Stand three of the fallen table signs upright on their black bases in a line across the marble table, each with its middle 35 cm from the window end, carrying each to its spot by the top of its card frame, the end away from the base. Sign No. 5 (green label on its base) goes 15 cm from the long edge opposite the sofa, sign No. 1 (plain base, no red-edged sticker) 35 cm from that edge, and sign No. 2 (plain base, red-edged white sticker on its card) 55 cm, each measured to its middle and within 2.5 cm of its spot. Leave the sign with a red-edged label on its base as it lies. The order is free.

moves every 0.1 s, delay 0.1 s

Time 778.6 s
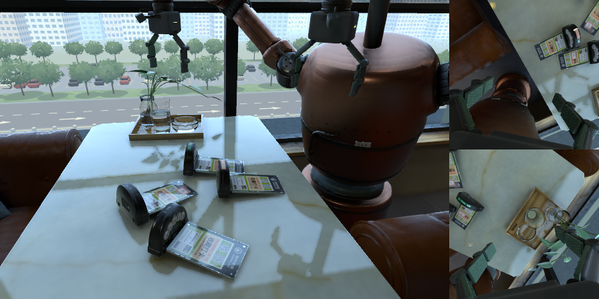C527 R453547496500600500419500558138e510494564 L563546425500600500419500558138e625496365

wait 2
R500499499500500501500
R499499497501501502500
R497498494501502503500e499496495
R496497491501503504500e499494493
R495497488501504506500e500492491
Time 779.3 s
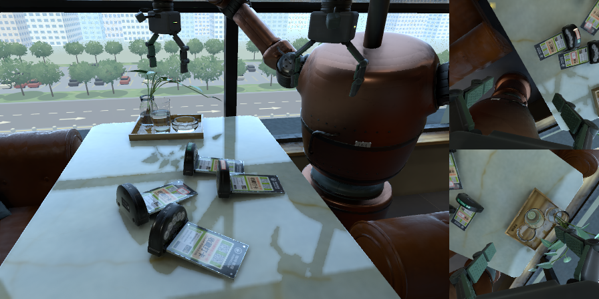C527 R452547495498600501419498559138e510493562 L563546425500600500419500558138e625496365

R494496485502504507500e499492489 L501499500
R493497481502504508500e498491487
R492497477502505509500e497490485
R492497473501505510500e497490483
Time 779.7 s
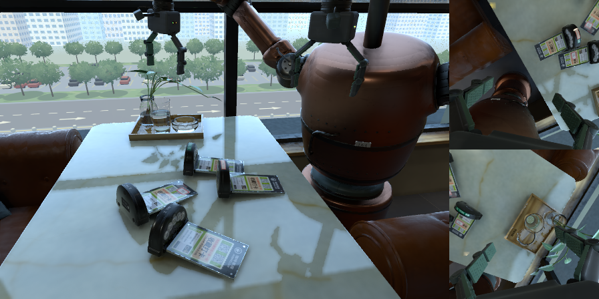C527 R450546490490599504423490563138e509490558 L563546424500600500419500558138e625496365

R493497469500505511500e497489481
R494499465499504512500e497490479
R495500460499504512500e495490478
R497503457498503512500e494492476
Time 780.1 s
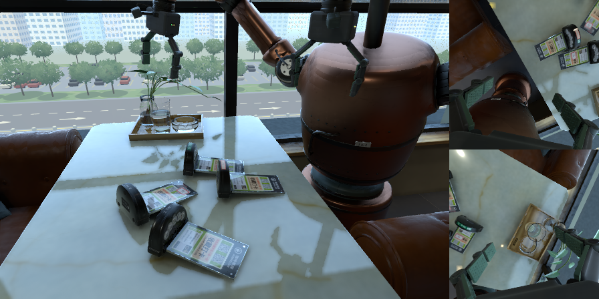C527 R447545479478597506428480567138e508487551 L563546424500600500419500558138e625496365

R499505453497503511500e492493475
R501508450495502510500e491495474
R504510447494501509500e490497474
R508512446493500508500e489499474
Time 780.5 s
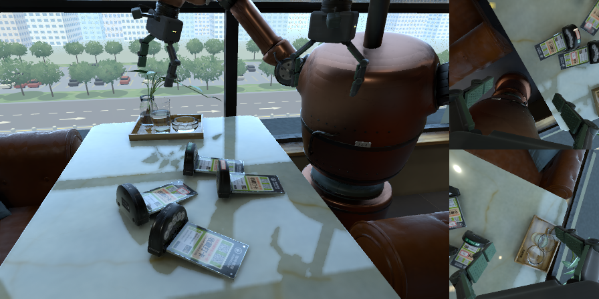C527 R446547464466594505434473570138e505484541 L563546424500600500419500558138e625496365

R512514445492500507500e488502474
R515517444491499506500e487504475
R519519445490499504500e487507476
R521520446490498502500e486509477
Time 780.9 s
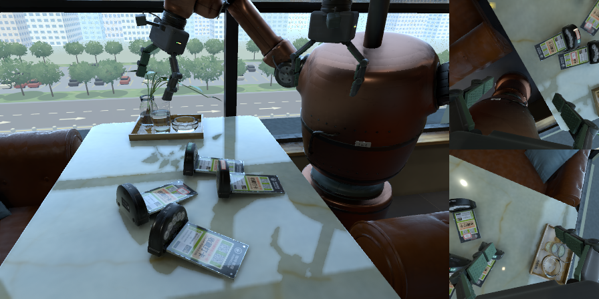C527 R450552445459591498436473572138e501484531 L563546424500600500419500558138e625496365

R524521449489498500500e486510478
R526521451489497499500e485512480
R528521455489498498500e486512482
R528520458490498497500e487512483
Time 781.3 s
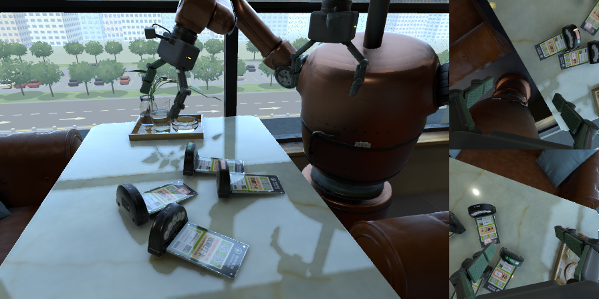C527 R458559428458590488435480574138e497487523 L563546424500600500419500558138e625496365

R528519462490498497500e488513485
R527517467491498496500e488513487
R525515471491498496500e489513490
R522512476493499495500e491511491
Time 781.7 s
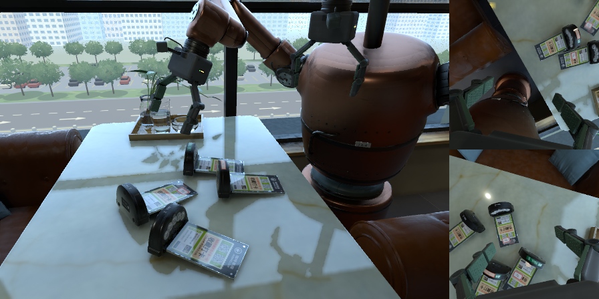C527 R467566415461589478434490574138e493491518 L563546424500600500419500558138e625496365

R520511480494499496500e492510493
R516508484495499496500e494508495
R513506488496499497500e495506497
R509503492497499498500e497504498
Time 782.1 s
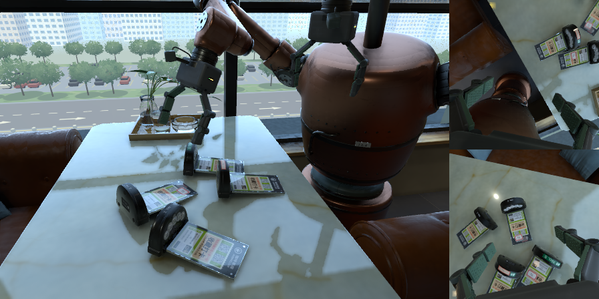C527 R473570408465589472433497574138e491493515 L563546424500600500419500558138e625496365

R505502496
hold
hold
hold
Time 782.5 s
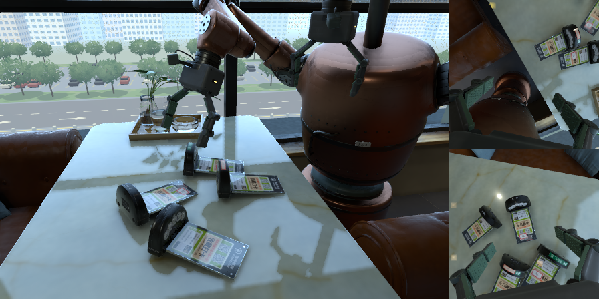C527 R474570407466589470432500574138e491494515 L563546424500600500419500558138e625496365

hold
R500500499500500500470
R499504496
R498510493
R497526491
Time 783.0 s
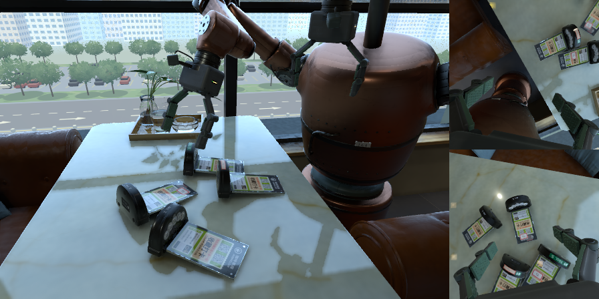C527 R474572406466589470432500574125e491494513 L564546424500600500419500558138e625496365

R497541492
R498554496
R500557498499500500500e491516484
R501551500e487522489
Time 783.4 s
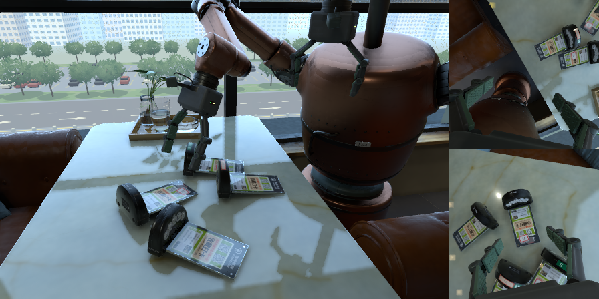C527 R473587404466589470433499574108e489496507 L563546424500600500419500558138e625496365

R501543501e487523492
R501531501e490517496
R501521500
hold
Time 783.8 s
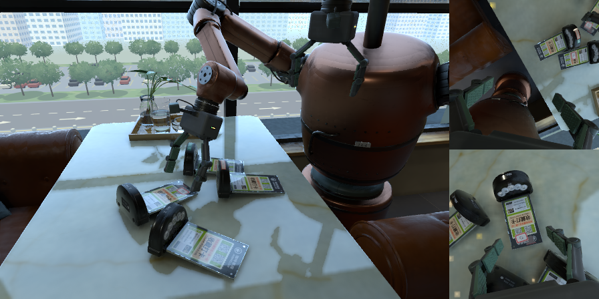C527 R473600404466589469433500574108e486502505 L563546424500600500419500558138e625496365

R500504500
hold
hold
hold
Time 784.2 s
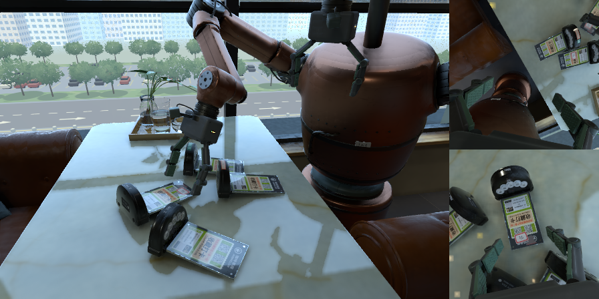C527 R473601404466589469432500574108e486503504 L563546424500600500419500558138e625496365

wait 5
R500500500
R499502499
R499504499
R499506499
R500506499
R500506499
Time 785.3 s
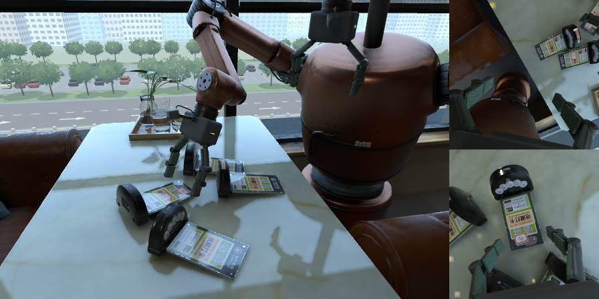C527 R473602403466589469433500574108e485503503 L563546424500600500419500558138e625496365

R501506500
R500507500
R501507501
R500507500
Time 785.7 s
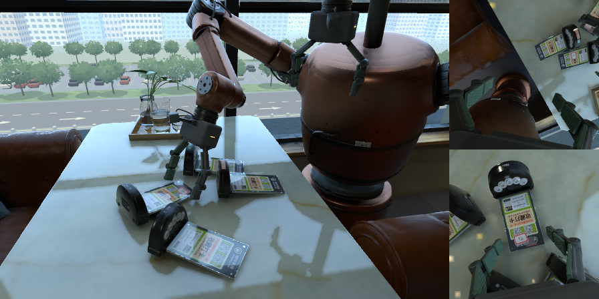C527 R473604403466589469432500574108e485504502 L563546424500600500419500558138e625496365

R500506500
R500499500
R500499501
hold
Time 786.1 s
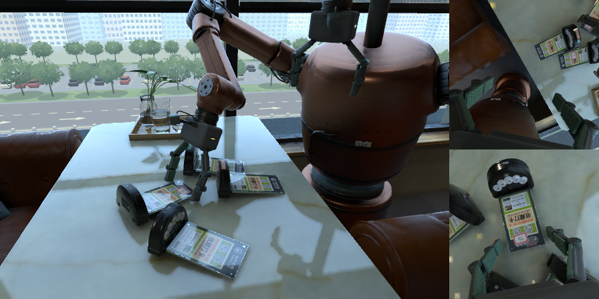C527 R473605403466589469433500574109e485504502 L564546424500600500419500558138e625496365

hold
hold
hold
R501497501
R502495501500500500490
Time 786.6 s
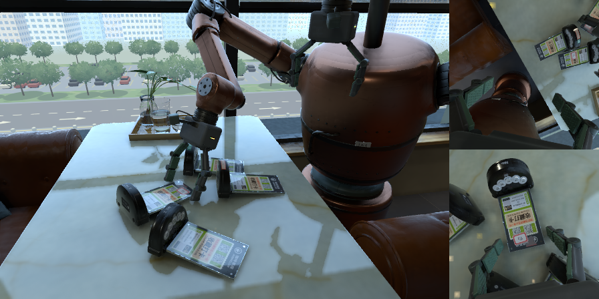C527 R473605403466589469432500574108e485504503 L563546424500600500419500558138e625496365

R502494501500500500476
hold
hold
hold
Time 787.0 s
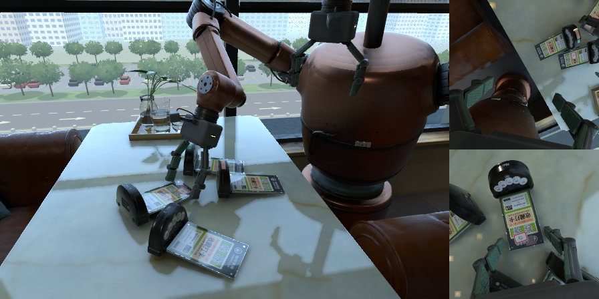C527 R473603404467589469432500574091e485503503 L563546424500600500419500558138e625496365

hold
R500500500500500500496
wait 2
R500495500
R500489500
R499476499499500501500
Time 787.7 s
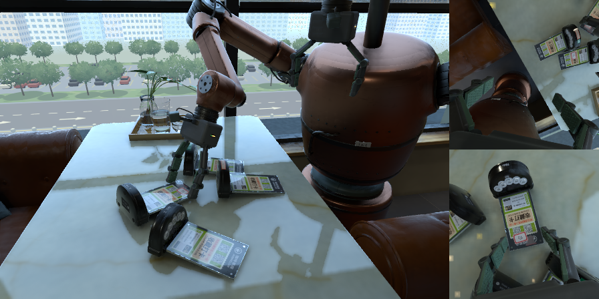C527 R473603404467589470432500574087e486503504 L563546424500600500419500558138e625496365

R498463498497500503500
R496452496495500505500
R494445494494500507500
R491442491493500508500e504491516
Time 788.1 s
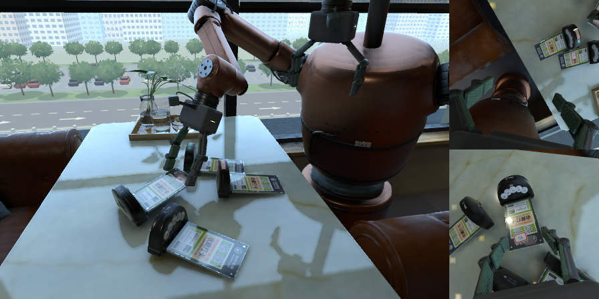C527 R472589402463586465432500574087e487500509 L563546424500600500419500558138e625496365

R488442488493500508500e504492512
R483445484494500507500e504493507
R481449482494500506500
R482461483495500505507
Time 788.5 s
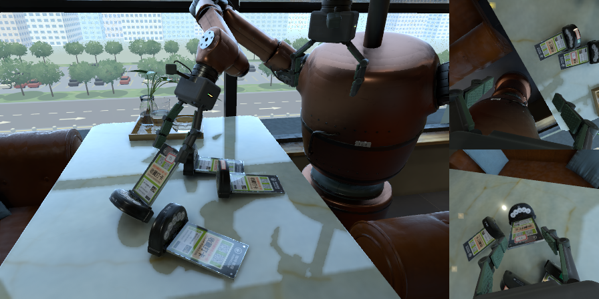C527 R467570398456580460432500574087e488497512 L563546424500600500419500558138e625496365

R486472487496500504506
R492484492
hold
hold
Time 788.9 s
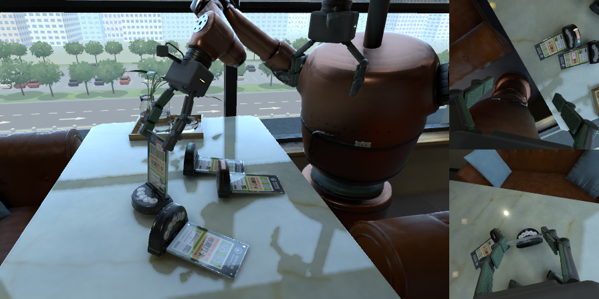C527 R463563394454578457432500574087e489496511 L563546424500600500419500558138e625496365

R500498500500500501490
hold
hold
hold
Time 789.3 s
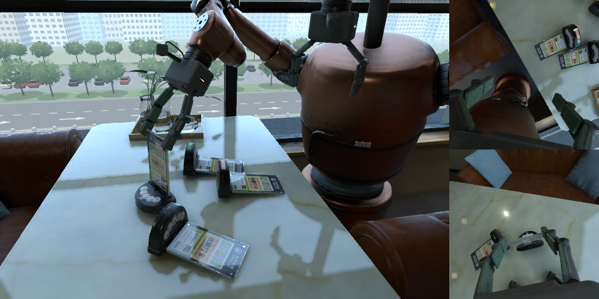C527 R463563394453577457432500574086e489496511 L563546424500600500419500558138e625496365

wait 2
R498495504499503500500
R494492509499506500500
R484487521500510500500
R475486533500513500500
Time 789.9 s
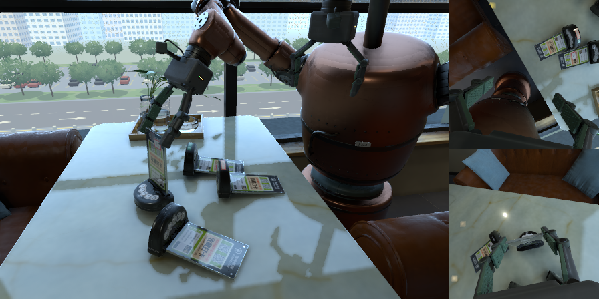C527 R461561397451577460436500577086e490495512 L563546424500600500419500558138e625496365

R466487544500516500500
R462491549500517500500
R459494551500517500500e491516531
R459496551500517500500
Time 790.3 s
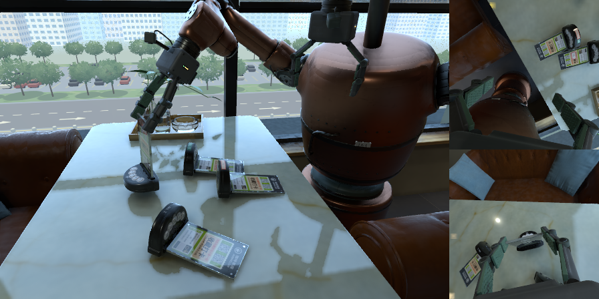C527 R449558412445578469451500587086e488498522 L563546424500600500419500558138e625496365

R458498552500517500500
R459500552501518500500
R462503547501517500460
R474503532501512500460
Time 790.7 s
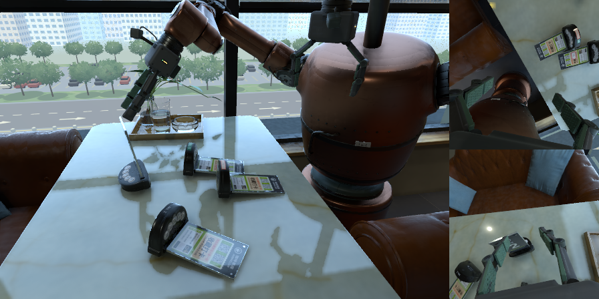C527 R435558429440578480469501595077e486504531 L563546424500600500419500558138e625496365

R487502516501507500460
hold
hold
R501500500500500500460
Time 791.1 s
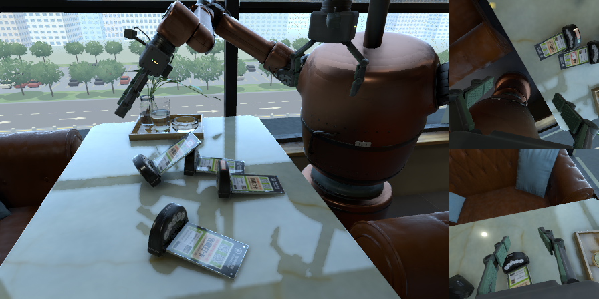C527 R432558433439578485475500597067e486504532 L564546424500600500419500558138e625496365

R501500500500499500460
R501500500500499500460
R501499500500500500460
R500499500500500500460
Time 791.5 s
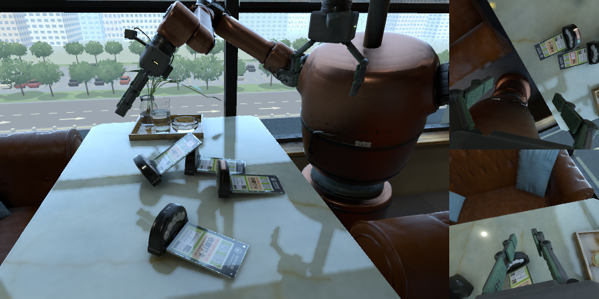C527 R432559433440578484475500597032e485505532 L563546424500600500419500558138e625496365

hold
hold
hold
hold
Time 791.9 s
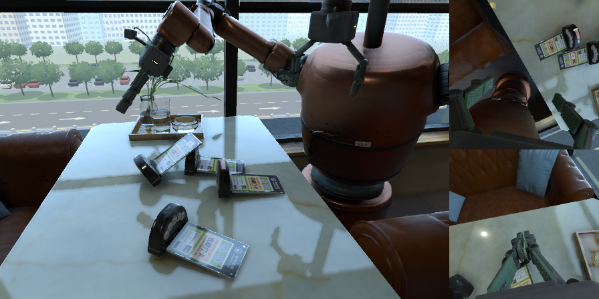C527 R432559433440578484475500597000e485504532 L563546424500600500419500558138e625496365

R509501501500499499540
R519503501500498498540
R536507501501496496540
R550511501502494495540
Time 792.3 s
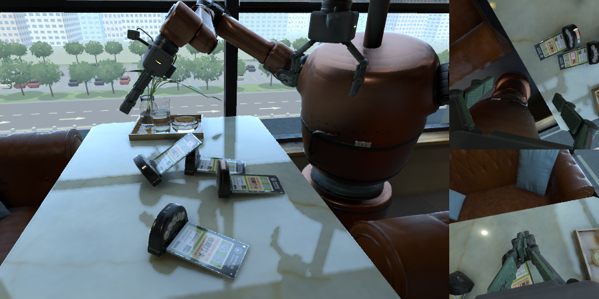C527 R437560433441579483473500596011e486505534 L563546424500600500419500558138e625496365

R561514501502492494540
R567515502503492493540
R569516502503492492540
R568517502504491492540
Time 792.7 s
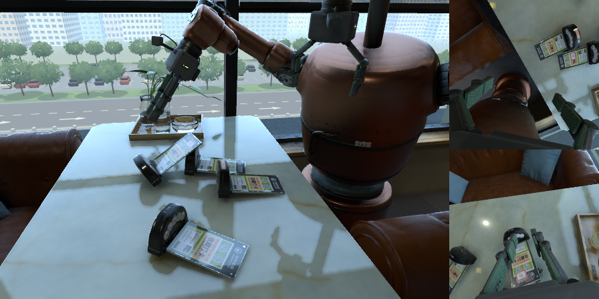C527 R458564433449583480464500593046e486505536 L563546424500600500419500558138e625496365

R561520501504491492540
R550523502504491492540
R533523501503493493540
R519520501502496495535
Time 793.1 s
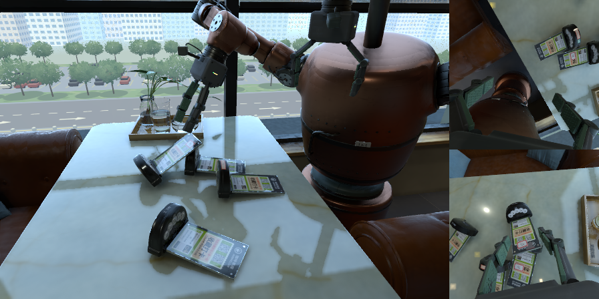C527 R476571434457588479455499589082e487504535 L563546424500600500419500558138e625496365

R508513500
R503506500500499499500
hold
hold
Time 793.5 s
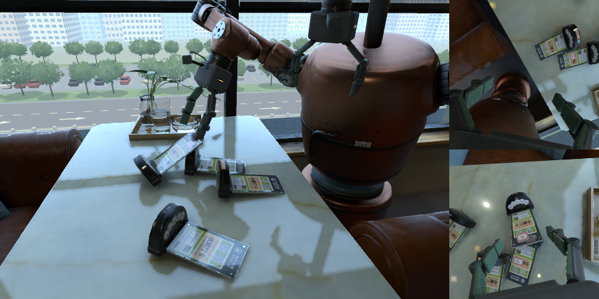C527 R478575433460589479453500589108e486504535 L563546424500600500419500558138e625496365

hold
R500505501
R500511502500499500500
R500518502e496507500
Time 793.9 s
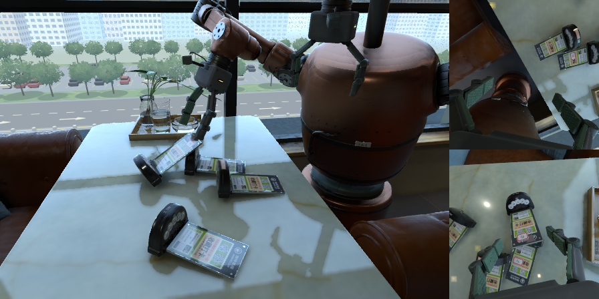C527 R478576434460589479453500588108e486504535 L564546424500600500419500558138e625496365

R500520501
R501518500
R501513500
hold
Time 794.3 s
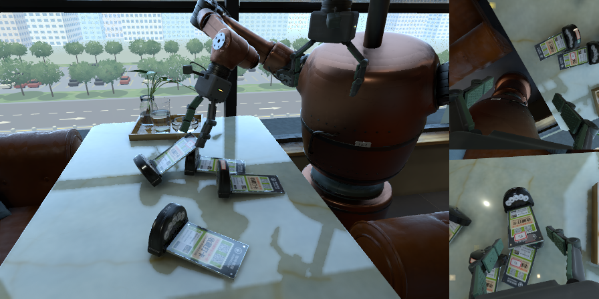C527 R478582434460589479453500588108e485506534 L563546424500600500419500558138e625496365

hold
R500501500
R500500500500500500476
hold
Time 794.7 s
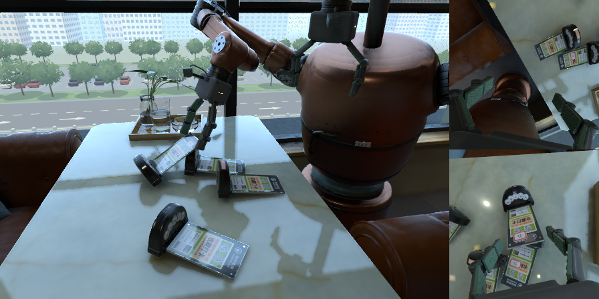C527 R478583434460589479453500588107e485506534 L563546424500600500419500558138e625496365

hold
hold
hold
hold
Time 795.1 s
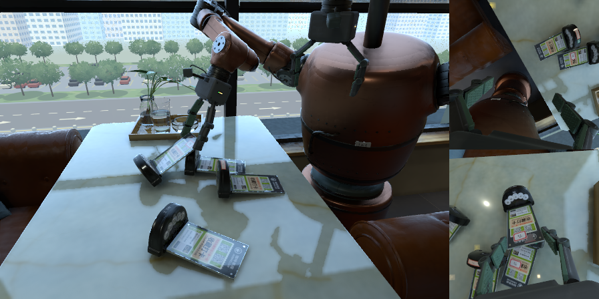C527 R478583434460589479453500588087e485506534 L563546424500600500419500558138e625496365

hold
R500495500500500500496
R498490499
R494479496499500502500
R489470493497500505500
R480463489496500507500
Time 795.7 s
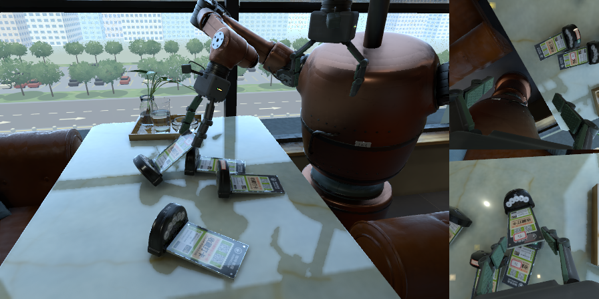C527 R476578433459588478453500588087e486505534 L563546424500600500419500558138e625496365

R471461484496500507500
R464464480497500507500
R461470478497500506500
R467479481
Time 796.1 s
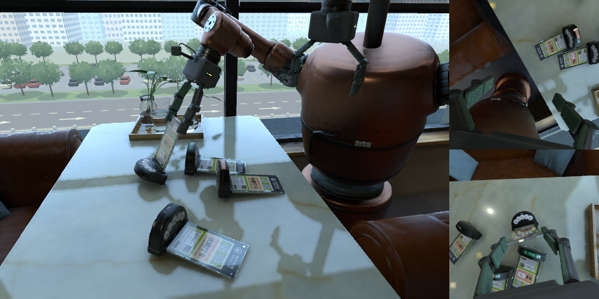C527 R465566427453584475453500588087e487503533 L563546424500600500419500558138e625496365

R475487486498500503500
R486493493499500502507
R495496497499500502506
hold
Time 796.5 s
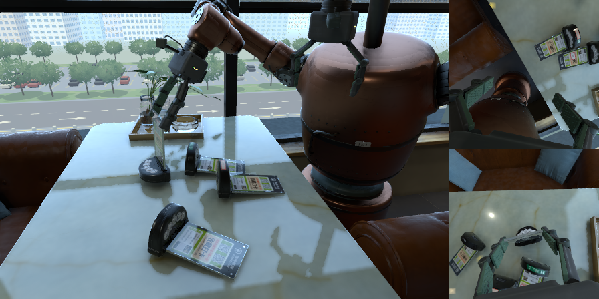C527 R458563424451583474453500588087e487501530 L563546424500600500419500558138e625496365

R501498500499500501490
R501499500500500500500
hold
hold
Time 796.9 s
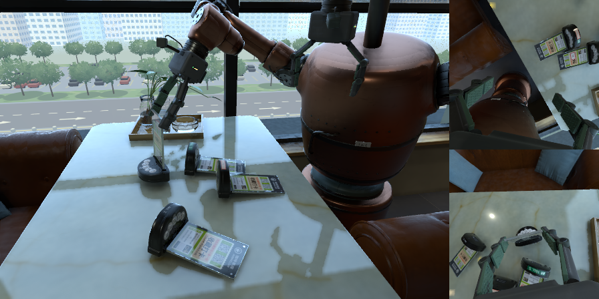C527 R458563423450583473452500588086e487501530 L563546424500600500419500558138e625496365

hold
hold
R496494503500502500500
R490489506500504500500e499503502
R477484513500507499500e498506507
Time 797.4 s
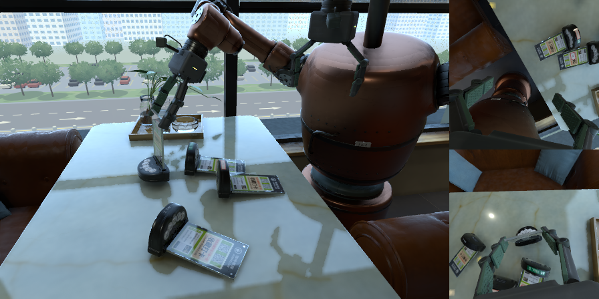C527 R457562424450583474454500589086e487501531 L563546424500600500419500558138e625496365

R465484521500509498500
R453488529501511498500
R448492532501511498500
R447498532501511498500
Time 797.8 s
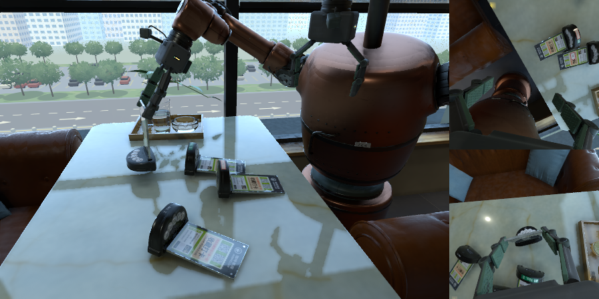C527 R444558432450584480464500593086e486504534 L563546424500600500419500558138e625496365

R450503530501510498500
R456508527501508499500
R463511523501506499500
R474514517
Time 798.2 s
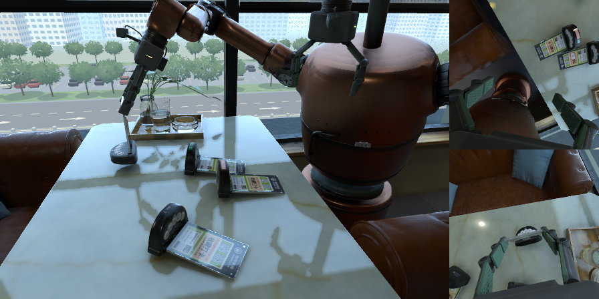C527 R428560442451586486473500596086e485507537 L563546424500600500419500558138e625496365

R483516512500502500500
R492515507
R496511503
R499506501
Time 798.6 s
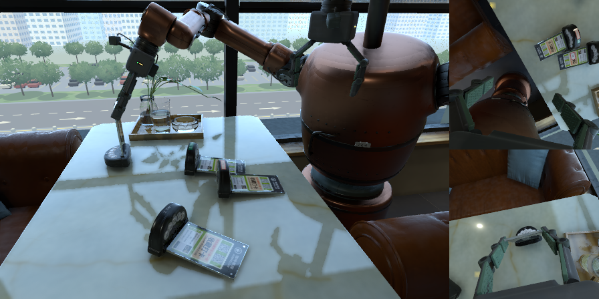C527 R424565445451586487475500597086e484510539 L563546424500600500419500558138e625496365

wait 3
R501499500
R501501500
R501503500
R501504500
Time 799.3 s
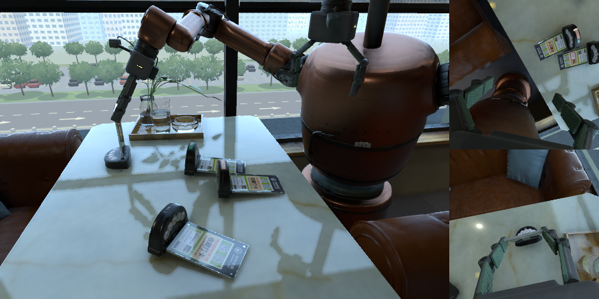C527 R424566445450586487475500597086e484510539 L564546424500600500419500558138e625496365

R500499500
R500499500
hold
hold
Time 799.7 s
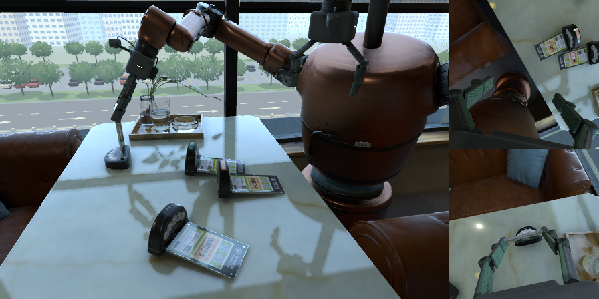C527 R423566445450586487475500597086e484510538 L563546424500600500419500558138e625496365

hold
hold
R501499500500500500522 L496501501499502501460
L491504501498505502460
R503493501 L481510503496510503460
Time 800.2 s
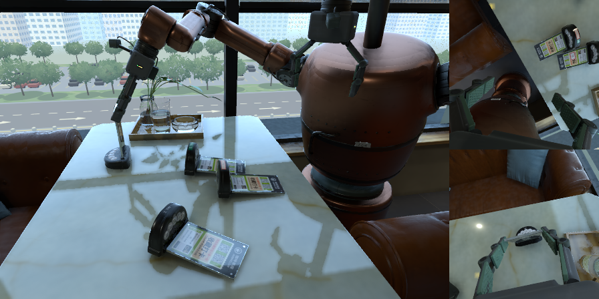C527 R424566445450586487475500597092e484509538 L562546425499600499420500560130e624496365

R506485503 L472517504495515504460
R510469507500502499500 L464525505494518506460
R513457513501505497500 L459531506493520507460
R512448522501510495500 L456535506493521508460
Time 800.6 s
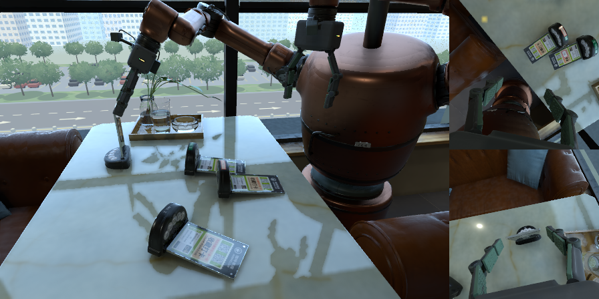C527 R426558447451586488477500597108e485509540 L552553426493600494432500574095e616499368

R509447532502515493500e504493501 L454538506494521509460e473516509
R501454542502518491500e503495502 L454540506494521509460
R495463548502520490500e503497504 L454541506495521509500
R491473548501519490500 L455541507495521510500
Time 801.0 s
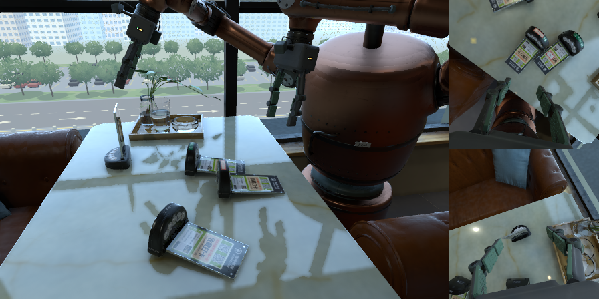C527 R428542459458591497494501600108e486508541 L536566428482598490452500588059e607505371

R490481543501517492500 L456541506496521510500
R491488533501512494500 L459539506497521511500
R494492523501507497500 L462538505497521511500
R497495513 L466536505498521511500
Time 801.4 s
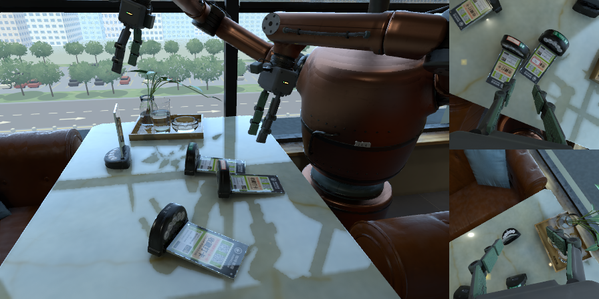C527 R425537471465594503510500600108e486508543 L522580430469595492475500597046e600514371

L471534504498521510500
R499499502500501500500 L478529504499519510500
L485526503500517508500
L491521502500512507500
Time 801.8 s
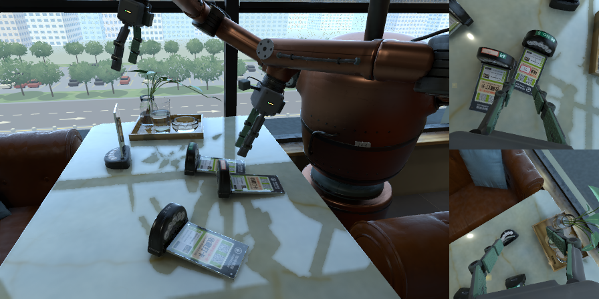C527 R424537472465594504511500599108e486509543 L513590432458591498497500600046e599523369

L494517501500508504500
L497510500500504503500
hold
hold
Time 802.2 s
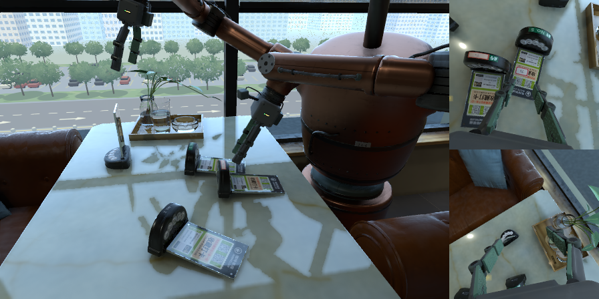C527 R424537472465594504511500599108e486509543 L512595432455589502504500600046e600527367

L501500500
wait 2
L502503500500501500500
L504507500
L504512500
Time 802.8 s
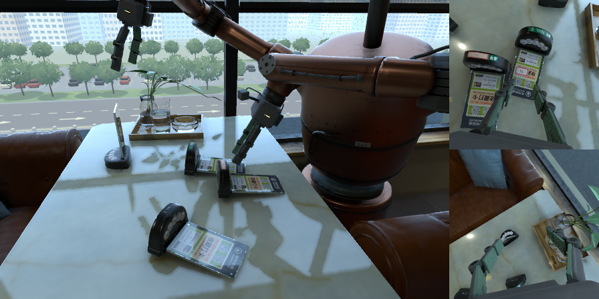C527 R424537472465594504511500599108e486509543 L512595432455589502505500600046e600528367

L503514500500501500500
L502513500
L501510500
L501506500
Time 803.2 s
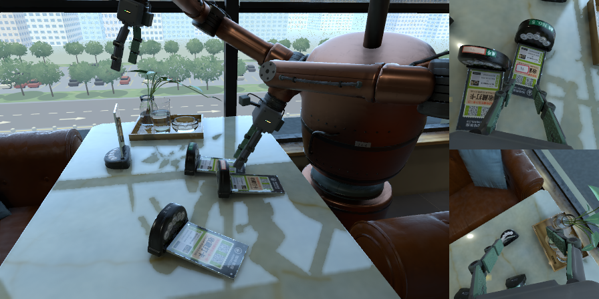C527 R424537472465594504511500599108e486509543 L513600432455589502506500600046e600530366

L500504501500499500500
L500502508500493500500
L500502515500487500500
L499502522500481500500
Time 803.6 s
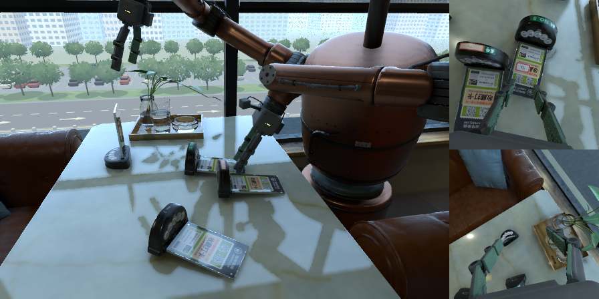C527 R424537472465594504511500599108e486509543 L513601433454589501502500600046e598530368

L499501523500480500500
L499497517500485500500
L499493508500493500540
L499491500500499500540
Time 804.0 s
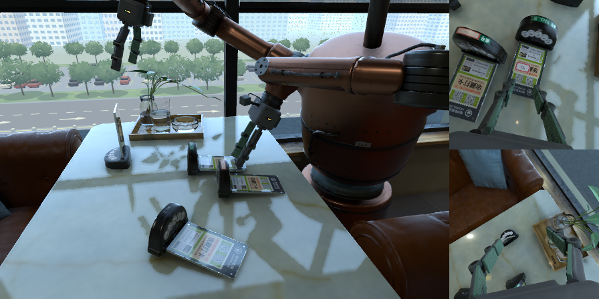C527 R424537472465594504511500599108e486509543 L513601440455589492482500598046e592526375

L500492496500503500540
L500495496500503500540
L500498497500503500540
L500499499500501500538
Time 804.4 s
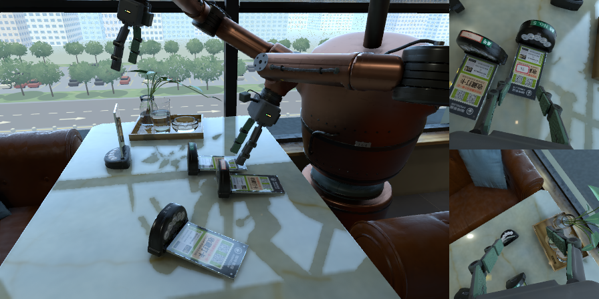C527 R424537472465594504511500599108e486509543 L512598439455589493484500599075e593526374

hold
hold
hold
hold
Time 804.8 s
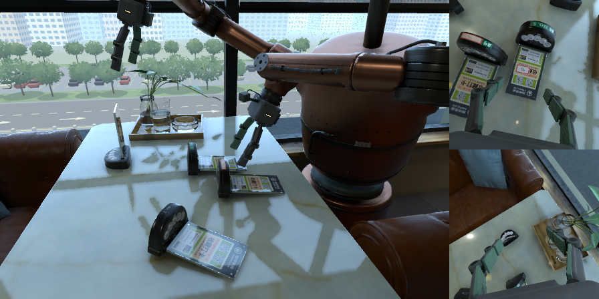C527 R424537472465594504511500599108e486509543 L512598439455589493485500599108e593526374

hold
L501503501500501500500
L501506501500502500500
L501511501
L500512500
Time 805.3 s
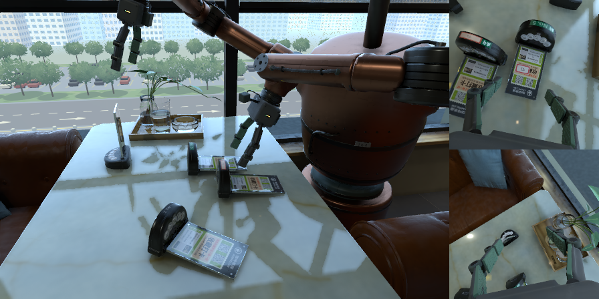C527 R424537472465594504511500599108e486509543 L512600439455589493486500599109e593527374

L500511500
L500507500
hold
L501501500
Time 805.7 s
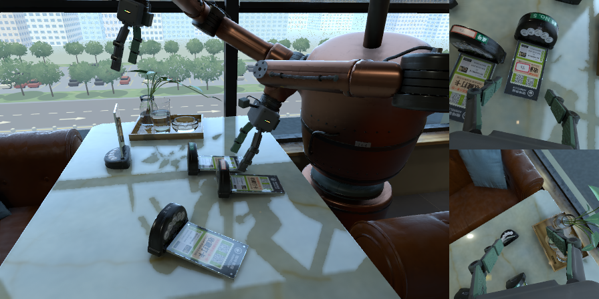C527 R424537472465594504511500599108e486509543 L512603439455589494486500599109e593529374

hold
L501500500500500500475
hold
hold
hold
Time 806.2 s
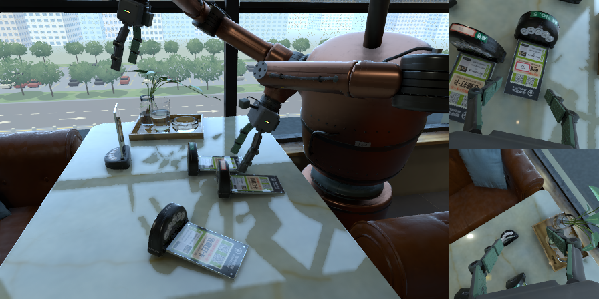C527 R424537472465594504511500599108e486509543 L512603439455589494486500599100e593529374

hold
hold
L500497500
L500493500
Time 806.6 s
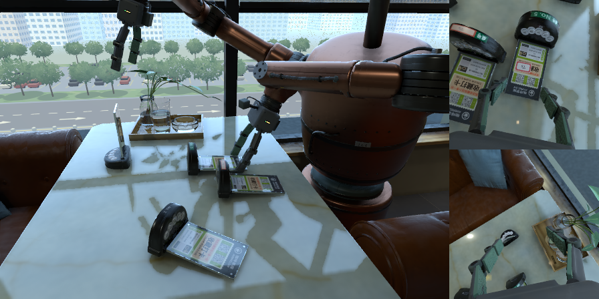C527 R424537472465594504511500599108e486509543 L512603439455589494486500599086e593529374

L498483500500500500496
L497470500500500501500
L495458499
L493448499499500502500
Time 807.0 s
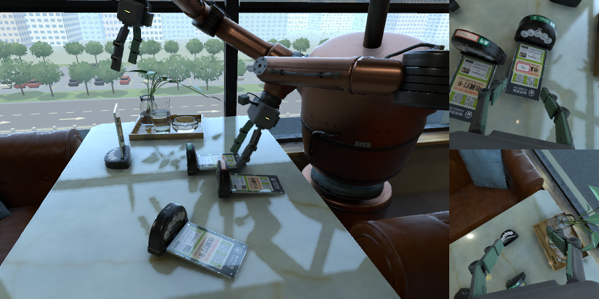C527 R424537472465594504511500599108e486509543 L512597439455589494486500599087e593525374

L489443498499500503500
L485441498
L480443497500500503500
L475447496
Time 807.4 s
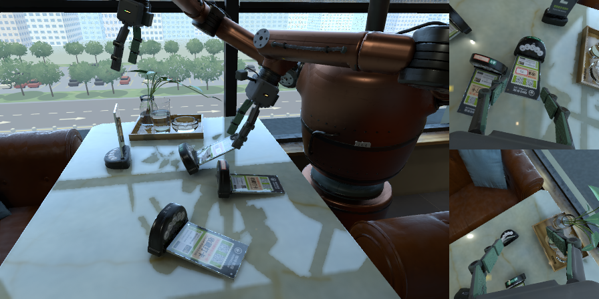C527 R424537472465594504511500599108e486509543 L508579438453588493486500599087e594516376

L474455497500500502500
L478466498500500502500
L485479498
hold
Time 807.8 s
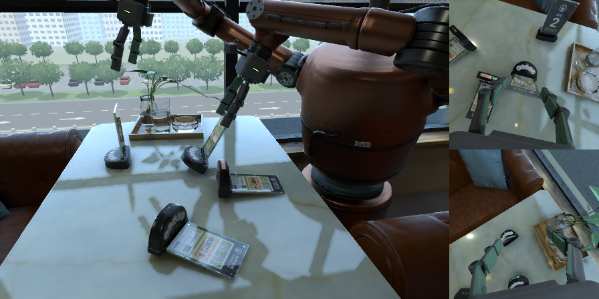C527 R424537472465594504511500599108e486509543 L500565437452587494486500599087e593512381

L497495499
hold
L500498500500500501490
L501499500
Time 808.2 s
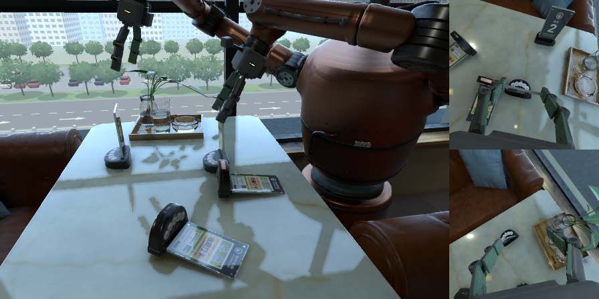C527 R424537472465594504511500599108e486509543 L498563437451587493486500599086e593512381

hold
hold
hold
hold
L504494504499500501500
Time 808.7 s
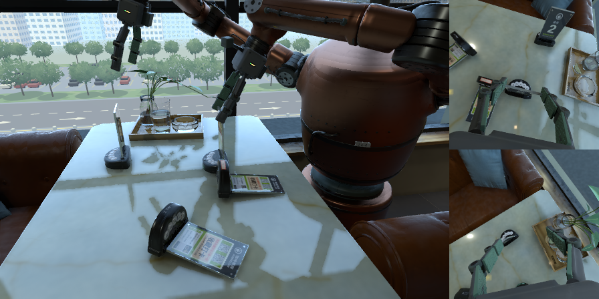C527 R424537472465594504511500599108e486509543 L498563437451587494486500599086e593512381

L509489510499500503500
L519484524499501504500
L529484536499501505500
L537488544
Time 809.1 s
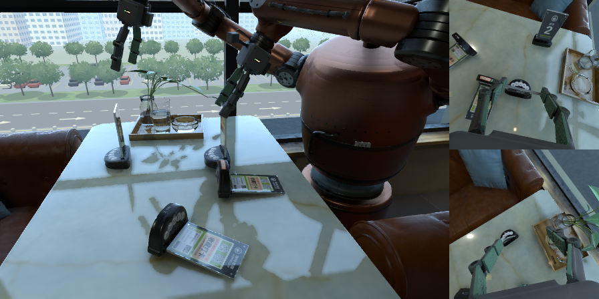C527 R424537472465594504511500599108e486509543 L503559443447585493487500599086e594508381

L540494545
L539501540500501499500e499484513
L536508533501501498500e498489511
L528514523
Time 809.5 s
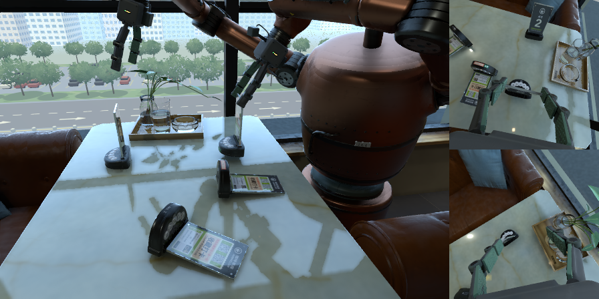C527 R424537472466594504511500599108e486509543 L516559457446584493488500599086e594502386

R501499500 L520518515
L512516507500500499500
L506512503
L503506501
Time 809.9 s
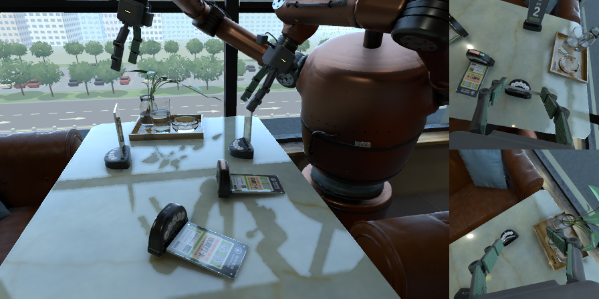C527 R424537472465594504511500599108e486509543 L521564460447584493488500599086e593502386

hold
hold
hold
hold
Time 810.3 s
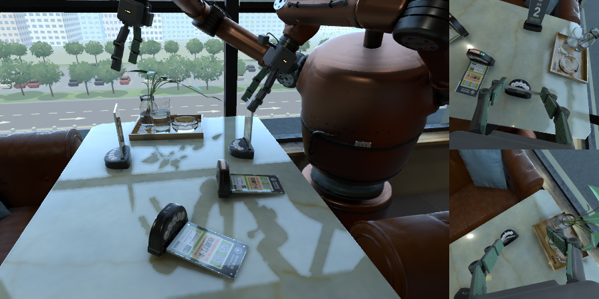C527 R424537472465594504511500599108e486509543 L521564460446584493487500599086e594502386

L500499500500500500500
hold
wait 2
L500500500500500500522
hold
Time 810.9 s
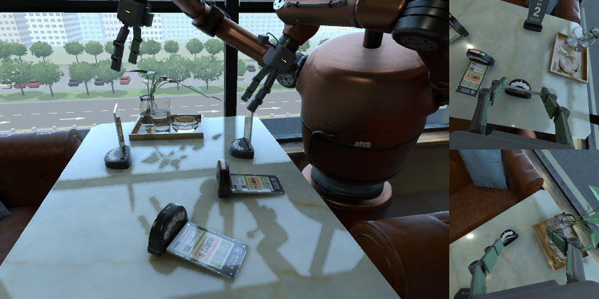C527 R424537472465594504511500599108e486509543 L521564460446584493487500599086e594502386

hold
hold
L501499500
hold
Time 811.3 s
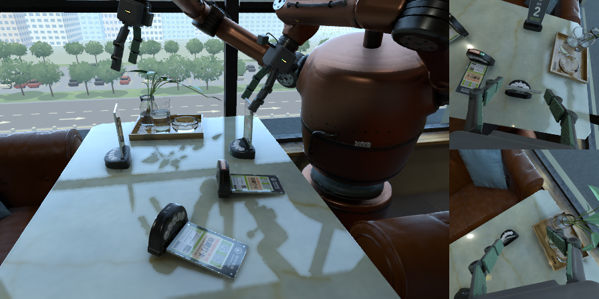C527 R424537472465594504511500599108e486509543 L521564460447584493487500599108e593502386

hold
L503496500500501499500
L506491499
L510482494500496497500
L513474488501491495500
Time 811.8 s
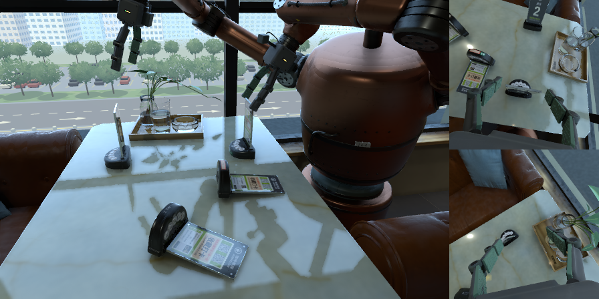C527 R424537472465594504511500599108e486509543 L522562460447585494488500599108e595501386

L511473481501485493500
L509478475502481492500
L506486472503478491500
L504492471504477491500
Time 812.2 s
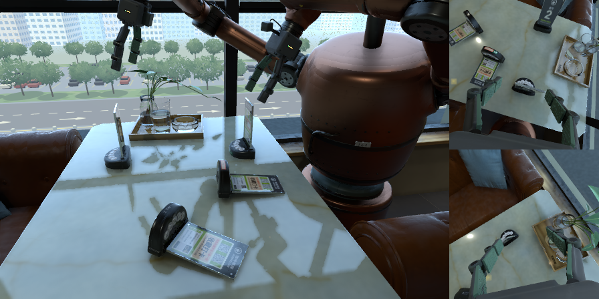C527 R424537472465594504511500599108e486509543 L525554454456589487471500596108e597496386

L502496471504477490500
L501498470505477491500
L499501468505477491500
L499502466506477492500
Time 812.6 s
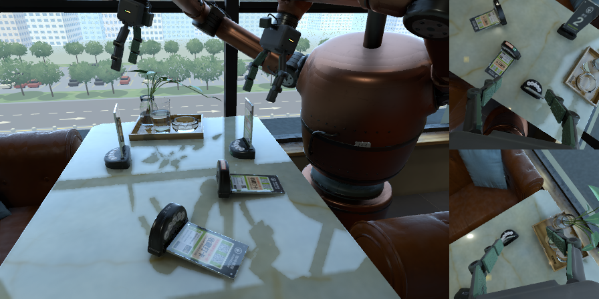C527 R424537472465594504511500599108e486509543 L526553444470594482447500585108e597497386

L498504463506477492500
L497505462507477493500
L496507461507477493500
L496509459507477494500
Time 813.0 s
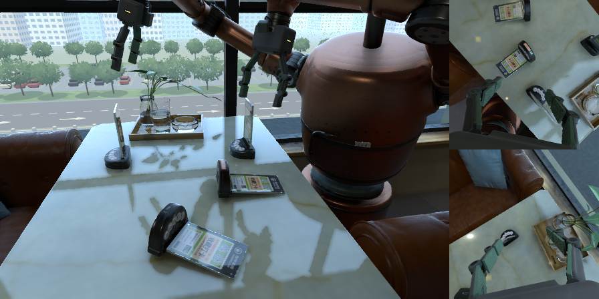C527 R424537472465594504511500599108e486509543 L525554432484597483426500568108e598500382

L495510458508477494500
L495511458508478495500
L494512457509478496500
L494513457509478496500
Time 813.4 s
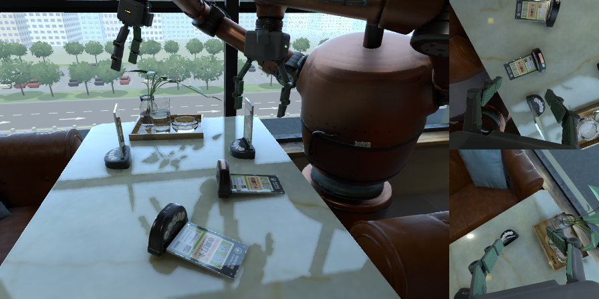C527 R424537472465594504511500599108e486509543 L523557418495599489411500546108e599506377

L493513456509477497500
L493515456509477497500
L492515456509477498500
L492516456510477499500
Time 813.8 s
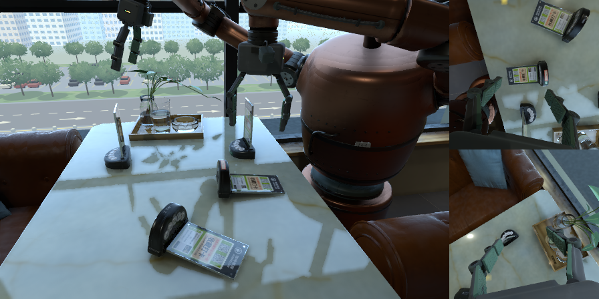C527 R424537472465594504511500599108e486509543 L520562403500600500402501521108e600513373

L492516457510477500500
L492516457510477501500
L492517457509477501500
L492517458509478502500
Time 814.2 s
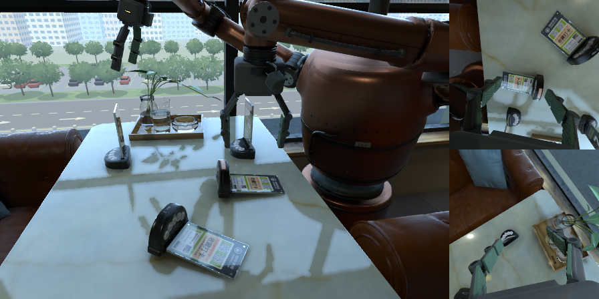C527 R424537472465594504511500599108e486509543 L517567389500599512400500494108e602520368

L492518459509478502500
L492518460509477503500
L492518461509477504500
L492517463509477505500
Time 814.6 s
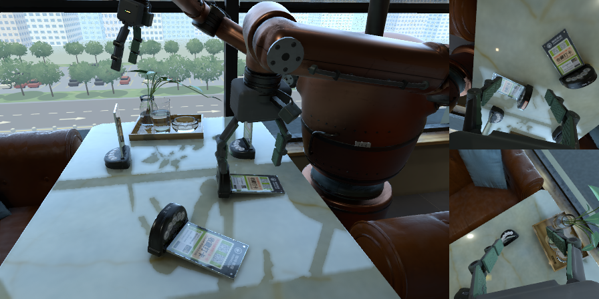C527 R424537472465594504511500599108e486509543 L514574375493597522405501469108e604527364

L492517465509477505500
L492517466509477506500
L492518468508477506500
L493518470508477507500
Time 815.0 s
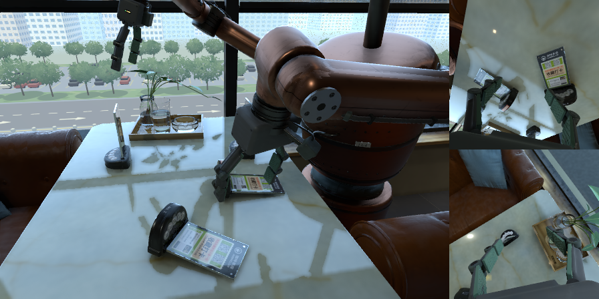C527 R424537472465594504511500599108e486509543 L511580363481594529417500445108e608534360

L494518473507478507500e522516485
L494517475507478508500
L495517477506477508500
L496518480506477508500
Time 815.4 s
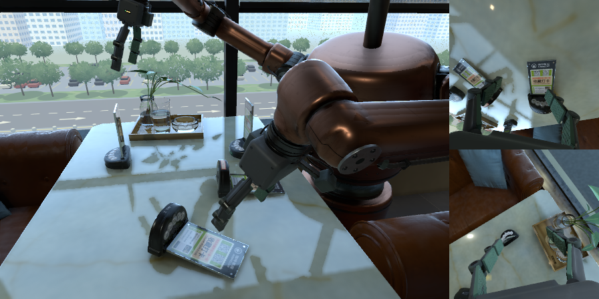C527 R424537472465594504511500599108e486508543 L508586354466589530434500425108e616539355

L496519483505479508500
L496520485504481508500
L497519489503485507500
L499516493502489505500
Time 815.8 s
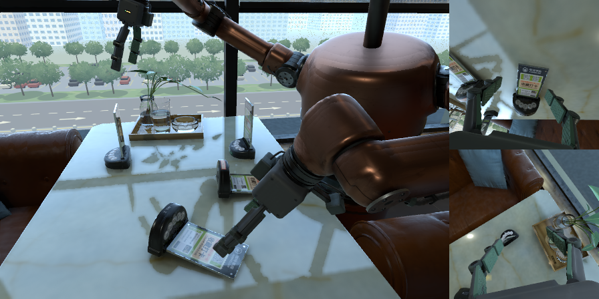C527 R424537472465594504511500599108e486508543 L507592348452584525454500411108e624545350

L500510497
hold
hold
hold
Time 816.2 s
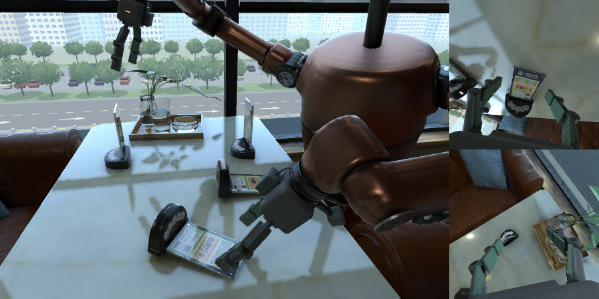C527 R424537472465594504511500599108e486508543 L507596347447582523460500408108e627547349

L497501499
L494502497
L492508497
L493513497500499500500
L496517499
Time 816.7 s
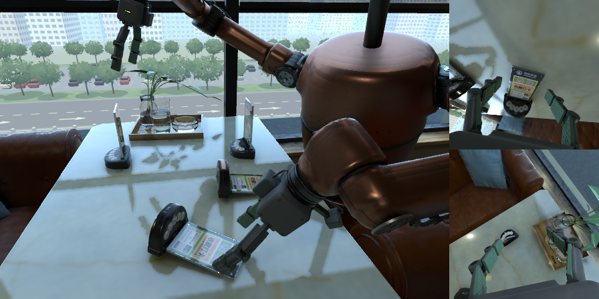C527 R424537472465594504511500599108e486508543 L505597346448582523460500408108e624549350

L498516499
L500513500
L500509500
hold
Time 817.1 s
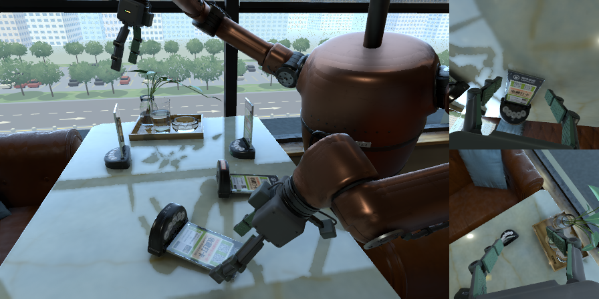C527 R424537472465594504511500599108e486508543 L504603346447582522461500408108e623551351

hold
hold
L500499500500500500475
hold
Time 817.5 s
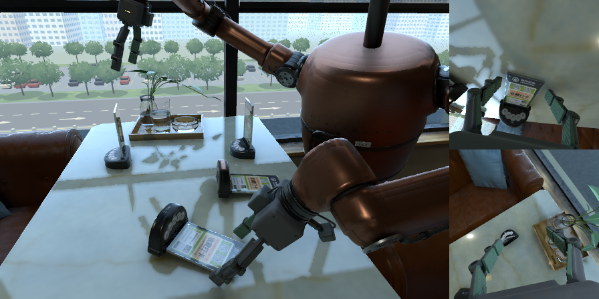C527 R424537472465594504511500599108e486508543 L504603346447582522461500408108e623552351

hold
hold
hold
L501500500
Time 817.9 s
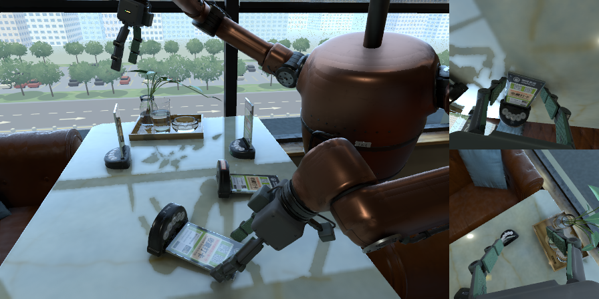C527 R424537472465594504511500599108e486508543 L504603346447582522461500408086e623551351

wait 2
L500498500500500500496
L500494500
L499487501
L498476502
L496465503
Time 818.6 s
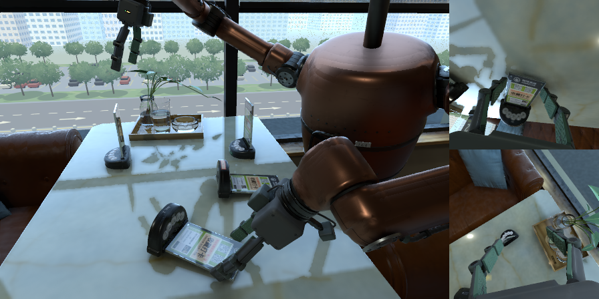C527 R424537472465594504511500599108e486508543 L504601346448582522461500408087e623550351

L493456503
L490451504
L487448506
L483449508
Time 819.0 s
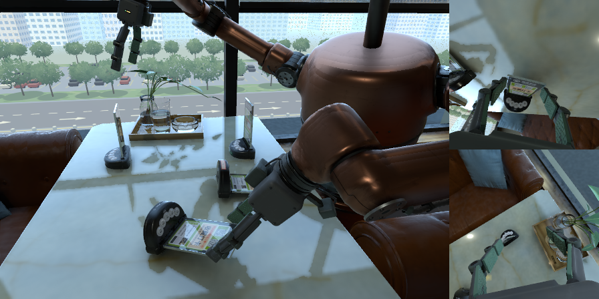C527 R424537472465594504511500599108e486508543 L501587347448582523461500408087e619542353

L478450509
L474454511
L471459512
L474467512
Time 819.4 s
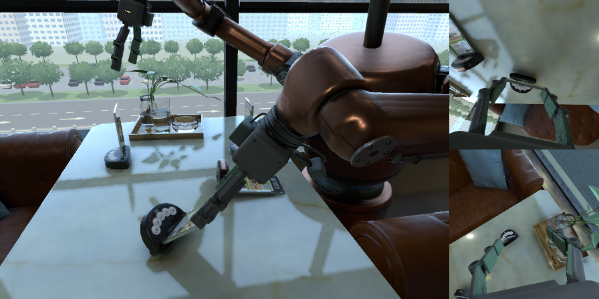C527 R424537472465594504511500599108e486508543 L494571350448582523461501408087e609534359

L479476509
L487485506
hold
L498496501500500501500
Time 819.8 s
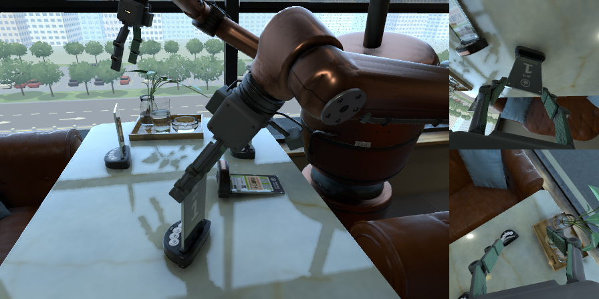C527 R424537472465594504511500599108e486508543 L487564353448582523461500408087e601530365

hold
L501498500500500501490
hold
hold
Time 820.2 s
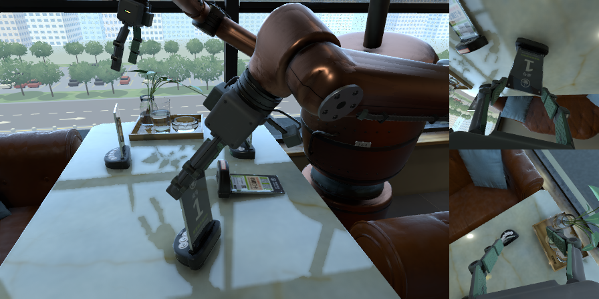C527 R424537472465594504511500599108e486508543 L487563353447582522461500408086e602530365

hold
hold
hold
L498495507500500501500
L495491516501500502500
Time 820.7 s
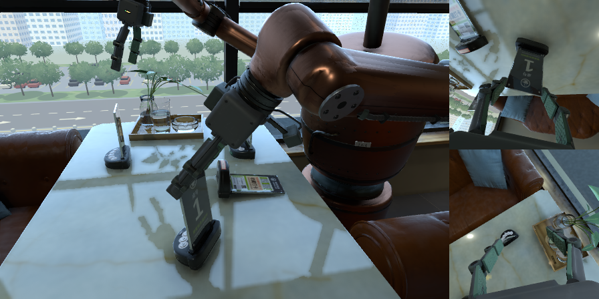C527 R424537472465594504511500599108e486508543 L487563353447582522461500408086e602530365

L490487532501501503500
L487487547502501504500
L484489560502501504500
L483492566502501504500
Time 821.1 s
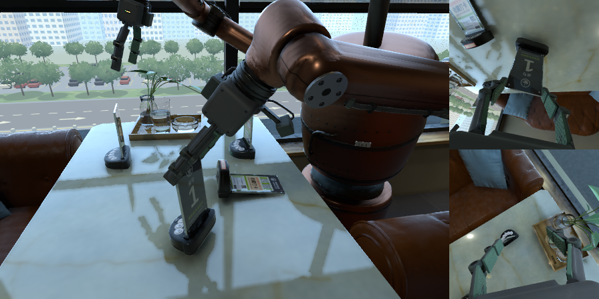C527 R424537472465594504511500599108e486508543 L483560364444579524461500408086e603529364

L484493569
L485495570501501503500
L486497571501501502500
L487498570501501502500
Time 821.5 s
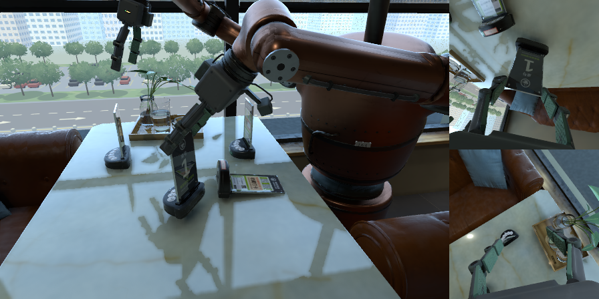C527 R424537472465594504511500599108e486508543 L478558387442577525460499408086e601527367

L488498570502501502500
L490499571e487489516
L492500571501501502500
L494501571501501502500
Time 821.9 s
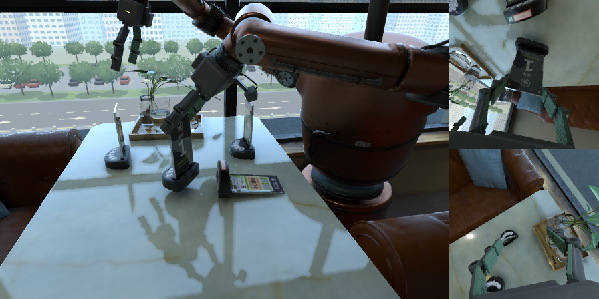C527 R424537472465594504511500599108e486509543 L474558411440576527459500409086e596524372

L495503569501501502500
L497505567501500502500
L498507560
L500508552
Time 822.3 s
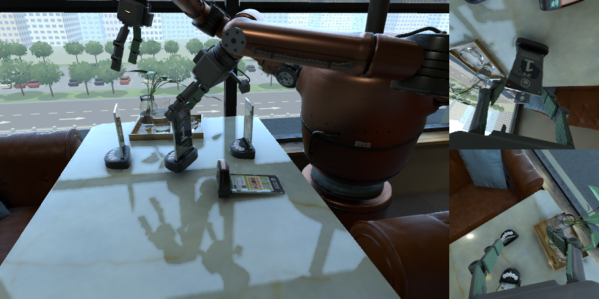C527 R424537472465594504511500599108e486509543 L472560433439574528459500409086e590521379

L501510541
L502512530
L502512519
L502510510
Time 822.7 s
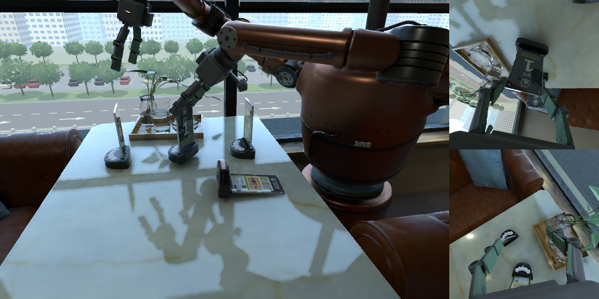C527 R424537472465594504511500599108e486509543 L472563447438574527459500409086e587520384

hold
L501503501
hold
hold
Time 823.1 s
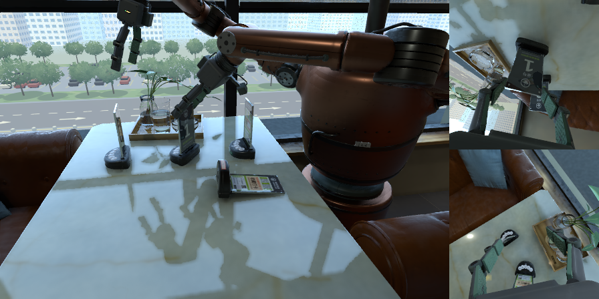C527 R424537472465594504511500599108e486509543 L473565449438574527459500409086e587520384

L500501500500501500522
hold
hold
hold
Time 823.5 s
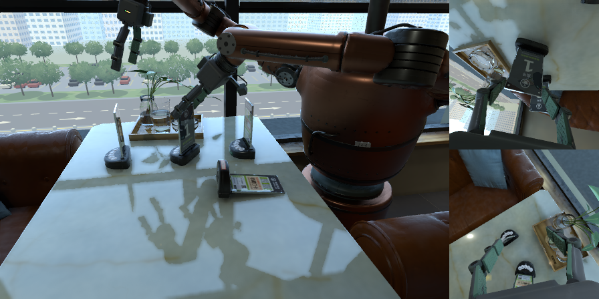C527 R424537472465594504511500599108e486509543 L472566449439574528458500409099e587521384

hold
hold
L502496499
L505490498
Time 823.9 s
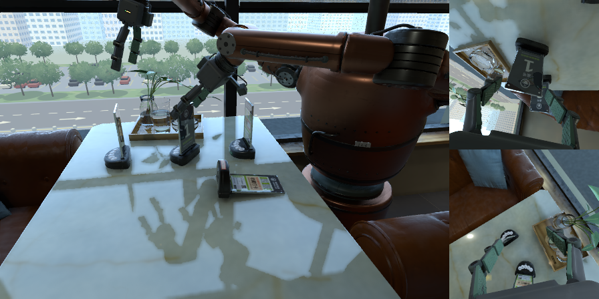C527 R424537472465594504511500599108e486509543 L473566449439574528458500409108e587521384

L511479496
L518467493
L523460491
L524458490
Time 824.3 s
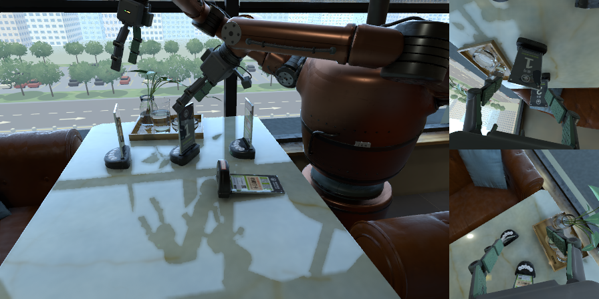C527 R424537472465594504511500599108e486509543 L477557447438574528458500409108e591516381

L522466493
L517477495
L512489498
hold
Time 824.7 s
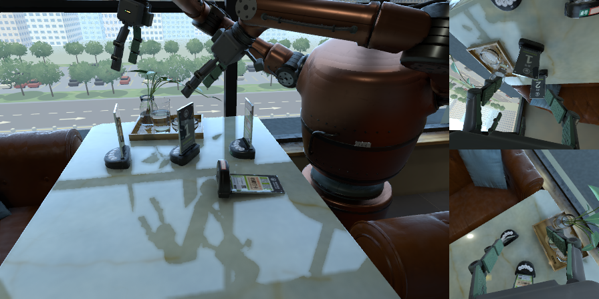C527 R424537472465594504511500599108e486509543 L483548444438574528458500409108e596511378

hold
hold
hold
hold
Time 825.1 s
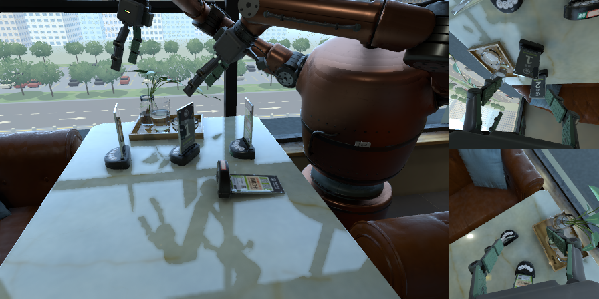C527 R424537472465594504511500599108e486509543 L484548444439574528458500409108e596511378

hold
hold
hold
hold
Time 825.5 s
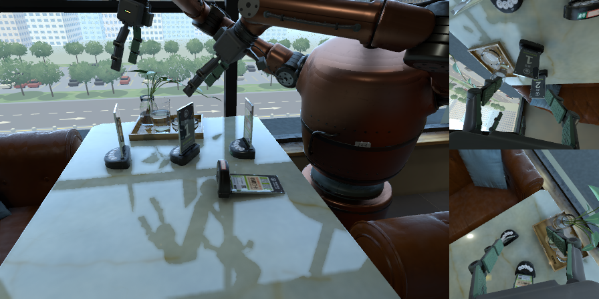C527 R424537472465594504511500599108e486509543 L484548444439574528458500409108e596511378

hold
hold
hold
hold
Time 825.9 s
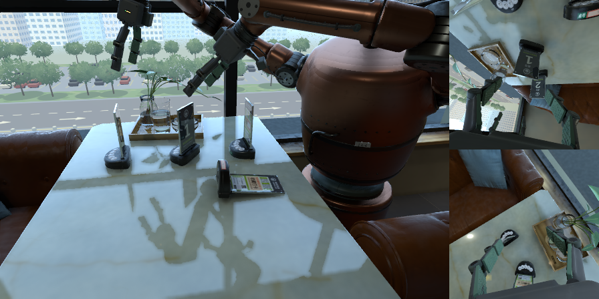C527 R424537472465594504511500599108e486509543 L484548444439574528458500409108e596511378

done
